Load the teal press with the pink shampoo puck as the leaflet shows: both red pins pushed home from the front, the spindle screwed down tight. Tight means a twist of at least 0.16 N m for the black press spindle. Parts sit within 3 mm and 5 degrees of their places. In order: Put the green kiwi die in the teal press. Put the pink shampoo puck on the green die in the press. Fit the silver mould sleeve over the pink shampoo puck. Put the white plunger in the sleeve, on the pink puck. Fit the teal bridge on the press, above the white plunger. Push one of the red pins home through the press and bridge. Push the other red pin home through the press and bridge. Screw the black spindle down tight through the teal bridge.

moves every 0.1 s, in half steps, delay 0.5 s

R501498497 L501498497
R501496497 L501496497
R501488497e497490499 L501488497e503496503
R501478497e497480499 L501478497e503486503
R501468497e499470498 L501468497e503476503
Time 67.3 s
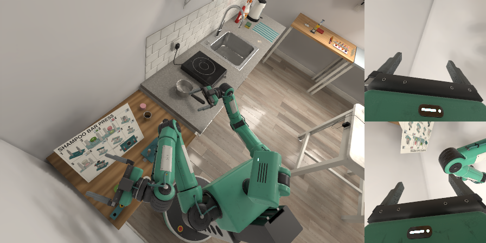C559 R561685387410516460540500409110e667749393 L465644277405507531470517406110e529687338

R501460497e500462500 L500462496e503470503
R501450497e496454502 L501452497e503462501
R501444497e495448504 L501444497e502456499
R501448497e496452502 L501448497e503460501
R501452497e498454501 L502452495e503462501
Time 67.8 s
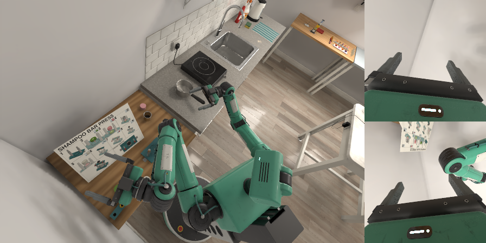C559 R561681387410516460541500409110e667745393 L465640277405507531470517406110e529683338

R501458497e497460499 L503460497e503466503
R501458497e497460499 L501458497e503466503
R501456497e497458499 L501456497e503466503
R501454497e498456501 L501454497e503464501
R501456497e498458501 L500458496e503466503
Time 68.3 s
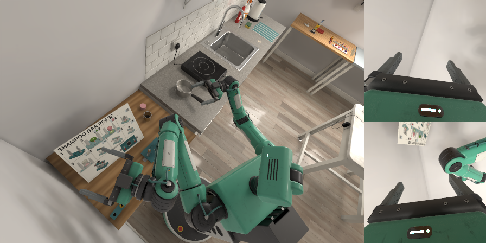C559 R561669387410516460540500409110e667734394 L465628277405507531470517406110e529673338

R501460497e497462499 L500460496e503468503
R501458497e497460499 L501458497e503468503
R501458497e499460498 L501458497e503468503
R501456497e500458500 L501458497e503466503
R500456496e498458501 L503458497e503466503
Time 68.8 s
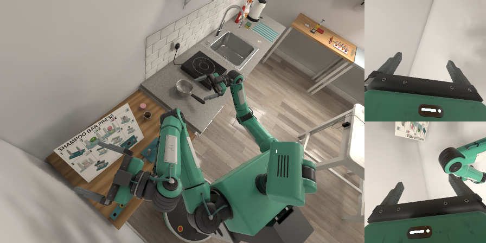C559 R561656387410516460540500409110e667721394 L465616277405507531470517406110e529659338

R500456496e497460499 L503458497e503466503
R501456497e497458499 L501456497e503466503
R501456497e497456499 L501456497e503464503
R501456497e498456501 L500456496e503464503
R501456497e498458501 L500456496e503466501
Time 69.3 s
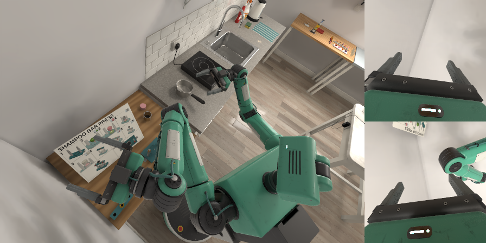C559 R561645387410516460540500409110e667710394 L465605277405507531470517406110e529648338

R501458497e497460499 L501458497e503468501
R501462497e498462496 L501462497e503470503
R501470497e502468495 L501470497e504476505
R501478497e501478497 L501480497e504486505
L501490497
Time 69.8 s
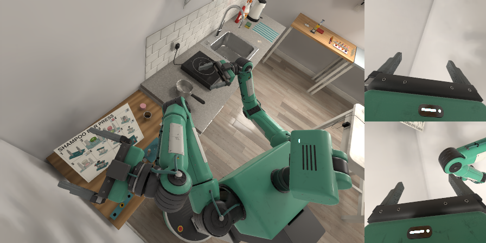C559 R561634387410516460540500409110e667698394 L465593277405507531470517406110e529637338

R501496497
hold
hold
hold
hold
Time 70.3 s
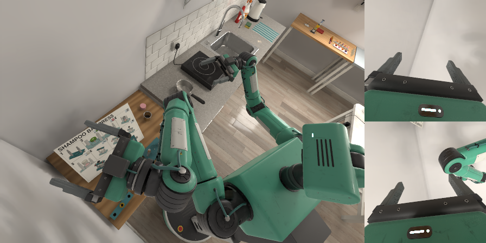C559 R561627387410516460540500409110e667691393 L465587277405507531470517406110e529630338

B502496507
B506488521
L502498499 B511479538
B516471552
B519465561
B521462567
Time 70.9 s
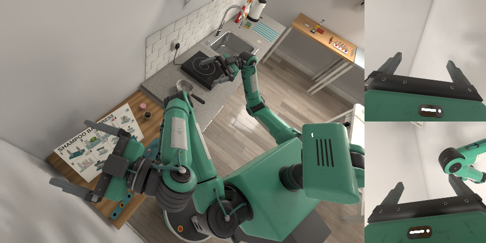C559 R561627387410516460541500409110e667691393 L465587277405507531470517406110e529630338

B521462569
B520465565
B517470555
B513477542
B508485526
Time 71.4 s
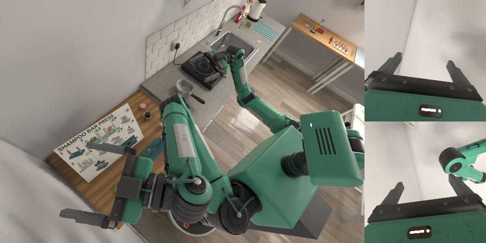C559 R548627388418516445556500417110e654691409 L472587263401507515487517402110e525630334

hold
hold
hold
hold
hold
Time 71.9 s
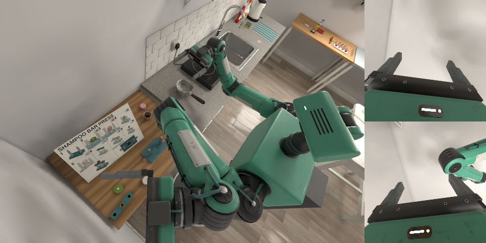C559 R533627386431516430571500430110e631691429 L484587249400507495507517402110e521630328

hold
hold
hold
hold
hold
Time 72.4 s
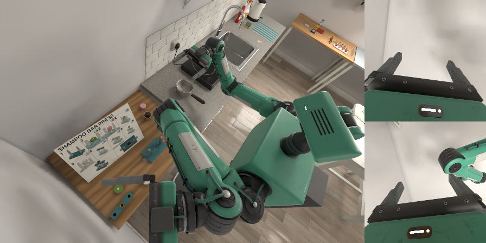C559 R533627385431516429572500430110e628691431 L484587247400507494507517402110e521630328

L502504484502490500460
R502498498500500500460 L502508468502478498460
R502498498500500500460 L506512444502460498462
R502498498500500500460 L514510422500442502500
R500498498500500500479 L534502406496424510500
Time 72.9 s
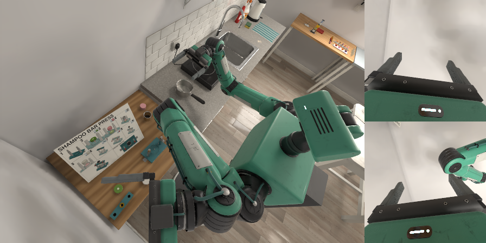C559 R533627385431516429572500430110e629691431 L484587248400507494507517402110e521630328

L558486400490412520500
R502498496 L580462418478412530500
L594438446464418538500
L604418486450426544500
L604408524440436546500
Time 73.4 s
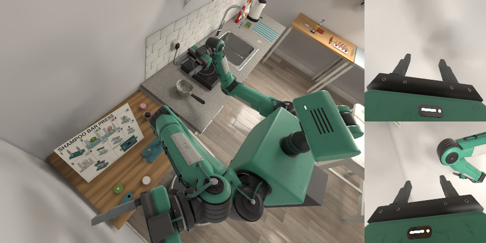C559 R533627385431516429572500430066e629691431 L487589232412506453547518414069e516646324

L594408562432448542500
L580416590428458536500
L566430610426464528500
L554442624426466522500
L543458634428466516500
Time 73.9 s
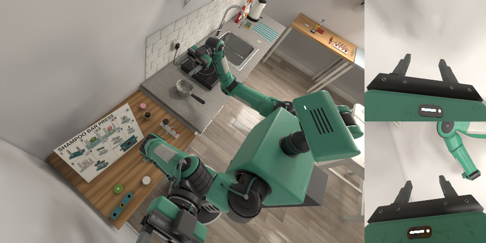C559 R533627385431516429572500430066e628691431 L508576221462465414586521453069e510672310

L533474640430462510500
L523494640434454506500e495522374
L513508640438446504500e498512378
L503524636442438504500e502506392
L493538632446430506500e508510422
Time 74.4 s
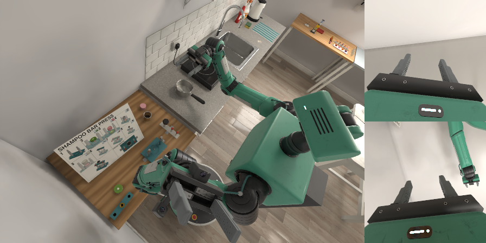C559 R533627385431516429572500430066e629691431 L525557248505414450593522471069e506694281

L478552622452426508500e518522456
L464560614456428508500e528536490
L450568602456438504500e532538492
L440576590456450500500e530536484
L434584576458464494500e532534480
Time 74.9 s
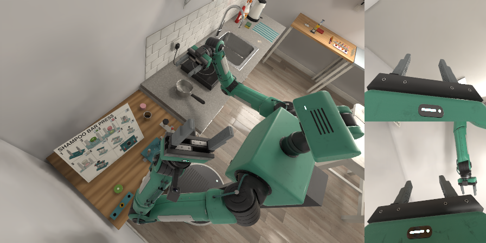C559 R533627385431516429572500430066e628691431 L527561288518403515597520512069e505701249

L428588568458474486500e532534484
L426594560458480478500e532530484
L426600554460484474500e532530486
L428604544462488470500e532528486
L432606536462488468500e530524484
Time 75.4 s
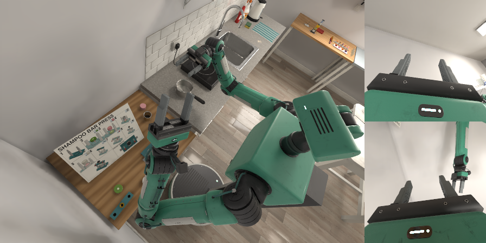C559 R533627385431516429572500430066e628691431 L515578312504416554582534546069e512709247

L434612528464488466500e530522482
L436616520466490466500e530520482
L440618512468490464500
L444620504468488462500
L448624494468486460500
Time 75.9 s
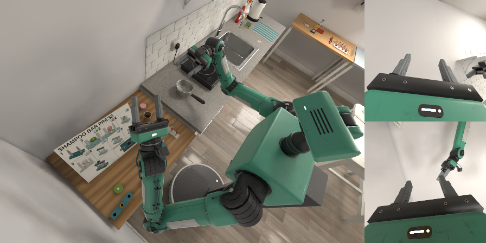C559 R533627385431516429572500430066e628691431 L493608328475447581583532546069e522718241

L454624486470486458500e528516482
L458624480472484458500e530516486
L462624474474482460500e528514482
L468624464474482460500e528512478
L474626456472480460500
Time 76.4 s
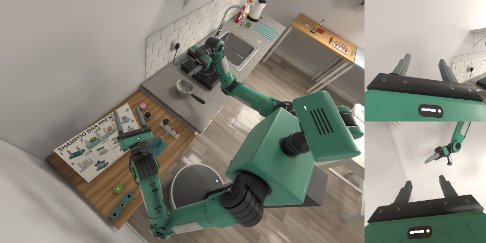C559 R533627385431516429572500430066e628691431 L477641331455485588587517547069e531723235

L480624450472478462500
L486622444472476462500
L492618436472476462500
L496614430472474462500e524504478
L502612424472472464500e524504480
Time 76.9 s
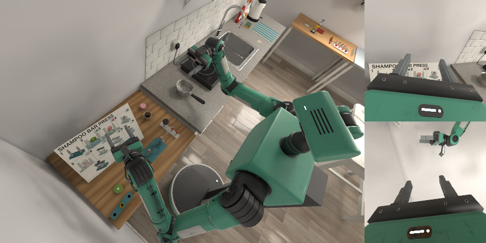C559 R533627385431516429572500430066e628691431 L468671324444521580582499557069e538727230

L508606418472470466500e524504478
L512600412470470468500
L516590412472470470500
L518572422476474476500
L518554438480478480500
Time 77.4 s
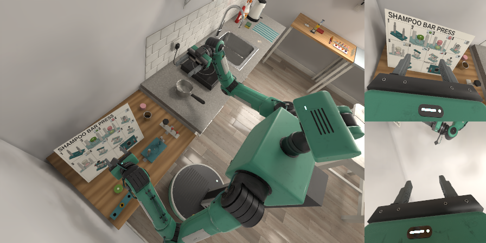C559 R533627385431516429572500430066e628691431 L464707305444562554563489577069e547728221

L516538450484482484500
L514528460486486488500
L508516476
L504504492
hold
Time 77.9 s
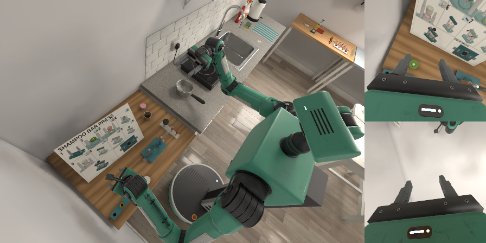C559 R533627385431516429572500430066e628691431 L468729284452585524540496592069e553728214

hold
hold
hold
R506498500 L504496500
hold
R506498500
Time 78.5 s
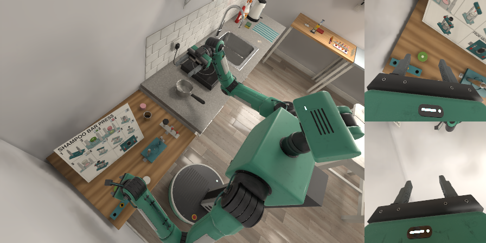C559 R533627385431516429572500430066e628691431 L469733279456588516534500594069e554728213

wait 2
L502512500500500500496
L498530500
L496556500
L492574502
L492586502502500498500
L492588502
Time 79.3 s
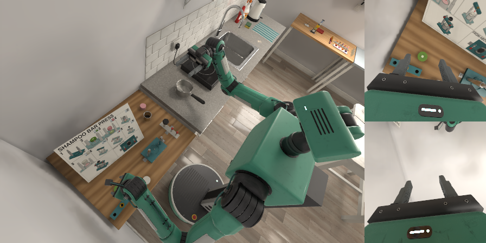C559 R533627385431516429572500430066e629691431 L470733279456588516534500594069e554728213

L492588502
L492586502
L494580500
L496568500
L498546500
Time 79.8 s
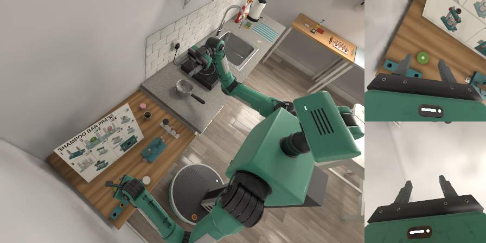C559 R533627385431516429572500430066e629691431 L468749279457589516534499594065e559730213

L500524500
L502508500
hold
hold
L502498500500500500478
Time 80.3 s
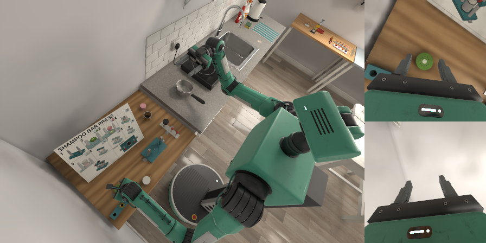C559 R533627385431516429572500430066e629691431 L465773280457589516534499594065e564733216

hold
hold
hold
R502496498 L502494500
R498484494490498504500 L504484500500500500494
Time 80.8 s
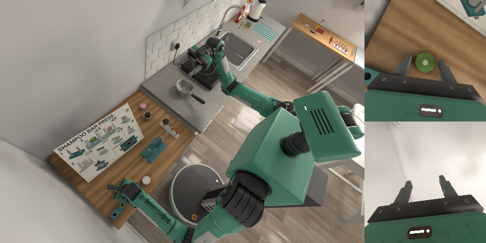C559 R533627385431516429572500430066e629691431 L465775280457589516534499594057e565733216

R494470492480496506500 L506470502
R486452490464496508500 L520458512500502500500
R480432490448494512500 L534452526500504500500
R476410500426490514500 L556460544500506500500
R472396520408488514500 L572472558500510500500
R470398546398484512500e422550388 L582484568500512500500
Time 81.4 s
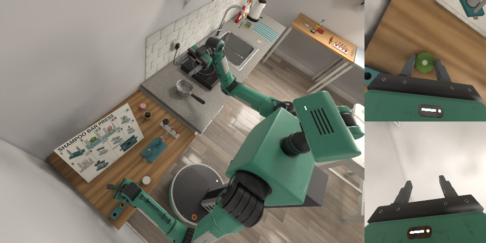C559 R532625384432512428573497431066e627693429 L466773280457589516534499594047e564733216

R470414568394482510500e422542378 L586490568500514500500
R468440584394482504500e434534382 L586494570500514500500
R468464592400482502500 L584496570500514500500
R466488588414482498500 L584496572502516500500
R462510576430484496500 L584496574502516500500
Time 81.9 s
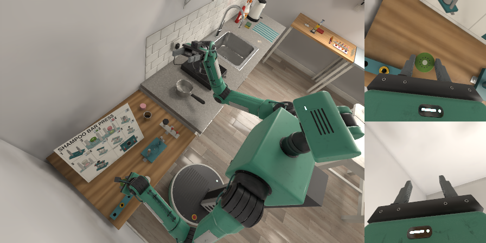C559 R526604386440460431580467449066e611703410 L478764291458589519539499592047e569735218

R450534570438488490500 L580498574500514498500
R434556566440492484500 L578500578500514498500
R428574564444494480500 L572502582500512500500
R426586558446494480500 L564504582500510500500
R430594554448496478500 L544508576500508500500
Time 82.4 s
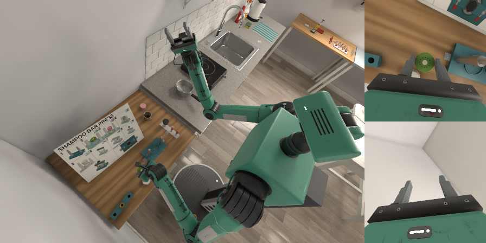C559 R517593405449418474585447500066e599708389 L498763307460589524550499587047e576737223

R434600550450496476500 L522514566502506500500
R440608544452498474500 L504516548
R444612540454498474500 L492512528
R450616532454498476500
R456618528454498478500e516502530 L498500502
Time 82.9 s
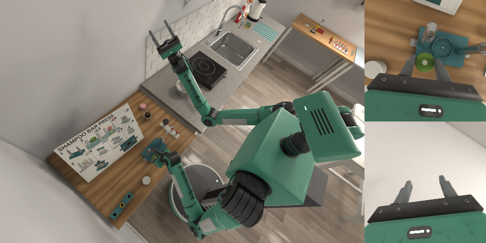C559 R500608423439422513576446536066e596710378 L518764328464589528560499580047e581741235

R460620522456498476500e516500534
R466622522458498474500e514498530
R472626518462500472500e510498522
R480628514464502472500e508498518
R488628510466504470500e506500514
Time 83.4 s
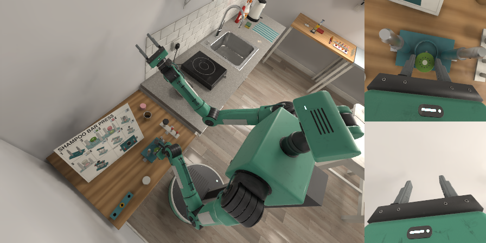C559 R483637434424449540563453561066e599712381 L519767340464589529562499579047e580742243

R494630508466504468500e504500512
R500630504468504468500e504500508
R508630502468504468500e502498504
R516630498468504466500e502500502
R520628492468504466500
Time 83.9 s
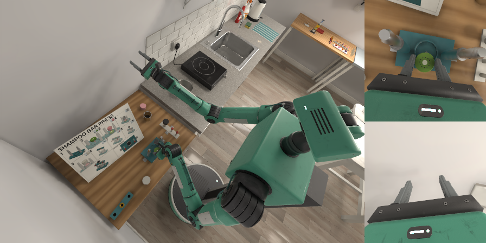C559 R472673440416489553553467578066e604713387 L519767340464589529562499579047e580742243

R526628486468504466500
R532624480468504466500
R540624474468504466500
R542620468466504466500
R546616460466504466500
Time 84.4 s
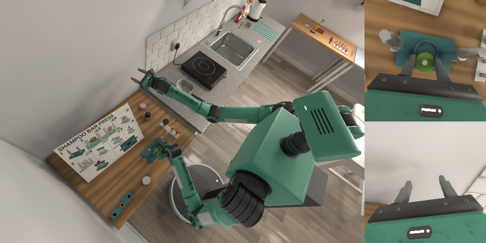C559 R473709441421530553548476585066e605714387 L519767340464589529562499579047e580742243

R548604454466502468500
R546586456470502472500
R538564462476502478500
R528546468484502484500
R522534476488502488500
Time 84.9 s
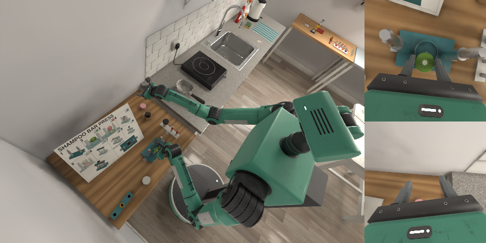C559 R481743435437566541545489588066e605715384 L519767340464589529562499579047e580742243

R514516488
R506504496498500498500
hold
hold
hold
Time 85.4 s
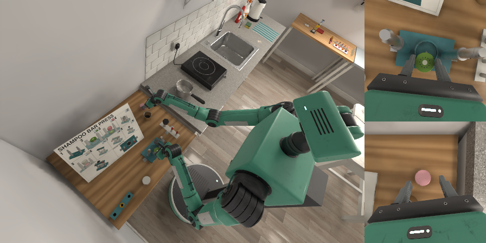C559 R490763425454585525546499589066e605717381 L519767340464589529562499579047e580742243

hold
R502496500
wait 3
R490500504500500502496 L492498508498500500500
R480506510500500504500 L482502518
R476520512500500504500 L476506522
R480532510500500504500 L478510520
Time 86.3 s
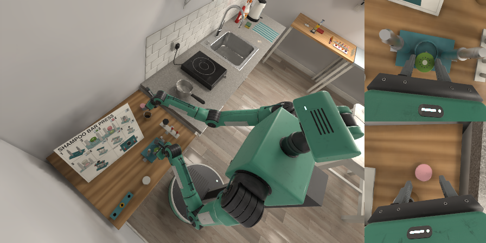C559 R491764424456587523546500589066e604716381 L519767340464589529562499579047e580742243

R488528504 L490512512
R498516500 L500512504
L504510498
R504500498 L504510498
L502506500
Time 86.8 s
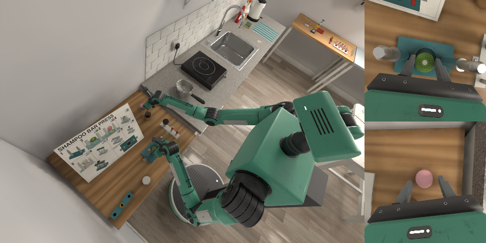C559 R487767426454586523546501589062e601713382 L515768343465589528562499579047e577743247

hold
hold
hold
R504496500500500500479 L502498498500500500510
L502498498500500500507
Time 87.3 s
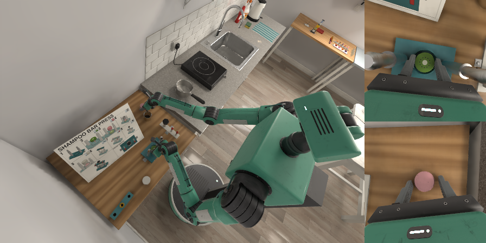C559 R486771427453585523546501589062e599711382 L514772344464589529562499579047e577743248

hold
hold
R502496500
R502484498 L510490494
R506468494 L518480486
R520448480 L528468472
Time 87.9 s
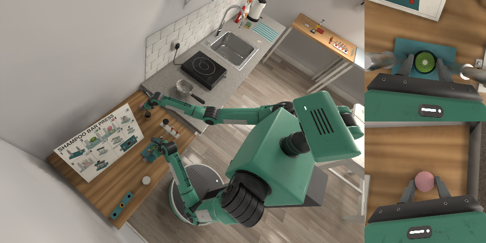C559 R486771427453585523546501589045e599711382 L514772344465589529562499579054e577743248

R534434464500502500500 L534460458500498500500
R548432448 L524462434498496500500
R554444442502504500500e550544480 L510472422498494500500
R538468460e538524510 L502486446
Re520498544
Re512484562 L500500502
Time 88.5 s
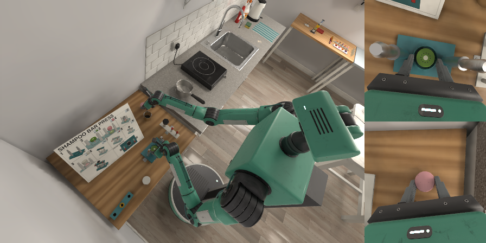C559 R488763424453585523546501589045e604716380 L518767340465589529562499579054e580742243

R502502506e512480564
Re510478562
R512492492e514482554 L502496488500498500514
R534480466500502500500e528504528 L496492450500494500500
R558470438500504500500e544526500 L488488412500492500500
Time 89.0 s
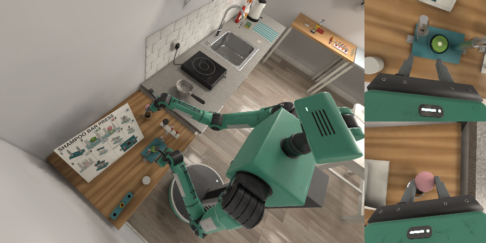C559 R496754415454585525548500588045e613721384 L520763328464589527559499581054e583741235

R570470420500506500500e548536482 L486488392500490498500
R570474418500506500500e546536476 L484490392500490498500
R568482418500506500500e542534472 L480494398498490500500
R566488418500506500500 L478498408498490500500
R566492416500506498500 L476506426
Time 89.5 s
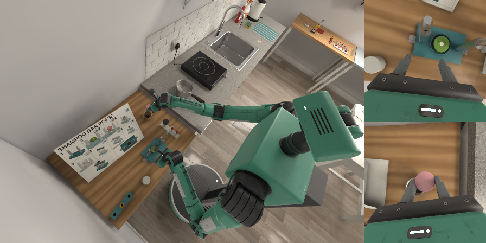C559 R499753413454585525548501588045e617719395 L519762324464589526558500582068e583741232

R566494416500506498500 L478512448500496500500
R562500412500508500500 L482518474
R558504410500508500500 L486518494
R550510406500506500500 L494510502
R538514404502506500500e512518450 L500502502
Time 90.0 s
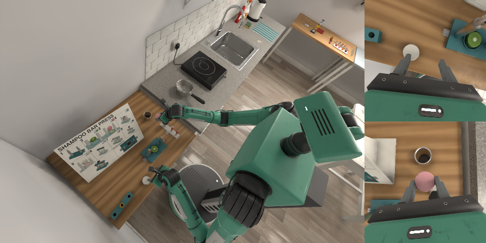C559 R518747389455585527553501585045e632730387 L513761295463590522549499587068e588732208

R518518400502506500500
R498522402500504500500 L502498500
R472530408498504500500
R452532424500504500500
R440534448e442482470
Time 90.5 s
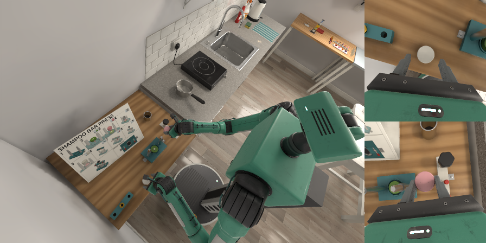C559 R533749365457585530558501581045e639737373 L509765290462590522548499587068e588731207

R442532472e440474508
R456524496498500502500e454478524
R474514508e472484524
R492504510
R500500504500500500500
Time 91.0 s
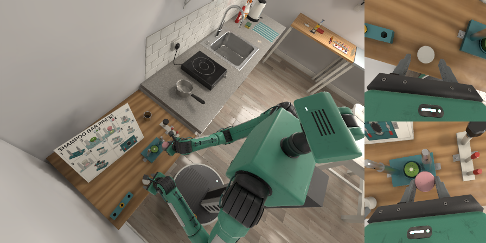C559 R526756341459585532562500579045e630736359 L509765290462590522548499588068e588731207

hold
hold
R492498508 L494508506498500500496
R482502514498500500500 L488518510
R478510514 L488530512
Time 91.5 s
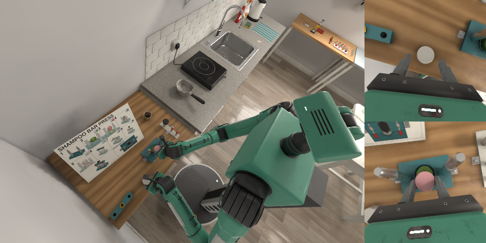C559 R517761340458585532562501579045e623733363 L509765290462590522548499587068e588731207

R484514512498500500500 L490536508
R494510506498500502500 L496530504
R500506502 L502518500
R504506500 L504508500
R502506500
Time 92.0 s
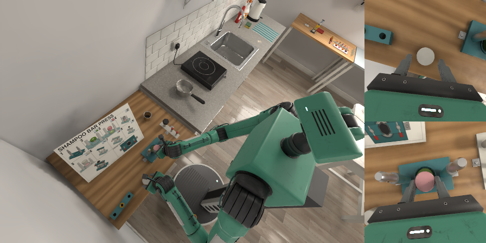C559 R515762341458585531562501579045e622732363 L507767291462590521548500588064e587732208

hold
hold
hold
R504500500500500500510
R504500500500500500506
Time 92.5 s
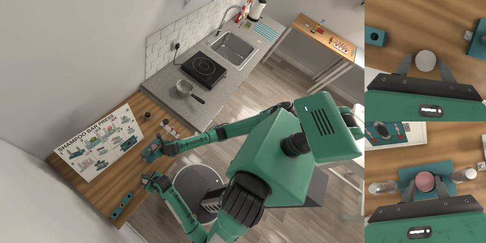C559 R513765343458586530562502579045e621732363 L506774292462590521548500588064e587733210

hold
hold
R506492498
R514484492
R526472486
R540458482
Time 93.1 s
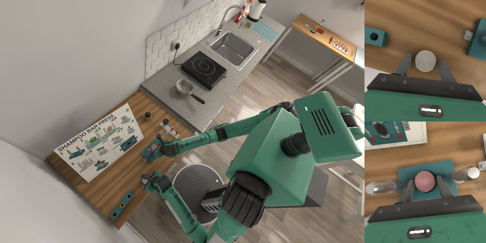C559 R513766343458586531562502578051e621732363 L506774292462590521548500587064e587733210

R546450496e518508512
R548446522500502500500e520506528
R534450546500504500527
R514456562
R486468572502504500500
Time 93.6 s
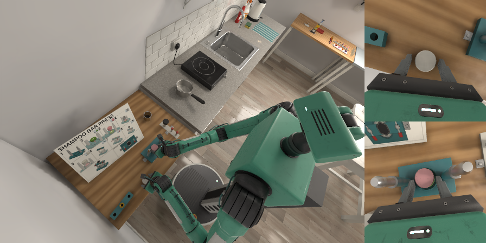C559 R516762341458586530562502579051e624733363 L506774292462590521548500587064e587733210

R460478582502504500500
R448490586502504498500
R446496592500506500500e464472538
R450504594500506500500
R458508598502506500500
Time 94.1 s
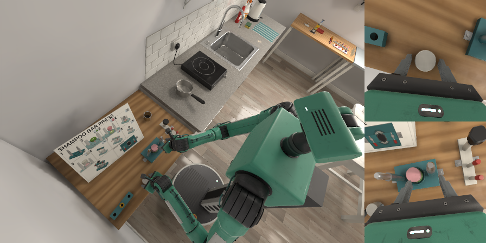C559 R524750348458586531563503578076e627734369 L506774292462590521548500587064e587733210

R464512600
R470516600500504502500
R472520594500504502500
R474524584e484476530
R478526564e484480524
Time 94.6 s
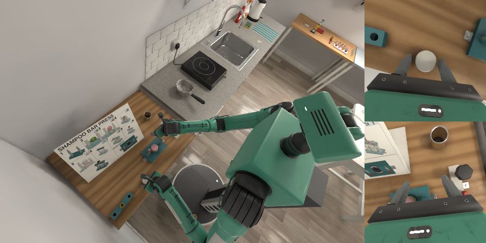C559 R511748371461586534567501575078e619728378 L506774292462590521548500587064e587733210

R484522538
R492514516
hold
hold
R504498500
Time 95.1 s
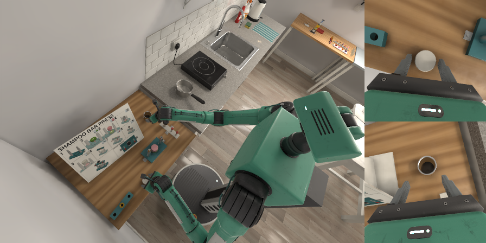C559 R501754399462585536569501572078e615721388 L506774292462590521548500587064e587733210

hold
hold
R496508504500502500496
R488518510498502500500
R486532512
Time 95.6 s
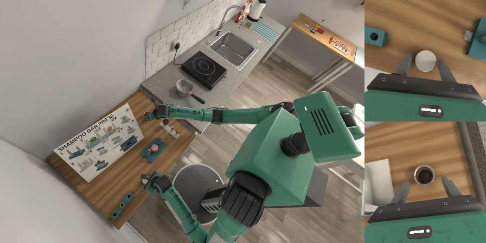C559 R500757402461585536569501572078e614720388 L506774292462590521548500587064e587733209

R490540510
R496534506
R500520502
hold
hold
R502498500
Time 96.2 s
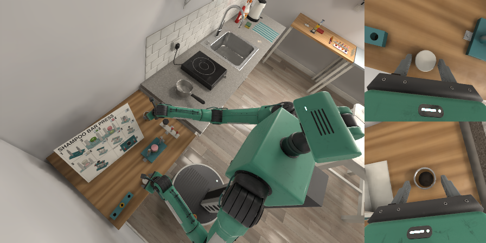C559 R497761404462586535570501572074e612719387 L506774292462590521548500587064e587733210

hold
R502498500498500500476
hold
hold
hold
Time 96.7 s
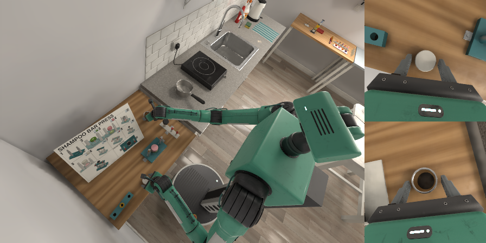C559 R496766404462585535569501572074e611719386 L506774292462590521548500587064e587733209

R504496500
R504484498500500500492
R508468494
R520446482
R534432466
R550432450500498500500e532518506
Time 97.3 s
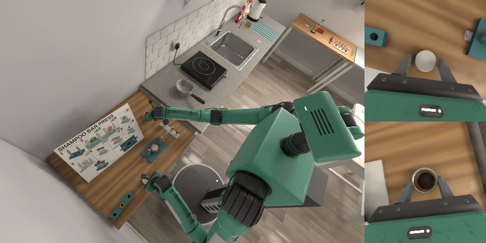C559 R496766404462586535569502572057e611719386 L506774292462590521548500587064e587733210

R562440438e538522504
R570448432500496500500
R572454430
R574462428500496500500
R574466424
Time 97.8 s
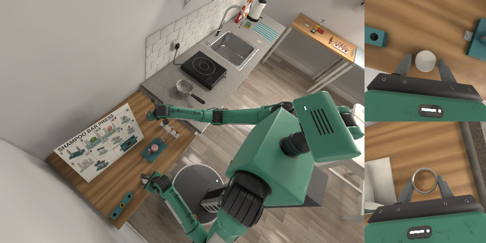C559 R502753398462586534569502572057e616722387 L506774292462590521548500587064e587733209

R574472420500496500500
R570476418500496498500e528520476
R564484412500496498500e522518472
R552492406500496500500e514516462
R530502406e500514454
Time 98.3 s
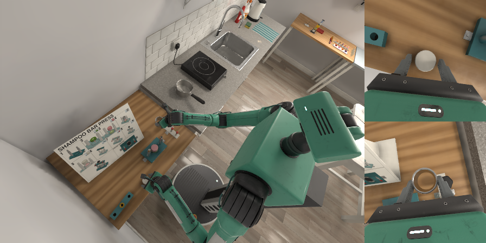C559 R521742379460586533567502574057e627729384 L506774292462590521548500587064e587733210

R504508406500498500500e484506448
R472520414500498500500e466498446
R448528426500496500500e456492448
R436534448e454488460
R436534472
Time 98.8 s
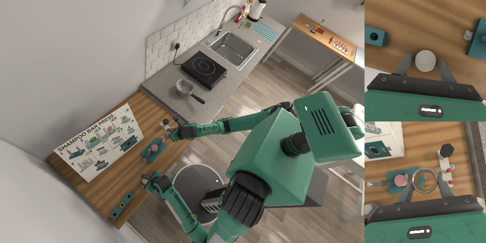C559 R534739358459586532564502576056e632733378 L506774292462590521548500587064e587733210

R452526494
R472516506
R488504508
hold
hold
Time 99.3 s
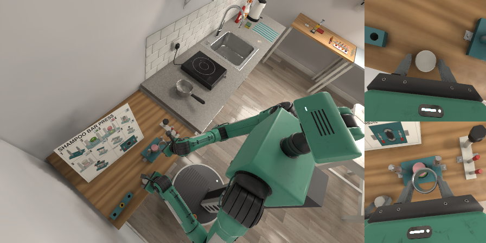C559 R521747339460586531563501578057e621732363 L506774292462590521548500587064e587733210

hold
R494500508
R486504516
R484508518
R488512514
R494512508500498502500
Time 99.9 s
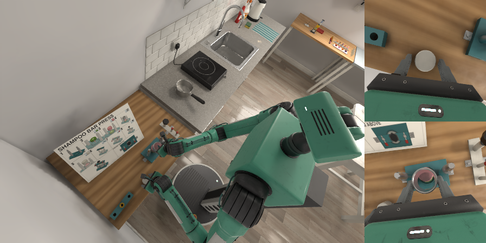C559 R517749339459586531563502578057e619731363 L506774292462590521548500587064e587733210

R500512504
R504514500
R504518500
R504526500
R504532500
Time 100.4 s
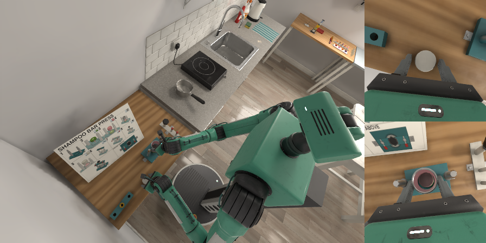C559 R513752343459586531563502578057e618730364 L506774292462590521548500587064e587733210

R504530500
R504526500e502500504
R504520500
R502512502
R502504502
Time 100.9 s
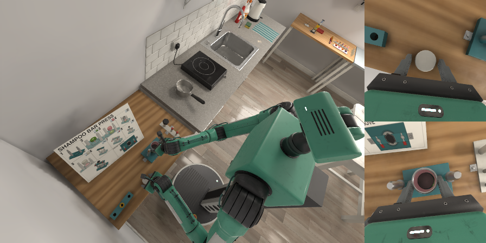C559 R513758343458586530562502578057e620731363 L506774292462590521548500587064e587733210

R502500500
hold
hold
R502498500
hold
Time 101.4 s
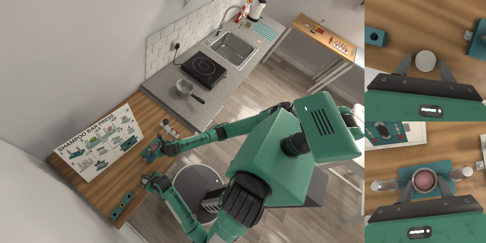C559 R513764343458586531562502578057e621731364 L506774292462590521548500587064e587733210

hold
hold
R502498500500500500510 L502498500500500500477
R502498500500500500507
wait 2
R506494498 L502492500
R514486492 L504482502500500500493
R526476486 L506466506500500500504
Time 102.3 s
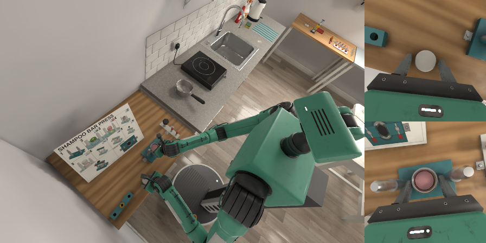C559 R513764343459586531562502578064e620731364 L506774292463590521548500587047e587733210

R538466484500498500500 L510448516500502500500
R550460496500492500500 L516440532500504500500
R556466522498478498500 L526446554500506500500
R558474550498464496468 L532456574500506500500
R558480574498452496500e562494610 L538464586500508500500
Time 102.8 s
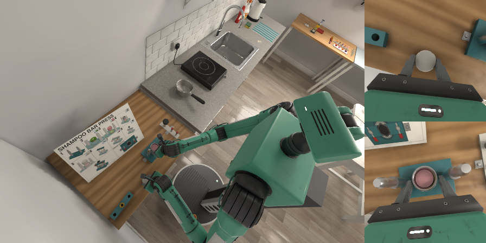C559 R515762342459586531562502578063e621732364 L506772292463590521548500587047e586733210

R556482586498442496500e567480630 L540468590500510500500
R550484590496436496500e567468632 L540472592500510500500
R546486592496436496500e566456626 L538476592500510500500
R542486594496442496500 L534480590500510500500
R538492590496452496500 L524486584500508500500
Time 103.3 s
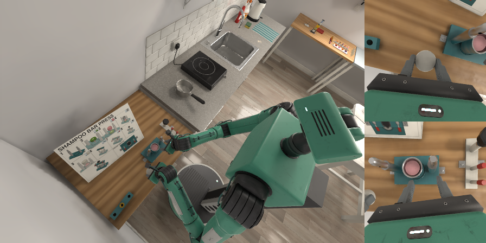C559 R528754347455586522545502589043e631734372 L511759305464590523552500585047e582736218

R532504574498468498500 L508496570
R524512554500482500500 L494504554502502500500
R514520528500492500500 L486508532502502500500
R506520510 L486508516
R502512500
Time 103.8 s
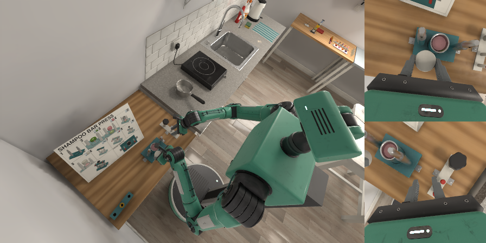C559 R540750371453588495492502600031e649725405 L521753330466591525560500580047e578741237

R502502498
hold
hold
hold
hold
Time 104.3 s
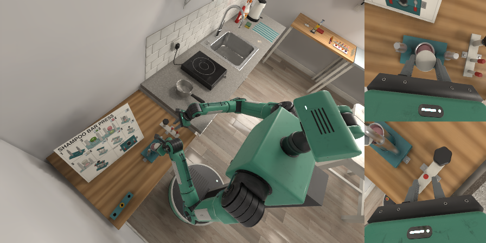C559 R544754381454588489480502598031e658720415 L519754341467591526561500579047e574742249

R500500498 L500500496
R500500496
hold
R500498498
hold
R500498498500500500497 L500498500
R496506498502500500500 L494498504
R488516498 L486500510500500502500
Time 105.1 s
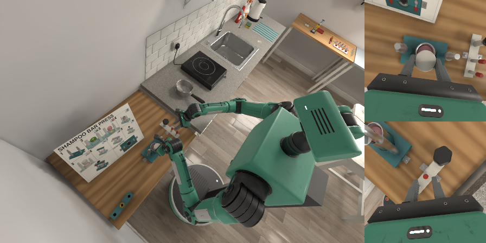C559 R544754381454588489480502598031e658720415 L518754340466590526561500579047e574742248

R486526498504500502500 L482506514
R490536498 L484512512
R496532496 L492510506
R500520498500500500478 L498508502
L502508500
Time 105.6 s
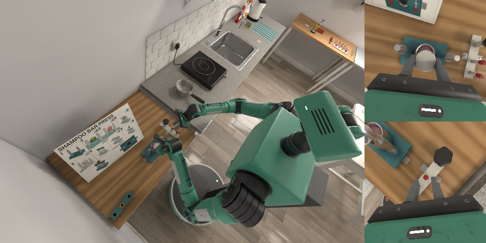C559 R543756381454588489480502598028e657721414 L517754342466590526561500579047e573742250

R502502500 L502510498
L502510498
L500510498
L500506498
hold
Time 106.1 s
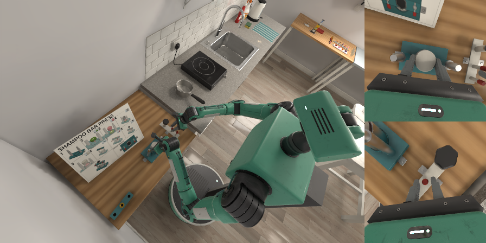C559 R541763381454588491480500598014e656722412 L514758344466590526561500579047e572742251

hold
L502498498500500500510
L502498498500500500507
hold
hold
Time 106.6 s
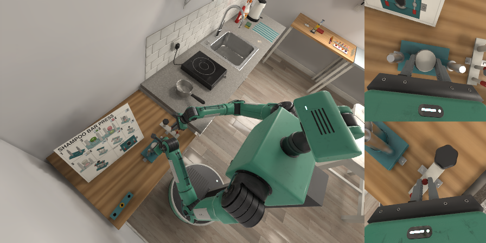C559 R541763381454588490480500598013e656722412 L514760343466590526561500579047e573742250

L504496498
L512486492
L520476480
L526470466
L518470452500494500500
L498478436500482500500
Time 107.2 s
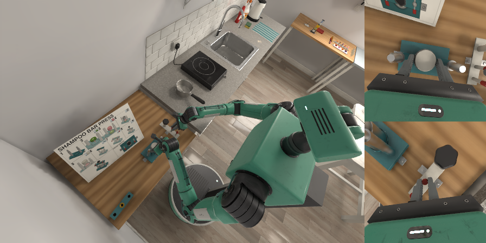C559 R541763381454588491480500598013e656722412 L514760343466590526561500579054e573742250

L480490426500472500503
L470498424500464498500
L468502430500462498500
L468504436500462500500
L470504440500462500500
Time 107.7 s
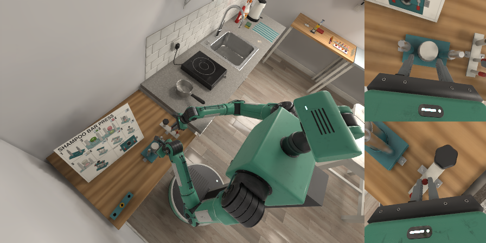C559 R541763381454588491480500598013e656722412 L519754335465590525559500581054e577742244

L470504444500462500500
L470504448500462500500
L470506448500460500500e506502508
L472506448502460498500
L474504448500462498500
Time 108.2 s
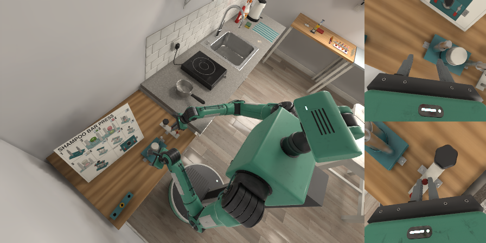C559 R541763381454588491480500598013e656722412 L510754317460591513529499596057e583742240

L474504450500462500500
L472506452500462500500
L474506452500462500500
L474504450500462500500
L472506448500462500500
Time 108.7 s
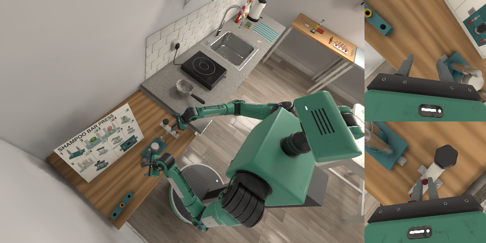C559 R541763381454588491480500598013e656722412 L502756303459591499494498600057e585742242

L472506448500462498500
L472506446500462498500e480500516
L470506446500462500500e478500512
L468510442500462500500
L466512438500462500500
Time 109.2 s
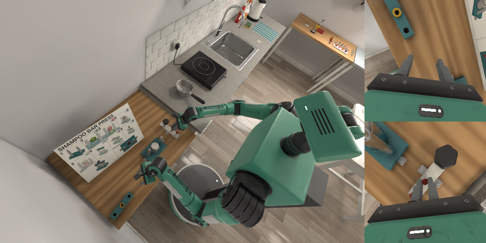C559 R541763381454588491480500598013e656722412 L495758290462591485460498592057e585743248

L464514434500464500500
L460520434500470500500
L464524442500478500500
L476522460500488500500
L488516478
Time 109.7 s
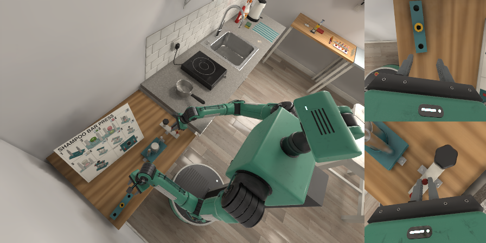C559 R541763381454588491480500598013e656722412 L487760277470592474433499574057e581743251

L498508490
L502500496
hold
hold
hold
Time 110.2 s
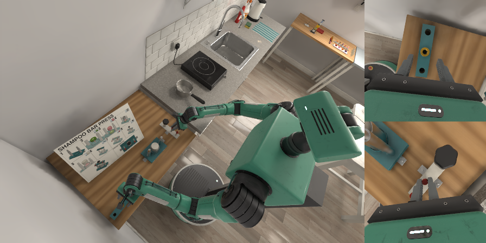C559 R541763381454588491480500598013e656722412 L478766262478592468417500556057e575742252

L496508494500500500495
L494520488500500498500e492498490
L494532488e494500490
L496540490500500498500e498500494
L498532496
L500518498
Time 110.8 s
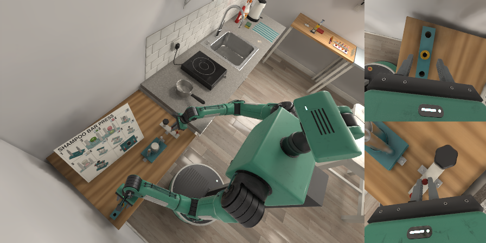C559 R541763381454588491480500598013e656722412 L477767261478592468417500556057e575742251

L502508500
hold
hold
hold
hold
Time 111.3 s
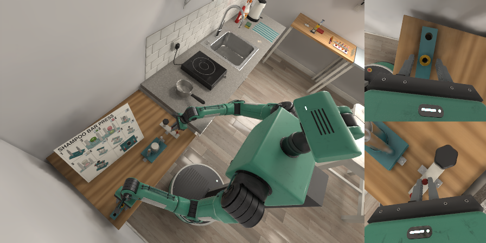C559 R541763381454588491480500598013e656722412 L476776258479592468417501556052e575742249

L502498500500500500474
hold
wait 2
L502496500
L502484500
L502468504
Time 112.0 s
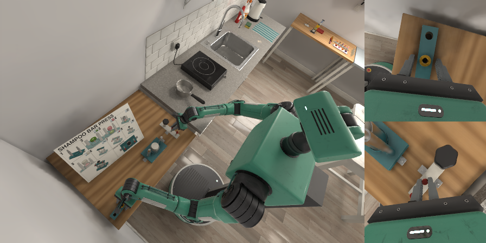C559 R541763381454588491480500598013e656722412 L476776258479592468417501556036e575742250

L506448512500506500500
L512436522500516500500
L518432540500538500500
L524434558500560500500e504498464
L530444570500576500500e502496450
L532452572500584498500
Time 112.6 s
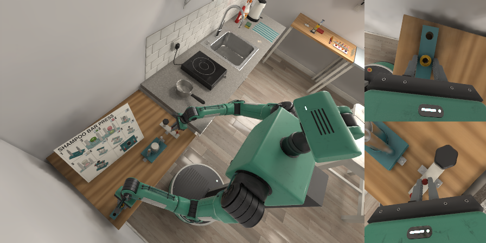C559 R541763381454588491480500598013e656722412 L476774259479593468417501556036e574742250

L530460572500586498500
L530464570500586500500
L530468568500586500500
L532470566500588500500
L532472566500588500500
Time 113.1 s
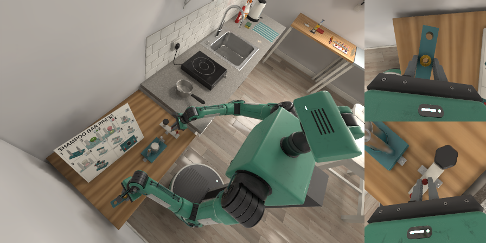C559 R541763381454588491480500598013e656722412 L481756273467593482454501589036e575742240

L534474564500586500500
L536474564500588500500
L536474564500588498500
L536476564500586498500
L538478562500586500500
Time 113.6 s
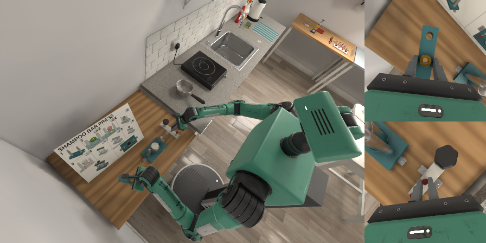C559 R541763381454588491480500598013e656722412 L489748291464593511531501595036e569738227

L542478564500588500500
L544478566500588500500e430478524
L546478568500586500500e432480540
L548480572500584498500e430478550
L548482574500578498500e418466548
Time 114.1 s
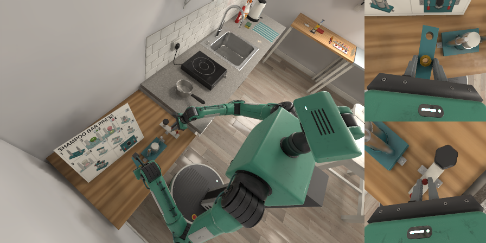C559 R541763381454588491480500598013e656722412 L497742306480593531586501552036e557733221

L548488572500570500500e426468554
L542496562502550500500e444474548
L534502552502530498500e462480538
L520510532500514500500e480490524
L512516518e498500512
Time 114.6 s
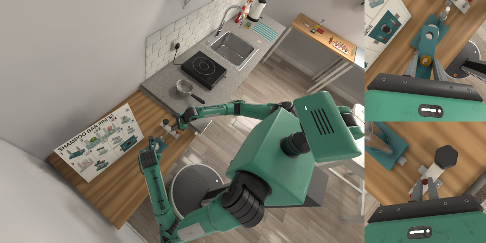C559 R541763381454588491480500598013e656722412 L510737326511593535595500468036e534725230

L506512506
hold
hold
hold
L492498508502500498500
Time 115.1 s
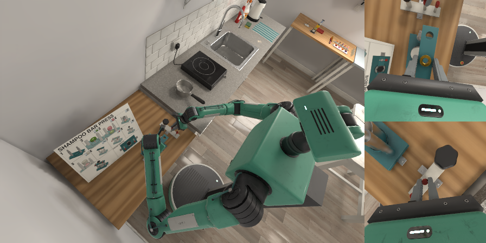C559 R541763381454588491480500598013e656722412 L518737339522593529579500438036e526720238

L482500514504500496500
L478504516504500496500
L482508512
L490512508
L498512502
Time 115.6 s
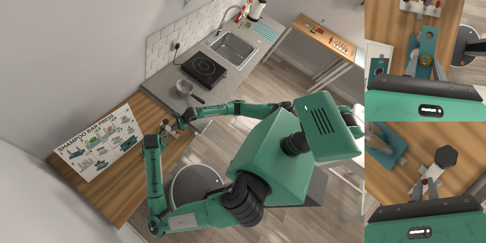C559 R541763381454588491480500598013e656722412 L519739340522593529579501438036e526721238

L502512500
L502516498
L502524498
L500532500
L500528500
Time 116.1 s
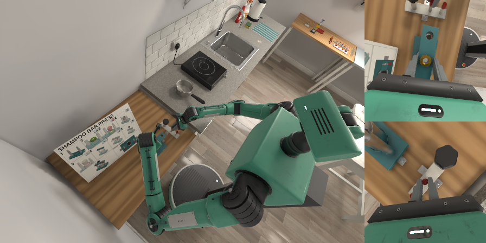C559 R541763381454588491480500598013e657722412 L514742343524592531579500438036e526721241

L502522500
L502516500
L500512500
hold
hold
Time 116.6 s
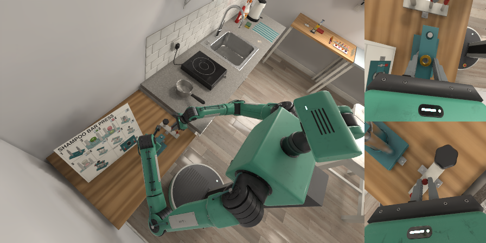C559 R541763381454588491480500598013e656722412 L514748343524592531579500439036e527722240

hold
L502498500
hold
L502498500500500500500
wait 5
L502498500500500500512
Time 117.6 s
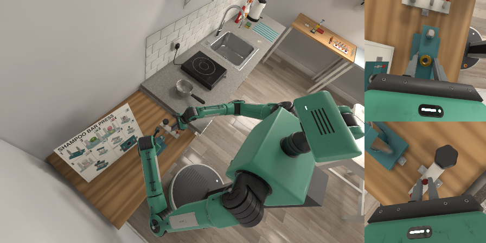C559 R541763381454588491480500598013e656722412 L514752343525592531579500439036e529723239

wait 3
R502496498 L502496498
R502482498 L500484496
R500466500 L496468494502498502500
R500446500 L494448490504494502500
R502436496 L492438482506488500500
R502442482504498502500 L484438468514474502500
R498458468512494504500 L478450454522458502540
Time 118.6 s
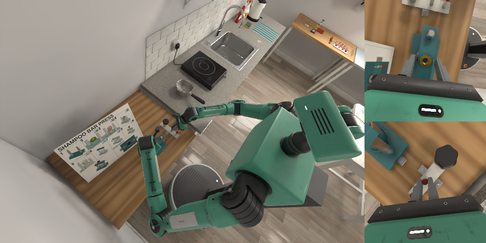C559 R541763381454588491480500598013e656722412 L514752343525592531579500439048e528723239

R496476444526484508500 L472468442530446504540e562514406
R494490428542474512500 L468482436534440504540e588520400
R492498420558462518500 L468492436536436504525e608522408
R488500420570456522500 L468494438534436504500e620522428
R486500420574454522500 L468496440534436504500e634528449
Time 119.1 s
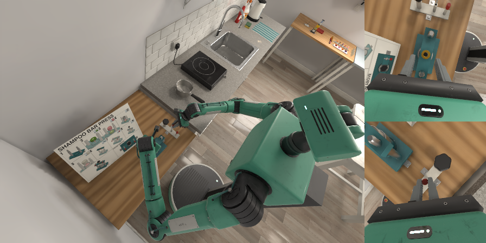C559 R541749379453588492480498598014e653720414 L511738338518589541587505451048e529721229

R484498424574454524500 L468496440534436504500e644532473
R482498424574452524500 L466498434534434506500e654534495
R478494422574452524500 L466498430534436506500e658532519
R472494418574454524500 L466502422534438506500
R466492414574456522500 L466502418532440504500
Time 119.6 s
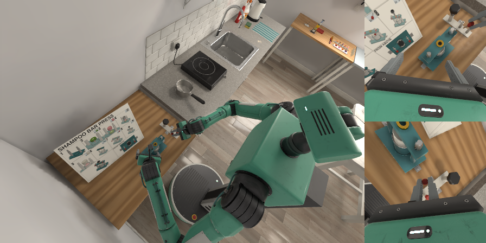C559 R538748359440578517457450575014e641721408 L502734322484572567599514508102e558726207

R462492414566460520500 L474504424524452504500
R460492420554466516500e428480462 L484506438516468502500
R460494436536476510500e440482464 L498506462508484502500
R462496452520486506500e458488468 L508502482
R470498478e476492480 L510498496
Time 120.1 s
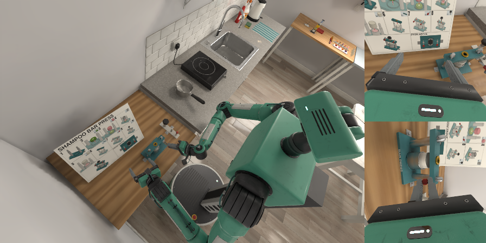C559 R533747339417547530454412511014e627720402 L493734304445551566580508560102e590732209

R478498498 L506496502500500500500
R488498506 L504498504
hold
R502498502500500500500
hold
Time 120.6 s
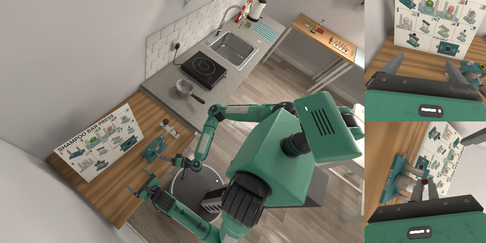C559 R521746319405523523469413461014e609716391 L490736290429542556562500579102e608732214

hold
hold
R506498502 L504498502
hold
hold
hold
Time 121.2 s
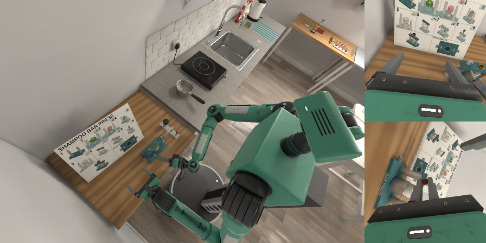C559 R519746320405524522469413461014e609715391 L490736290429542556562500579102e608732214

R496500504500500504500
R490502506498498504500
R486500510498498504500
R488498512
R490498512
R490498510
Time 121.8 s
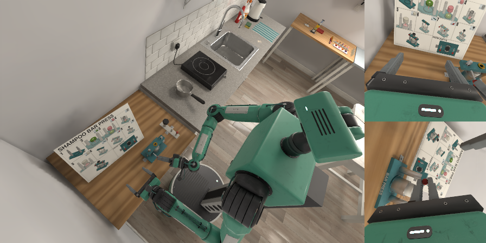C559 R519746320405523522469413461014e609715391 L490736291429542556562500579102e608732214

R488498512
R486498514
R484498516
R484498516
R488498512
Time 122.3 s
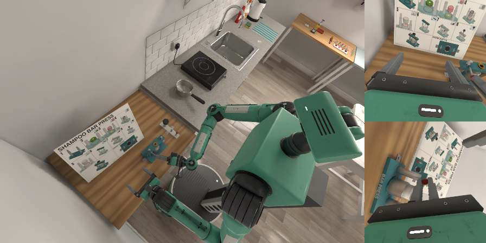C559 R515747323405521521472412462014e609714392 L490736291429542556562500579102e608732214

R492498508500502500500
R498498504
hold
hold
R502498502500500500513
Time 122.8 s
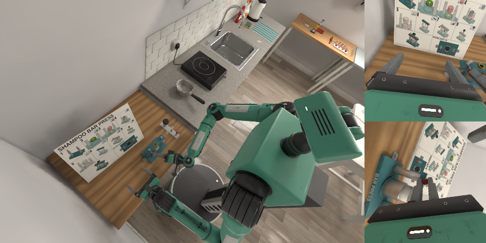C559 R510747326405521521472412461014e608713393 L490736291429542556562500579102e608732214

hold
hold
hold
R506498498
R516496492e498498500
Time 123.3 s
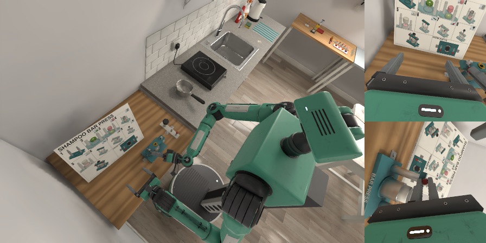C559 R510747327405522522471412462014e608713393 L490736291429542556562500579102e608732214

R530494486
R540490486
R548488492498502500505
R552486512486510496500
R556490536470518490500e542516526
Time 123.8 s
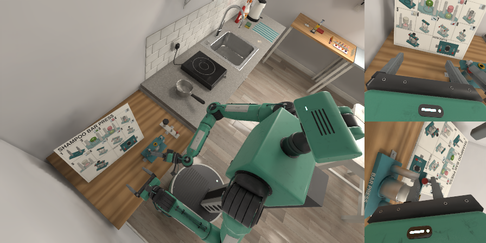C559 R511747327405522522471412462027e608713393 L490736291429542556562500579102e608732214

R560498562450532484500e560520534
R560504576434542480500e574526532
R556508578426548478500
R552508574426548476500
R548508570426548474500
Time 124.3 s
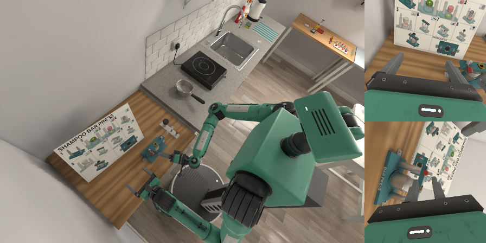C559 R523744328407528525466410474032e614716397 L490736291429542556562500579102e608732214

R548510568424550474500e570516518
R548510566424550476500e570510520
R548508566426548476500
R548506568430544478500
R548508568438540480500
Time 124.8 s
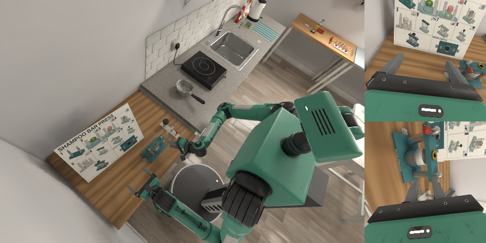C559 R536746348429565528452427548032e635723403 L490736291429542556562500579102e608732214

R540512560456528486500
R530518548474518490500
R520524532488508496500
R510524516
R506516506500500500500
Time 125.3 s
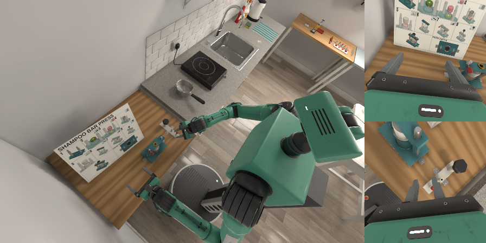C559 R548749367453588500474486595032e655724409 L490736291429542556562500579102e608732214

hold
hold
hold
hold
R500498498
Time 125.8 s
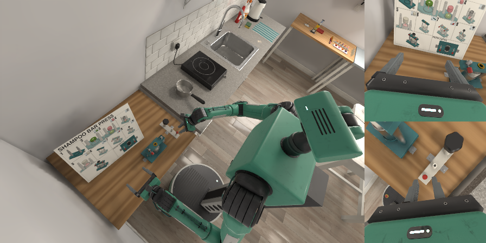C559 R553754375456589492481499598032e663723411 L490736291429542556562500579102e608732214

R500498496
hold
R500498498
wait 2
R496508498500500502497
R490520496498498504500
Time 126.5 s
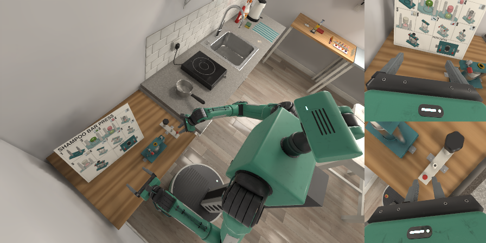C559 R553754375456590492481499598032e663723411 L490736291429542556562500579102e608732214

R492532496498498504500
R494538496498500504500
R498532498
R502520498
hold
hold
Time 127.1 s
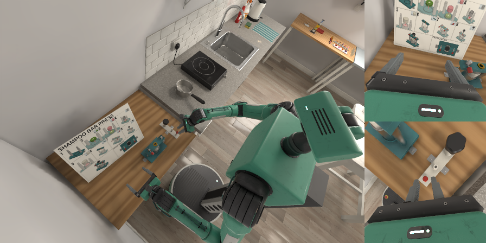C559 R551757374455589491480500598029e663724409 L490736291429542556562500579102e608732214

hold
R500498500500500500478
hold
hold
hold
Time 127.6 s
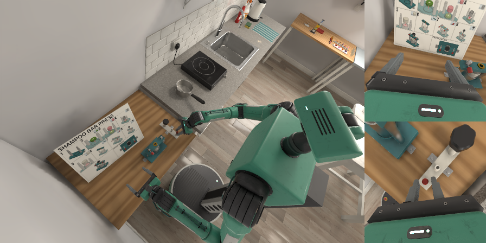C559 R550763374454588491480500598029e664725408 L490736291429542556562500579102e608732214

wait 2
R502486498
R502470498
R502452500
R502440500
R500442496506496502500
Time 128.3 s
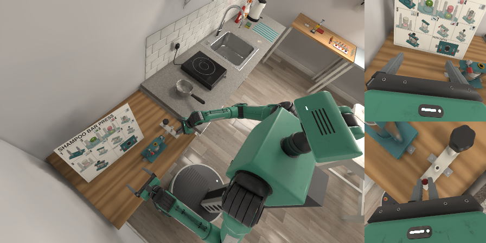C559 R550763374454588491480500598013e664725408 L490736291429542556562500579102e608732214

R498454490514492504500
R496468476528482510500
R494480464544470516500
R492488456558462520500
R490494454566458522500
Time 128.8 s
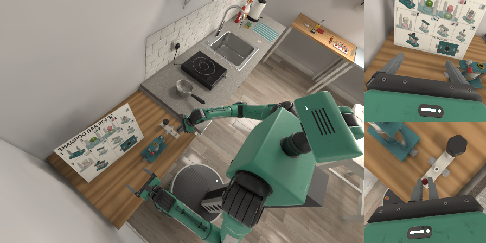C559 R550752374454588491480499598013e661723411 L490736291429542556562500579102e608732214

R488496456568456522500
R488496458570454522500
R490496458570454524500
R490496456568454524500e472490504
R488496452568456524500e468488504
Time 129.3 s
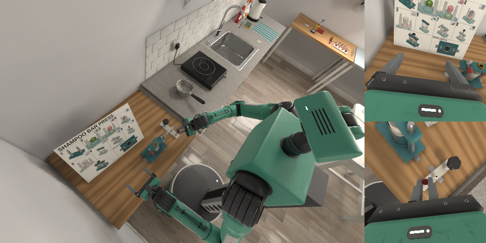C559 R549747367445583508463467587013e656723411 L490736291429542556562500579102e608732214

R486496450568456524500e464490502
R488498448564460520500e464492500
R488498448556464518500e462492496
R484498456540474514500
R482500470524484508500
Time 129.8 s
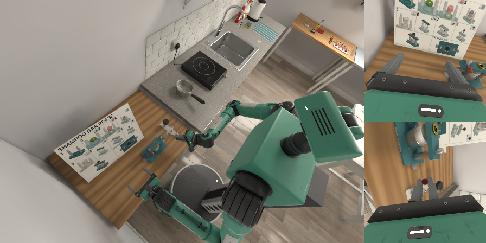C559 R545746354420553528452415522013e647721411 L490736291429542556562500579102e608732214

R480500488512492504500
R480500504
R488500506
hold
hold
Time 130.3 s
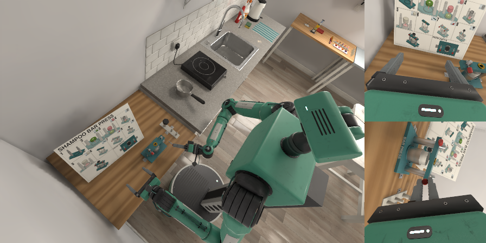C559 R541746341406526520468412465013e638719409 L490736291429542556562500579102e608732214

hold
hold
hold
R504498502
hold
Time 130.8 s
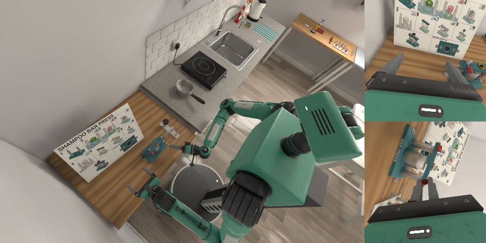C559 R537746340405524519470413461013e636719409 L490736291429542556562500579102e608732214

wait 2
R494500506500504502500
R486500512502506506500
R482500516
R484500516500502502500
R486498514
R486498512e488492504
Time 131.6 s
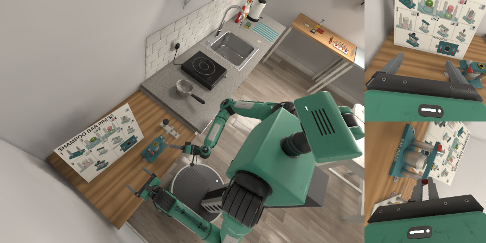C559 R537746341405524520470413462013e636719409 L490736291429542556562500579102e608732214

R486498512e488490506
R484498514e490492506
R482498516e492492504
R482498518e492492504
R486498514e492492504
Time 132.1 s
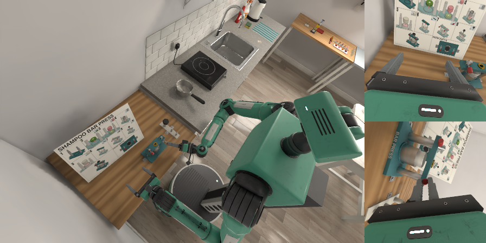C559 R532747345405522523471412462013e635718409 L490736291429542556562500579102e608732214

R492500508 L504498500
hold
hold
hold
R502498500500502500514
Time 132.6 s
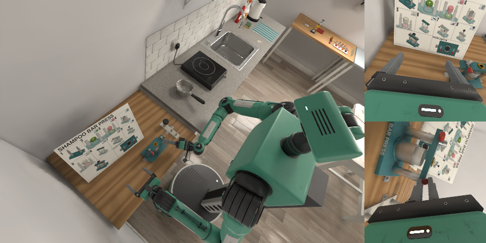C559 R528746349405522522471412462013e633716411 L490736291429542556562500579102e608732214

hold
hold
hold
R504498500
R514498494
R526496488
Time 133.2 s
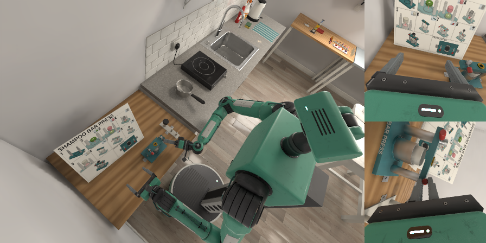C559 R527746349405522523471412462027e632716411 L491736291429542556562500579102e608732214

R536490486
R538486488500500500536
R532486502496502496500
R524488520490508488500
R510492544482518476500e506486518
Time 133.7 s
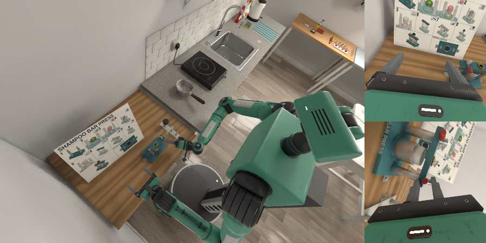C559 R528746349405522523470412462027e633717410 L490736291429542556562500579102e608732214

R500500562472526466500e496482520
R492506576464534454500e486480518
R492508578458540444500e478480512
R494506574454544440500e468480504
R498508568452544440500e462482500
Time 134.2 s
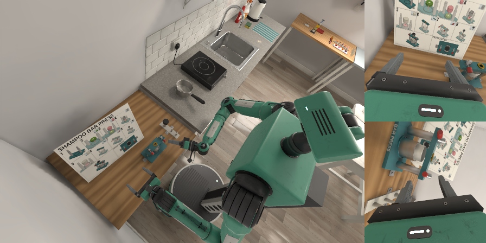C559 R536744350408529526463413468063e638716413 L491736291429542556562500579102e608732214

R498506564452544440500
R496502564452542440500
R494500562456538446500
R494502558464532454500
R494506552476522468500
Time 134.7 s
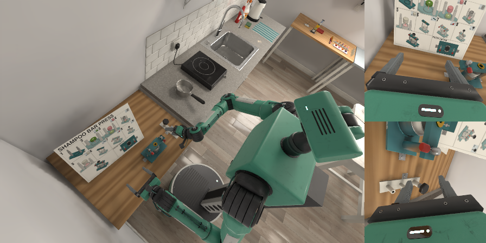C559 R533746370443576532425436517063e631711416 L491736291429542556562500579102e608732214

R494512542484514482500
R496518526
R498520514
R502514506502500500500
hold
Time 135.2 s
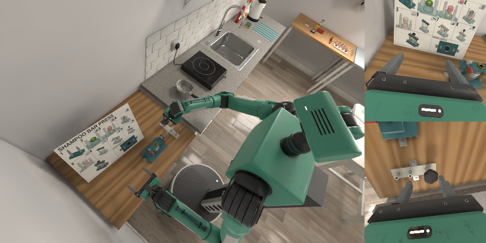C559 R531747386491599510419487557063e622707414 L490736291429543556562500579102e609732214

hold
hold
R498510494498500502494
R496524488496500504500
R498538488496500504500
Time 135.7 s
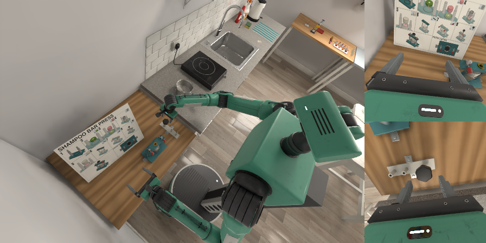C559 R530751393500600503422498563063e620706414 L491736291429542556562500579102e609732214

R500544492
R502538496498500502500
R500522500
R502508500
hold
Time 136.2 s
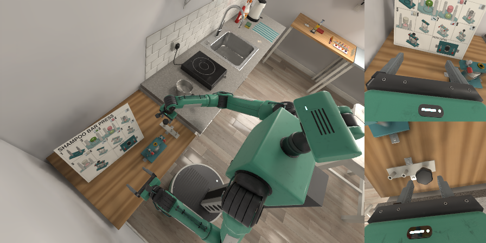C559 R529755391498600501422498562057e621708412 L491736291429542556562500579102e609732214

hold
R502498500500500500480
hold
hold
hold
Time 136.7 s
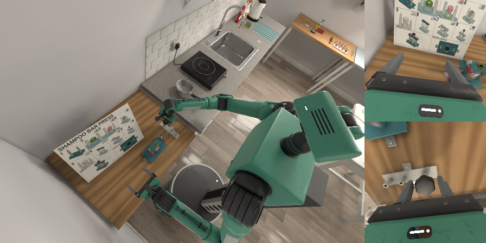C559 R528762390497600500422498562057e621710411 L491736291429542556562500579102e609732214

hold
R502498500500500500493
R502498500500500500504
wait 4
Le492496490
Le478486464
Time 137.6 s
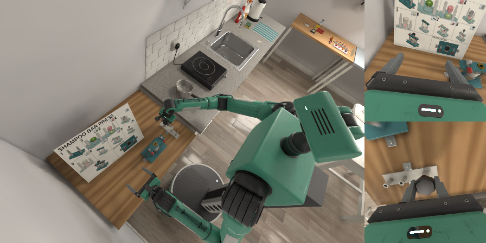C559 R528762390498600500422498562043e621710411 L491736291429542556562500579102e609732214

Le464478444
Le460476440
Le458474442
L504498502e456472446
R502490500 L508496508e468482466
R502474500 L516492516e490500496
R502458502500496500500 L532496532
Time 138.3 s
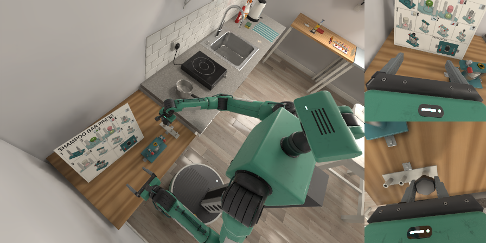C559 R528762391498600500422498562043e621710411 L490736291429542556561500579102e605730207

R502444502500490500500 L554504552
R500434496500474500500 L568514564
R498428488498450500500 L576524570
R490430472498426500500 L576532570
R480438454498406500500 L576536570
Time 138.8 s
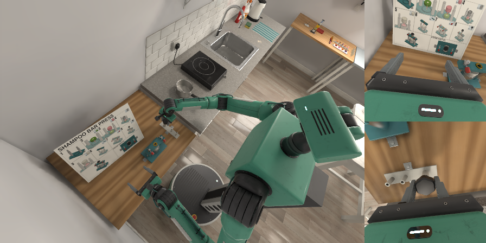C559 R528758390498600500421498562043e621709412 L493735294429542556561500579102e599726199

R474452438496394500500 L574536570
R472462432496388500500 L572536572500498500500
R474470432496384500500 L564534572
R474474432496384500500 L548528568e536496560
R474478430496384500500 L528520558e498508532
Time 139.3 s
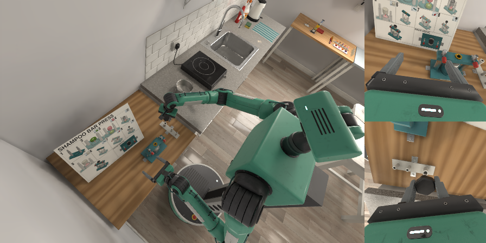C559 R526741385498600499401498513043e614700416 L513742313429542556561500579102e620731219

R474480426498384502500 L506510540e474516512
R476482424498390502500 L496504520e470516504
R480482420496396500500 Le480510500
R486488424496410500500 L502500500
R490496432498430500500
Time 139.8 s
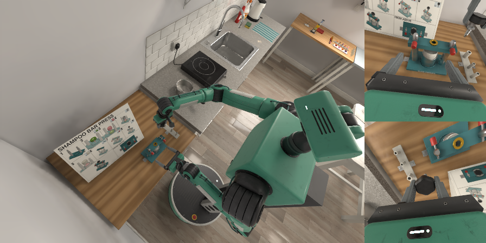C559 R519734368500600497432498427043e603691413 L526750330428542555561501579102e635729235

R494506452498456500500
R498514472498478500500
R500514488500492500500
hold
hold
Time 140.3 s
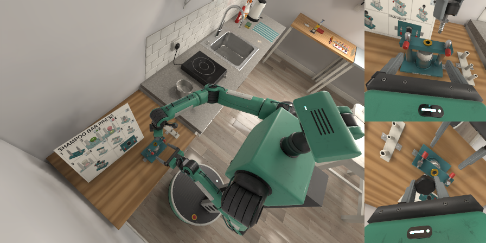C559 R513731347502600498522498403043e588681401 L526751334428542555561500579102e631732237

hold
R504498500
hold
hold
L502498498
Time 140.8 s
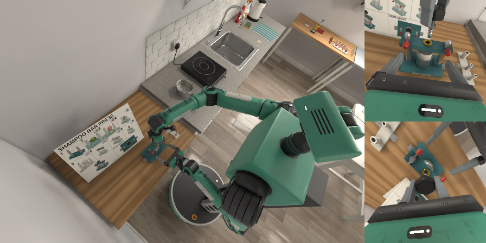C559 R512733343502600499533498405043e587682398 L526751334428543555561500579102e631732237

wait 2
L502498500
R502498500500500502500
R504502498500500506500 L496500506502500498500
R508506496502500510500 L492500512
R506512496 L490502514
R504514498 L492502512
R502516498 L492500510500502500500
R502514498 L492498506
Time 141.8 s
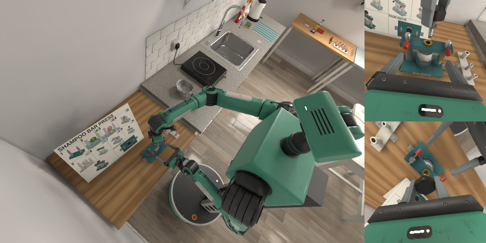C559 R512733343501600499533498405043e587682399 L526751334428543555561500579102e630732237

R502512498 L494498504500500500500
R502508500500500502500 L496498504
R502504500
hold
hold
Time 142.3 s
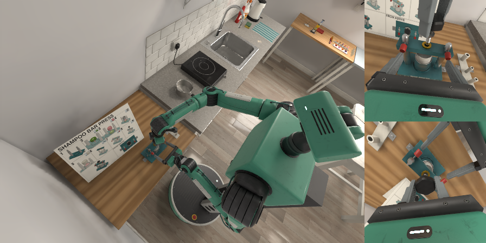C559 R513737342498600499533500405043e588685399 L523752337429543556562499579102e626734239

R502500500500528500506
R502500500500560500500
R502500500500588500500
R502500500500606500500
R502500498500614500500
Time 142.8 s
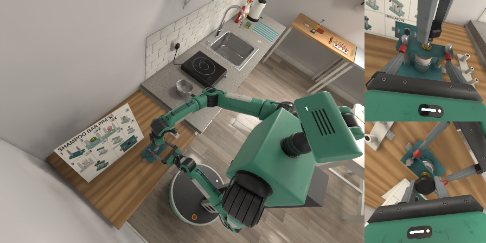C559 R513739342497600499533500405043e589685399 L523752337429543556561499579102e626734239

R504500498500616500500
R504500498500616500500
R504500498498618500500
R504500498498616500500
R504500498500616500500
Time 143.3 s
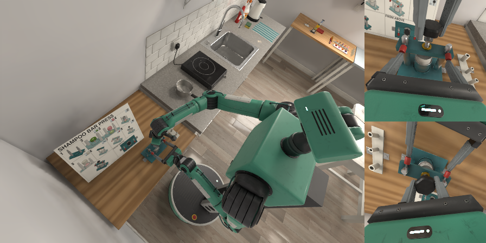C559 R513739342497600499474499403043e590690397 L522752337429543556561499579102e626734239

R504500498500616500500
R504500498498616500500
R504500498498616500500e506518480
R504500498500618500500e500504494
R504500498500616498500e500502496
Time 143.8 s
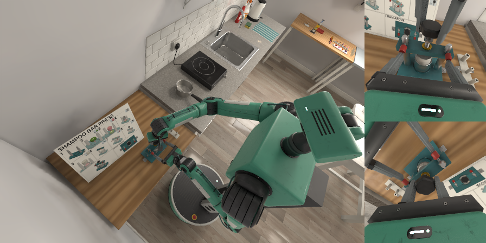C559 R513739342497600499401497487043e594701390 L522752337429543556561499579102e626734239

R504500498498616498500e500502496
R504500498498616500500e500498500
R504500498498618500500e502500498
R504500498498616500500e502504496
R504500498498616500500e500502498
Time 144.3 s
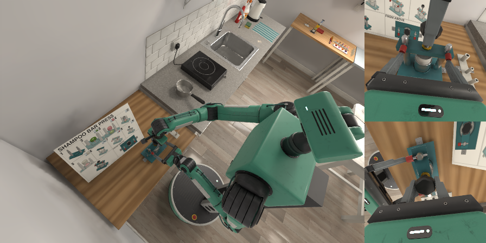C559 R513739342496600500433497574043e595705386 L523752337429543556561499579102e626734239

R504500496498616500500e498500500
R504500496500616498500e500502494
R504502496500616498500e498500496
R504502496500616500500e498498500
R502502498500616500500e498498502
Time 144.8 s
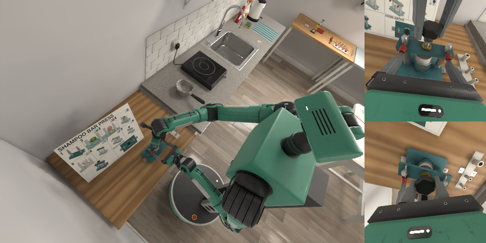C559 R513740342496600500533501594043e596706385 L523752337429543556561499579102e626734239

R502502496498614500500e500502496
R502500496498598500500
R504502496500570500510
R504500496500514500509e500502498
R502500496500458500500
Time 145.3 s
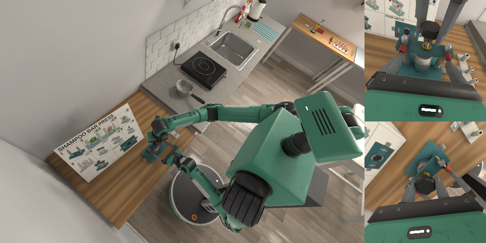C559 R513740342496600500599504516043e596706385 L523752338429543556561499579102e626734239

R500498502500414500500
R500500504500390500500
R502500504500380500500e486460538
R502498500500380500500
R502498502500382498500
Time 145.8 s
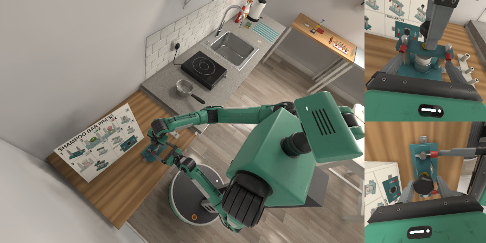C559 R513740342497600500587503450053e596708382 L522752337429543556561499579102e626734239

R502498500500380498500
R500498502500380500500e486460526
R500498502500380500500
R502498502500382500500
R502498500500380498500
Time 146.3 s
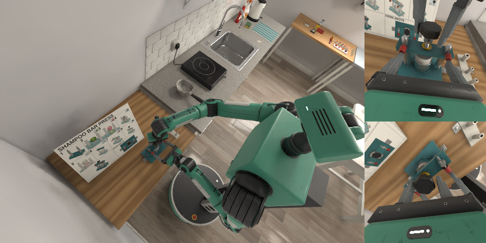C559 R513740342496600500586503552052e593697392 L523752337429543556561499579102e626734239

R500498500500380500500e488464516
R500498500500380500500
R502498502500382500500
R502498500500382500500
R502498500502380500500e490468508
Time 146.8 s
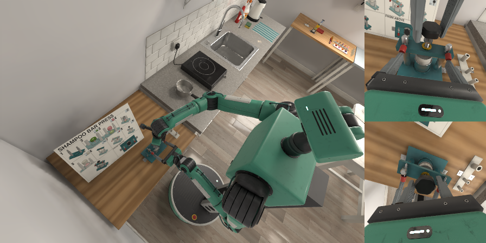C559 R513740342496600500493500600052e590688398 L523752338429543556561499579102e626734239

R502498500502380500500
R500498502500380500500
R502500502500382498500
R500498502500382500500e490472504
R502498500500380500500
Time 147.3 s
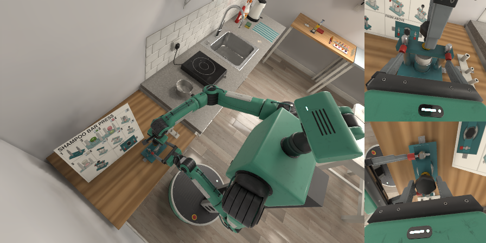C559 R513740342496600499408497539052e587680401 L523752338429543556561499579102e626734239

R502498500502380500500
R502498500502382500500
R500498500500400500500
R500498500500422500500e494482500
R502500500500456500500
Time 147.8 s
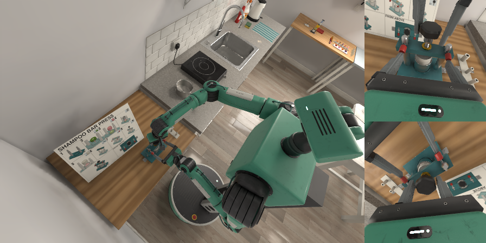C559 R513740342497600499424497436052e585673402 L523752337429543556561499579102e626734239

R502498500500484500500
hold
hold
R502498500500530500487
R502500500500562500500
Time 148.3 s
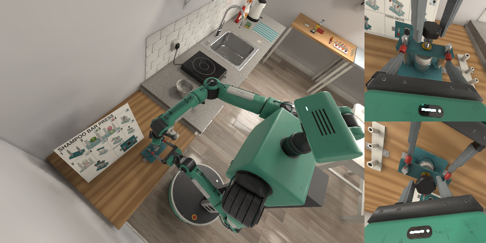C559 R513740342497600500502500400052e584669402 L523752337429543556561499579102e626734239

R502500502500590500500
R502500502500610502500
R502500502500618502500
R502502502500620502500e506520498
R502502502498622500500
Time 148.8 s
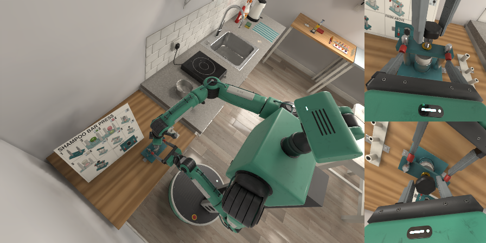C559 R513740342497600499491499400043e584670402 L523752337429543556561499579102e626734239

R502502502498620500500
R502502502500620500500
R502502502500620502500e508524494
R504502502500620502500
R504502502500620500500
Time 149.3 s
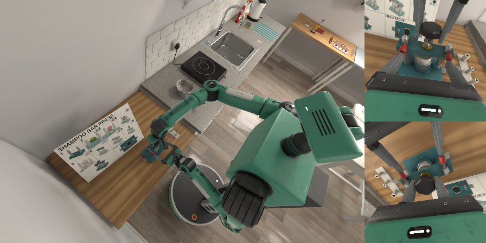C559 R513740342497600500416497446043e585674402 L522752337429543556561499579102e626734239

R504502502500620500500
R504502500500620500500
R504502500500620502500e510530488
R504502500500620502500
R504502500498620500500
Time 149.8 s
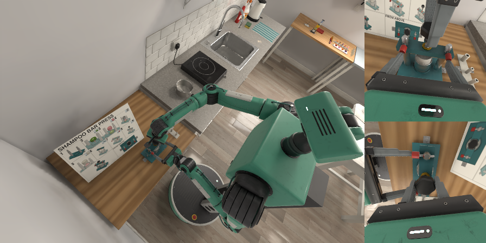C559 R513740342497600500420498560043e588683400 L522752337429543556561499579102e626734239

R504502498498620500500
R506502498498620500500e512534482
R506502496500620500500
R504502496500620500500
R504502496498620500500
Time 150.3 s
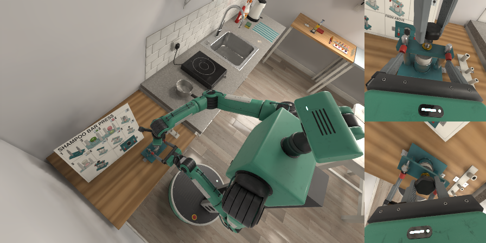C559 R513740342497600500517500599043e591691396 L523752337429543556561499579102e626734239

R504502494498620500500
R504502494500616500500e512534466
R504502494500600500500 L496498504
R502502494498572500510
R502502494498514500509
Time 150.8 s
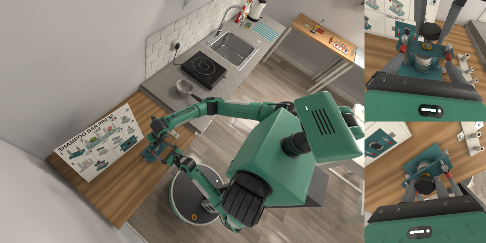C559 R513741343497600500596503529043e594701389 L523752338429543556561499579102e626734239

R502500496500456500500
R502498502500414500500e488470532
R502498504500392500500
R502498504500382500500
R502498500500380498500e486462532
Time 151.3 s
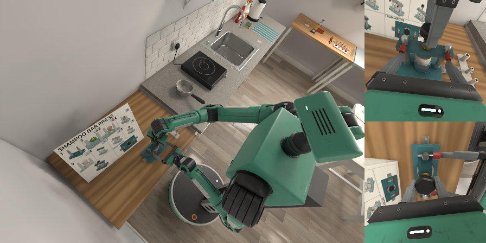C559 R513741342497600500586502449051e596707383 L523752338429543556561499579102e626734239

R500498500500380498500
R500498502500380500500
R502498500500380500500e490462524
R502498502500382498500
R500498502500382498500
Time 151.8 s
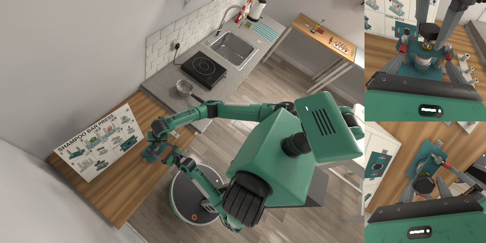C559 R513741342497600500598503521052e594701389 L523752338429543556561499579102e626734239

R502500502500380498500
R502498500500380500500e490466516
R500496500500380500500
R500498500500380500500
R502498500500380498500
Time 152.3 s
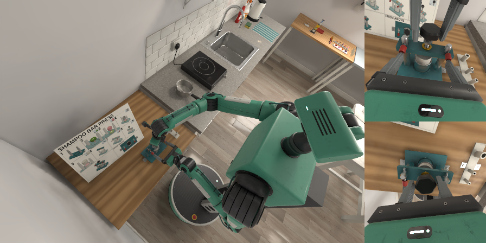C559 R513741342497600500526500597052e591691396 L523752338429543556561499579102e626734239

R502498500500380498500e490468510
R502498502500380500500
R500498502500380500500
R502498500500380500500
R502498500500380500500e492474504
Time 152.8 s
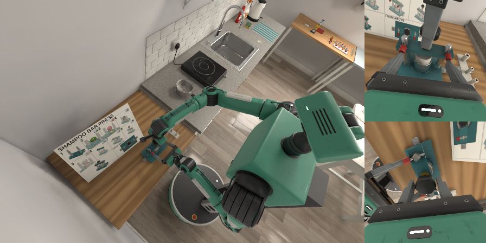C559 R513741342497600500425497567052e588683400 L523752338429543556561499579102e626734239

R502498500500380500500
R500498500500380500500
R502498500500384498500
R500498502500400500500e492478500
R500498500500422500500
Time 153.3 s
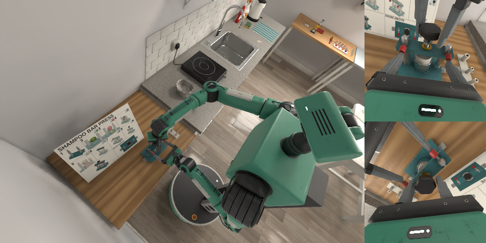C559 R513741342497600499407497464052e586676402 L523752338429543556561499579102e626734239

R502498500500456500500
R502498500500484500500
hold
hold
R500498500500530500487
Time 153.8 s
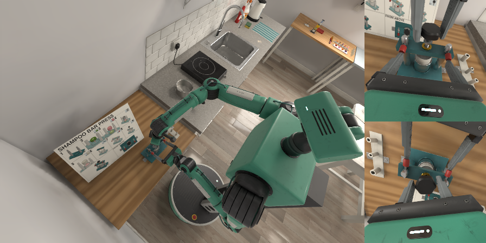C559 R513741342497600499491499400052e584669402 L523752338429543556561499579102e626734239

R500500500500562500500
R502500500500590500500
R502500500500610502500
R502500500500618502500e504518498
R502500500500620500500
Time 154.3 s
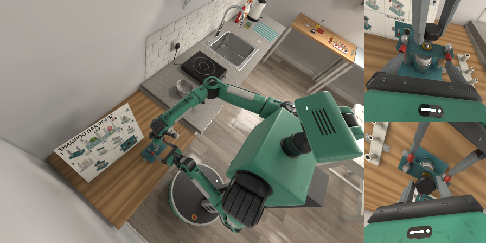C559 R513741342497600499502499400050e584669402 L523752338429543556561499579102e626734239

R502500500500620500500
R502500500500620502500
R502500500500620502500
R502502500498620500500e508524496
R504502500498620500500
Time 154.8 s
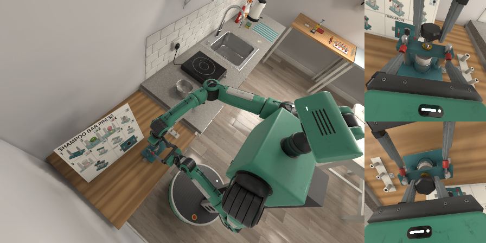C559 R513741342497600500430498429043e585673402 L523752337429543556561499579102e626734239

R504502500500620502500
R504502500500620500500
R504502500500620500500
R504502500500620500500e510528488
R504502498500620500500
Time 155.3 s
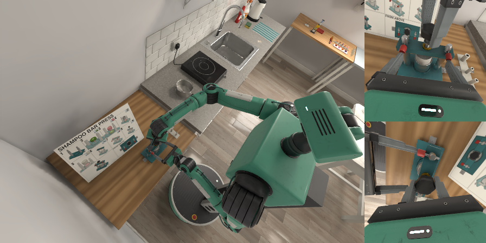C559 R513741342498600500405498531043e587680400 L522752337429543556561499579102e626734239

R504502498500620500500
R504502498500620500500
R504502498500620500500e512534482
R504502496500620500500
R504502496500620500500
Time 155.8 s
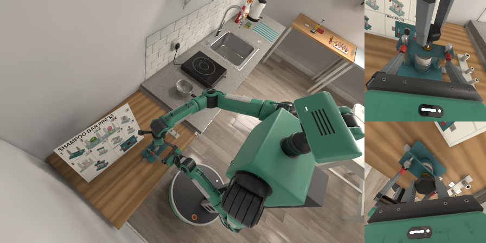C559 R513741342497600499484500599043e589687398 L523752337429543556561499579102e626734239

R504502496500620500500
R504502494500618500500e512536470
R504502494498616500500
R504502494498600500500
R504502494498572500510
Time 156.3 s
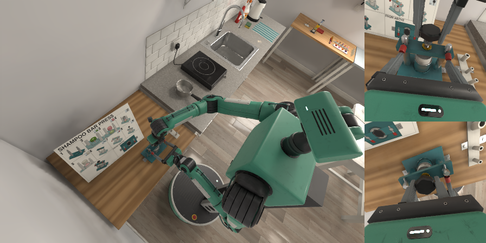C559 R513741342497600500587503549043e593698392 L523752338429543556561499579102e626734239

R502502494500514500509
R502502496500458498500e492482514
R500498502500414500500
R502498502498390500500
R502498500498382500500e486462532
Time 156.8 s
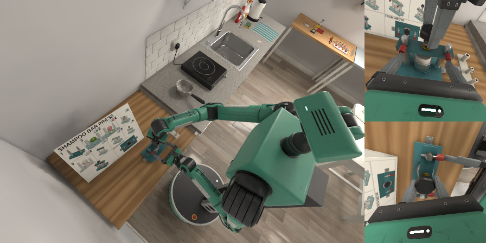C559 R513741343497600500591503459043e596706385 L523752338429543556561499579102e626734239

R502498502500380500500
R502498502500380500500
R502498500500380498500
R500498502500382498500e486462522
R500498502500382500500
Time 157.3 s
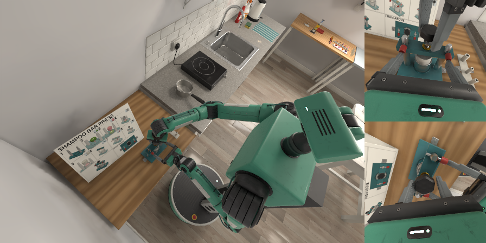C559 R513742342497600499600503499052e594702388 L523752337429543556561499579102e626734239

R502498502498380500500
R502498500498380500500e490466514
R502498502500380500500
R500498502500382500500
R500500500500382500500
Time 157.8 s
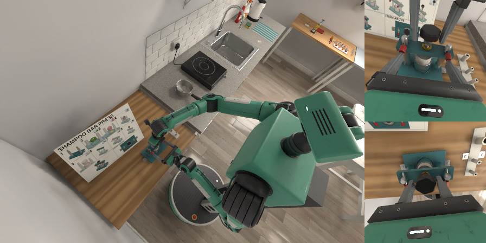C559 R513742342498600500536501593052e590691397 L523752337429543556561499579102e626734239

R502498500500380500500e488470508
R502498500500380500500
R502498500500380500500
R502498500500380500500e490472504
R500498500500380500500
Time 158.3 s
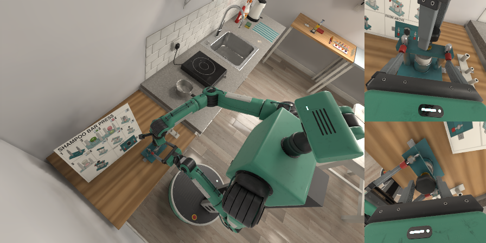C559 R513742342497600499442499581052e588684399 L523752338429543556561499579102e626734239

R500498502500380500500
R502498500500380500500
R502498500500380500500e492476502
R502500500500384500500
R500498502500400500500
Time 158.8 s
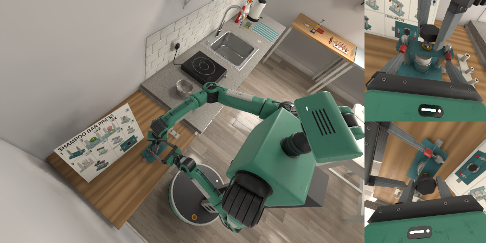C559 R513742342497600500403497474052e586675402 L523752338429543556561499579102e626734239

R502498500500422500500
R500498500500456500500
R500498500500484500500
hold
hold
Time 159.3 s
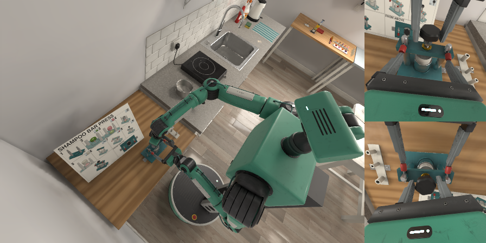C559 R513742342497600500477499403052e584670402 L523752338429543556561499579102e626734239

R502500500500530500487
R502500500500562500500e502506500
R502500502500592500500
R502500500500610500500
R502500500500618502500
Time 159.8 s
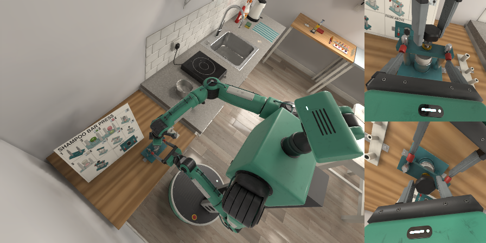C559 R513742342497600500505500400052e584669402 L523752338429543556561499579102e626734239

R502500500500620502500e508520500
R502500500498620502500
R502500500498620502500
R502500500498620502500
R502500500500620500500e508522494
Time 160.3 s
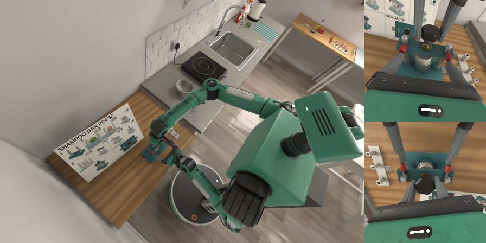C559 R513742342498600500447498415043e585672402 L522752337429543556561499579102e626734239

R502500500500620500500
R502502500500620502500
R504502500500620502500
R504502500500620502500e510528492
R504502498500620500500
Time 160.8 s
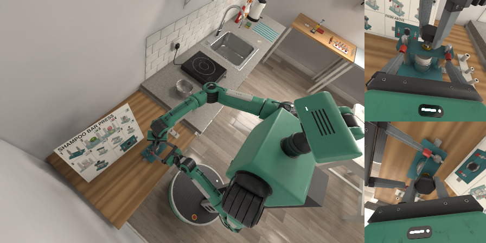C559 R513742342497600499402497520043e587680401 L523752338429543556561499579102e626734239

R504502498498620500500
R504502498498620500500
R504502498500620500500
R504502498500620500500e510534480
R504502498500620500500
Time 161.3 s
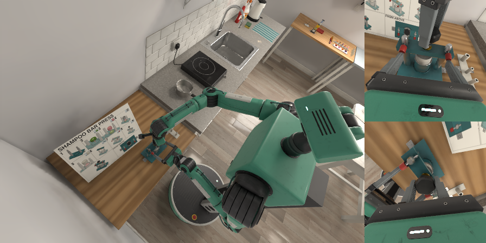C559 R513742342497600500474499596043e589687398 L523752337429543556561499579102e626734239

R504502496498620500500
R504502496500620502500e514536472
R504502496500620502500
R504502496498616500500
R504502496498600500500e510530470
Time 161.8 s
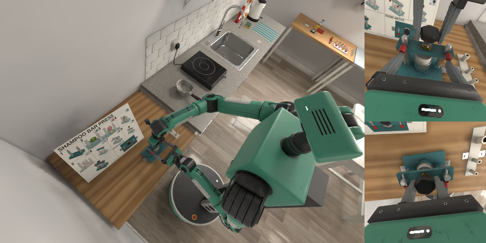C559 R513742342497600500566502575043e592695394 L523752338429543556561499579102e626734239

R504502496500574500510
R504502496500514500509
R502500498500456500500
R500498502500414500500
R500498502500392498500e486462534
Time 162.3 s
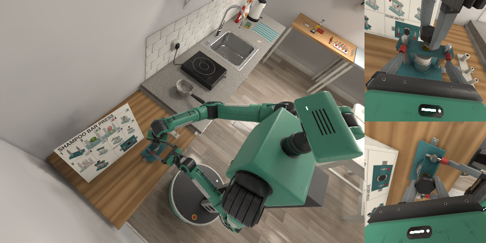C559 R513742343497600500594503466043e596706385 L523752338429543556561499579102e626734239

R500498502500382498500
R500498502500380500500
R502498500498380500500
R502498500500380498500e486460526
R502498502500380498500
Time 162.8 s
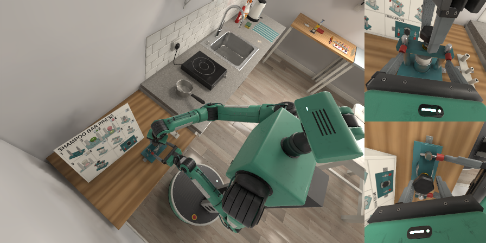C559 R513743342497600500599503488052e594702388 L523752338429543556561499579102e626734239

R502498502500380500500
R502498502500382500500
R500498502500380500500e488464516
R500498500500380498500
R502498500500380498500
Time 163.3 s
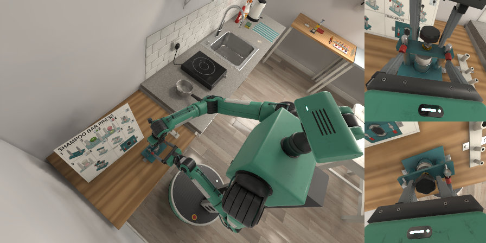C559 R513743342497600500555501583052e591692395 L523752338429543556561499579102e626734239

R502498500500380500500
R502498500500380500500e490468510
R500498502500380500500
R500498500500380500500
R502498500500380500500
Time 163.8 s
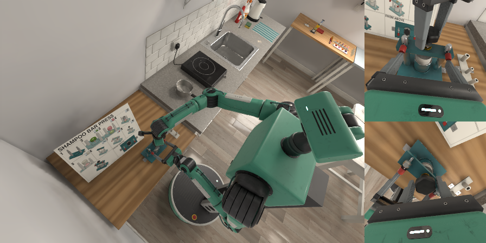C559 R513743342497600500461499592052e589685399 L523752338429543556561499579102e626734239

R502498500500380500500e490472504
R502498502500380498500
R500498502502380500500
R500498500500380500500
R502498498500384500500e492478500
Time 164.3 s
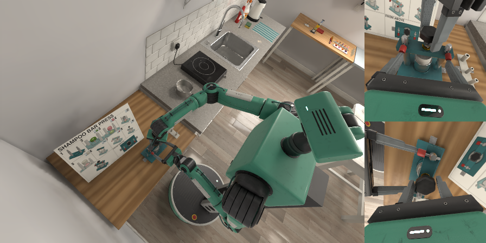C559 R513743342497600499400497496052e586677401 L523752338429543556561499579102e626734239

R502498500500400500500
R502498500500422500500
R502500502500456500500
hold
hold
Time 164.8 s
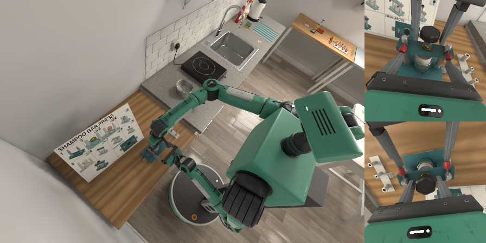C559 R513743342497600499449498414052e585672402 L523752338429543556561499579102e626734239

hold
R502498500500530500487
R502500500500562500500
R502500500500590500500e502512498
R500500502500610500500
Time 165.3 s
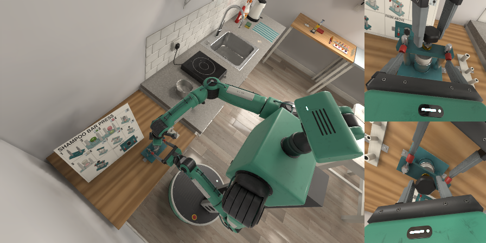C559 R513743342497600499505499400052e584669402 L523752338429543556561499579102e626734239

R500500502500618500500
R502500502500620502500
R502500502500620502500e506520498
R502502502500620502500
R502502502498622500500
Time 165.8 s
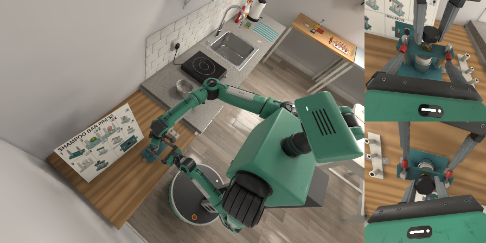C559 R513742342497600499456498410043e585672402 L522752337429543556561499579102e626734239

R502502502498622500500
R504502502500620500500e510524496
R504502500500620500500
R504502500500620500500
R504502500500620500500
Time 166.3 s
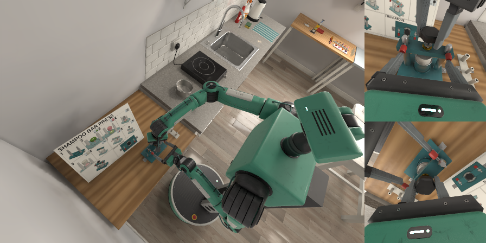C559 R513743342497600500401497487043e586677401 L522752337429543556561499579102e626734239

R504502500500618500500
R504502500500620500500e512530490
R506502498500620502500
R506502498500620502500
R504502498498620500500
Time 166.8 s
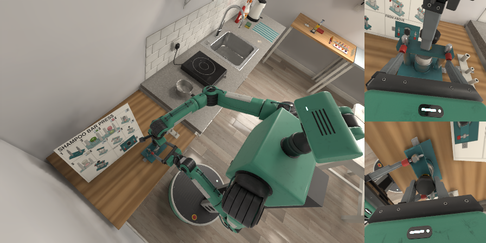C559 R513743342497600499454499589043e589686399 L522752337429543556561499579102e626734239

R504502496498620500500e512534478
R504502496498618500500
R504502496498618500500
R504502494498620500500
R504502494500618500500e512536468
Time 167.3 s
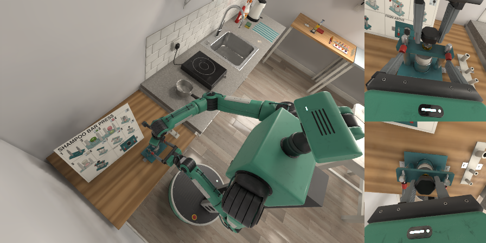C559 R513743342496600500549502587043e591692396 L523752337429543556561499579102e626734239

R504502494500600500500
R504502496498572500510
R504502496498514500509
R504502496500456500500
R504502496500412500500e488470526
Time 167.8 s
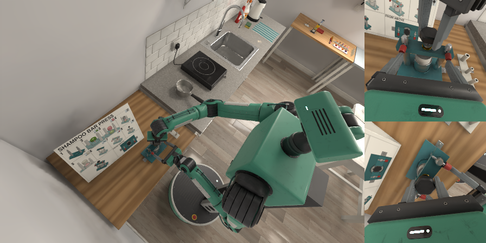C559 R513743343497600500600503496043e595702389 L523752338429543556561499579102e626734239

R504502496500388498500
R502500500500380498500
R500498502500380500500e486462530
R500496502498380500500
R502496500500380500500
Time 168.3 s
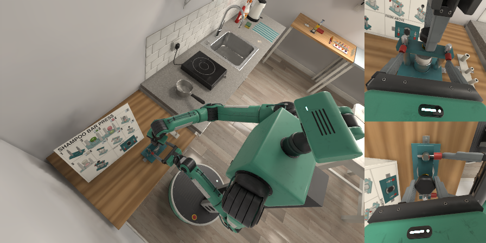C559 R513743342496600500594503467043e595704388 L523752338429543556561499579102e626734239

R502498500500382500500
R502500502500382500500e486462520
R500498502500380498500
R500498502500380498500
R502498500500380500500
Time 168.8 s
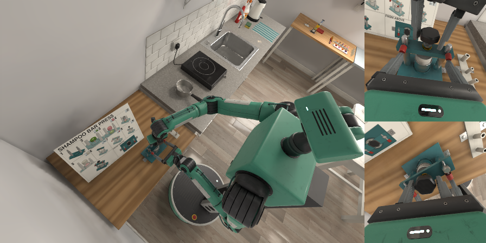C559 R513743342497600499579503561052e592696394 L523752337429543556561499579102e626734239

R502498500500382500500
R502496500500380500500e488466510
R502498500500380500500
R500498502500380500500
R500500500500380500500
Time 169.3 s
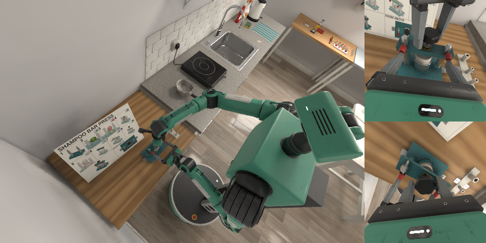C559 R513743342497600499471500596052e589686399 L523752338429543556561499579102e626734239

R500498500500380500500e490472504
R502498500500380500500
R502496502500382500500
R502498500500380500500
R500498500500380500500e490474500
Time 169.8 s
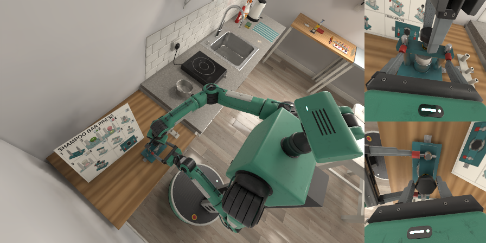C559 R513743342497600499402497518052e587678401 L523752338429543556561499579102e626734239

R502498500500384500500
R502498502502400500500
R502500502500422500500
R500498500500454500500
hold
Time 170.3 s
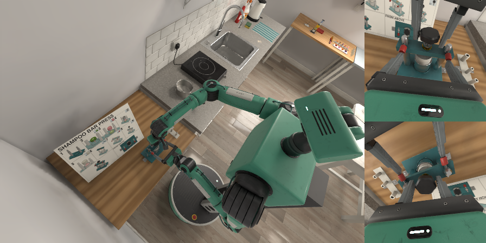C559 R513743342497600499440498420052e584672402 L523752338429543556561499579102e626734239

R502498500
hold
R502500500500506500485
R502500500500526500500
R502500500500552500500
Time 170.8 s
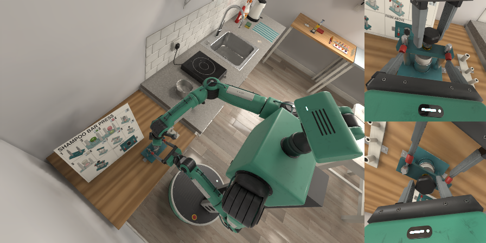C559 R513743342497600500505500400052e584669402 L523752338429543556561499579102e626734239

R502498502500580500500e502508500
R502500502500598502500
R502500502500606502493
R502500502500606500504
R502500502498606500500e506516498
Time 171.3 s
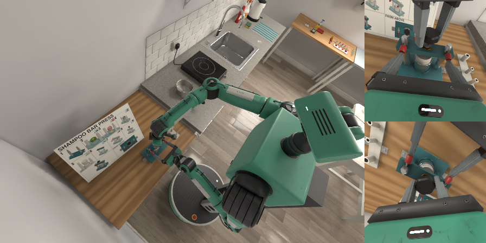C559 R513743342497600500497499400043e584670402 L523752338429543556561499579102e626734239

R502500502500606502500
R502500502500606502500
R502500502500608502500
R502500502500608502500
R502500500500608502500e506520496
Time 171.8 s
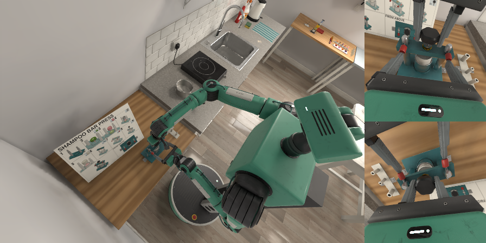C559 R513743342498600500417498445043e585675401 L522752337429543556561499579102e626734239

R504500500500606502500
R504500500500606502500
R504500500498606500500
R504500500498606500500
R504500500500606500500e508524490
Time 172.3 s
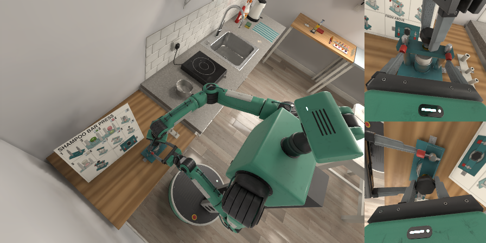C559 R513743342497600500408498539043e587680400 L522752337429543556561499579102e626734239

R504500498500606500500
R504500498500608500500
R504500498500606500500
R504500498500606500500
R504500498500604500500e510528484
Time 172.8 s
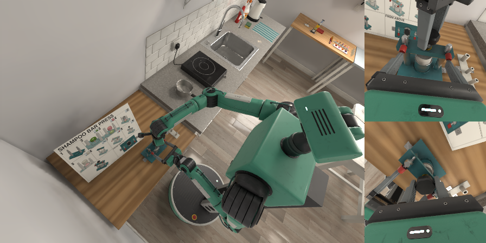C559 R513744342498600499471500596043e589686398 L522752337429543556561499579102e626734239

R504500496500594500500
R504500496500582500500
R504500496500566500500
R504500496500556500500
R504500496500546500500
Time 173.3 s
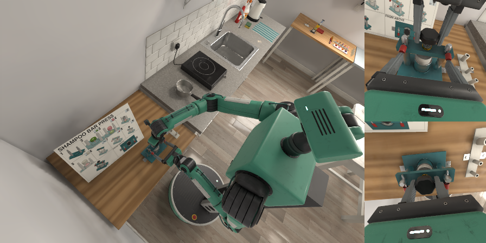C559 R513744342497600499564502577043e592694395 L523752338429543556561499579102e626734239

R504500496500540500500e502508492
R504500496500538500500
R504500496498538500500
R504500494498536498500
R504500494500536498500
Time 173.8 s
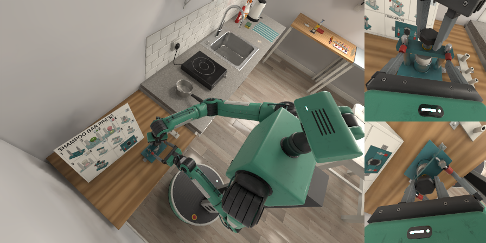C559 R513744343497600500599503517043e594700391 L523752338429543556561499579102e626734239

R504500494500536500500
R504500494500538500500
R504500494498538500500
R504500494498536500500
R504500494500526500500e500504494
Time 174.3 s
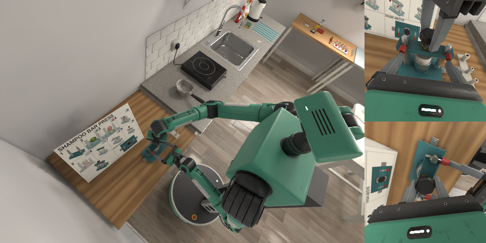C559 R513744343497600500597503477043e595703388 L523752338429543556561499579102e626734239

R504500496500518498500
R502498500500494500500 L502498500500500500500
hold
hold
hold
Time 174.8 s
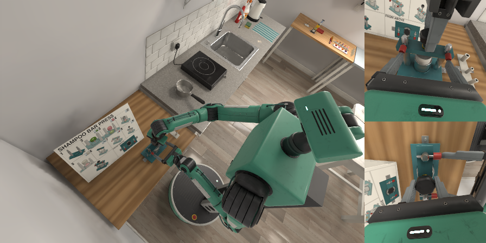C559 R513744343497600500586503449043e596706385 L523752338429543556561499579102e626734239

hold
R502498500500498500521
hold
hold
hold
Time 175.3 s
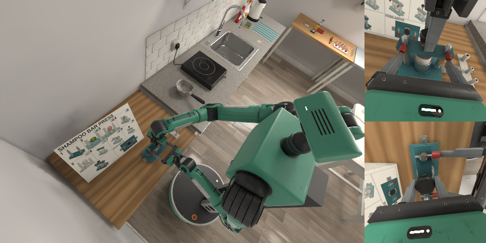C559 R513744342497600500585503447043e596706385 L523752337429543556561499579102e626734239

R502494500
R502486500
R502472500500498502500
R504458500500494506500
R504448502500486512500 L506498498
R502448500502476518500 L514498490
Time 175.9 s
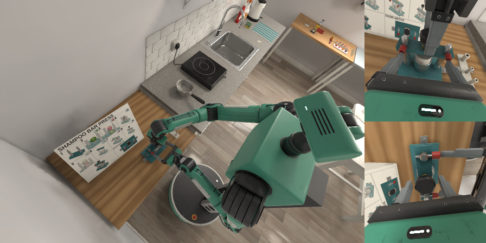C559 R513744342497600500585502447064e596706385 L523752337429543556561499579102e626734239

R504452500502470524500 L528496480
R508456500502468524500 L542494470
R510460500502472522500 L546492468
R508470500500482514500 L538494474
R506482500500490506500 L522496482
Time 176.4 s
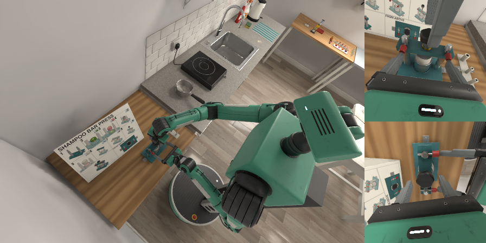C559 R513736343492600500587507452064e596704388 L523752337429543556561499579102e626734239

R502492500500496502500 L510498492
hold
hold
hold
L502498498
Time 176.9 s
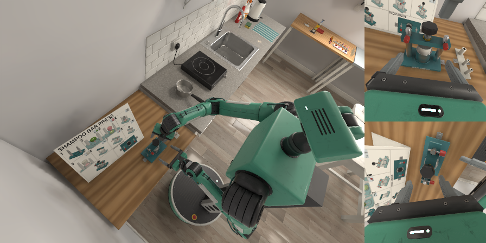C559 R515724343473596498593525475064e600703396 L532751330429543556561499579102e636727232

hold
hold
hold
hold
hold
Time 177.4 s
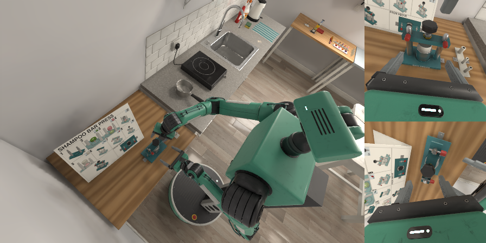C559 R514724343473596498594526476064e600703396 L533751330429543556561499579102e637727232

hold
hold
hold
hold
hold
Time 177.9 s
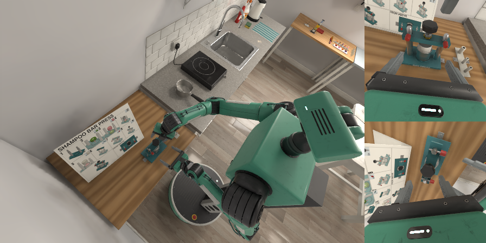C559 R515724343473596498594526476064e600703396 L533751329429543556561499579102e637727232

done
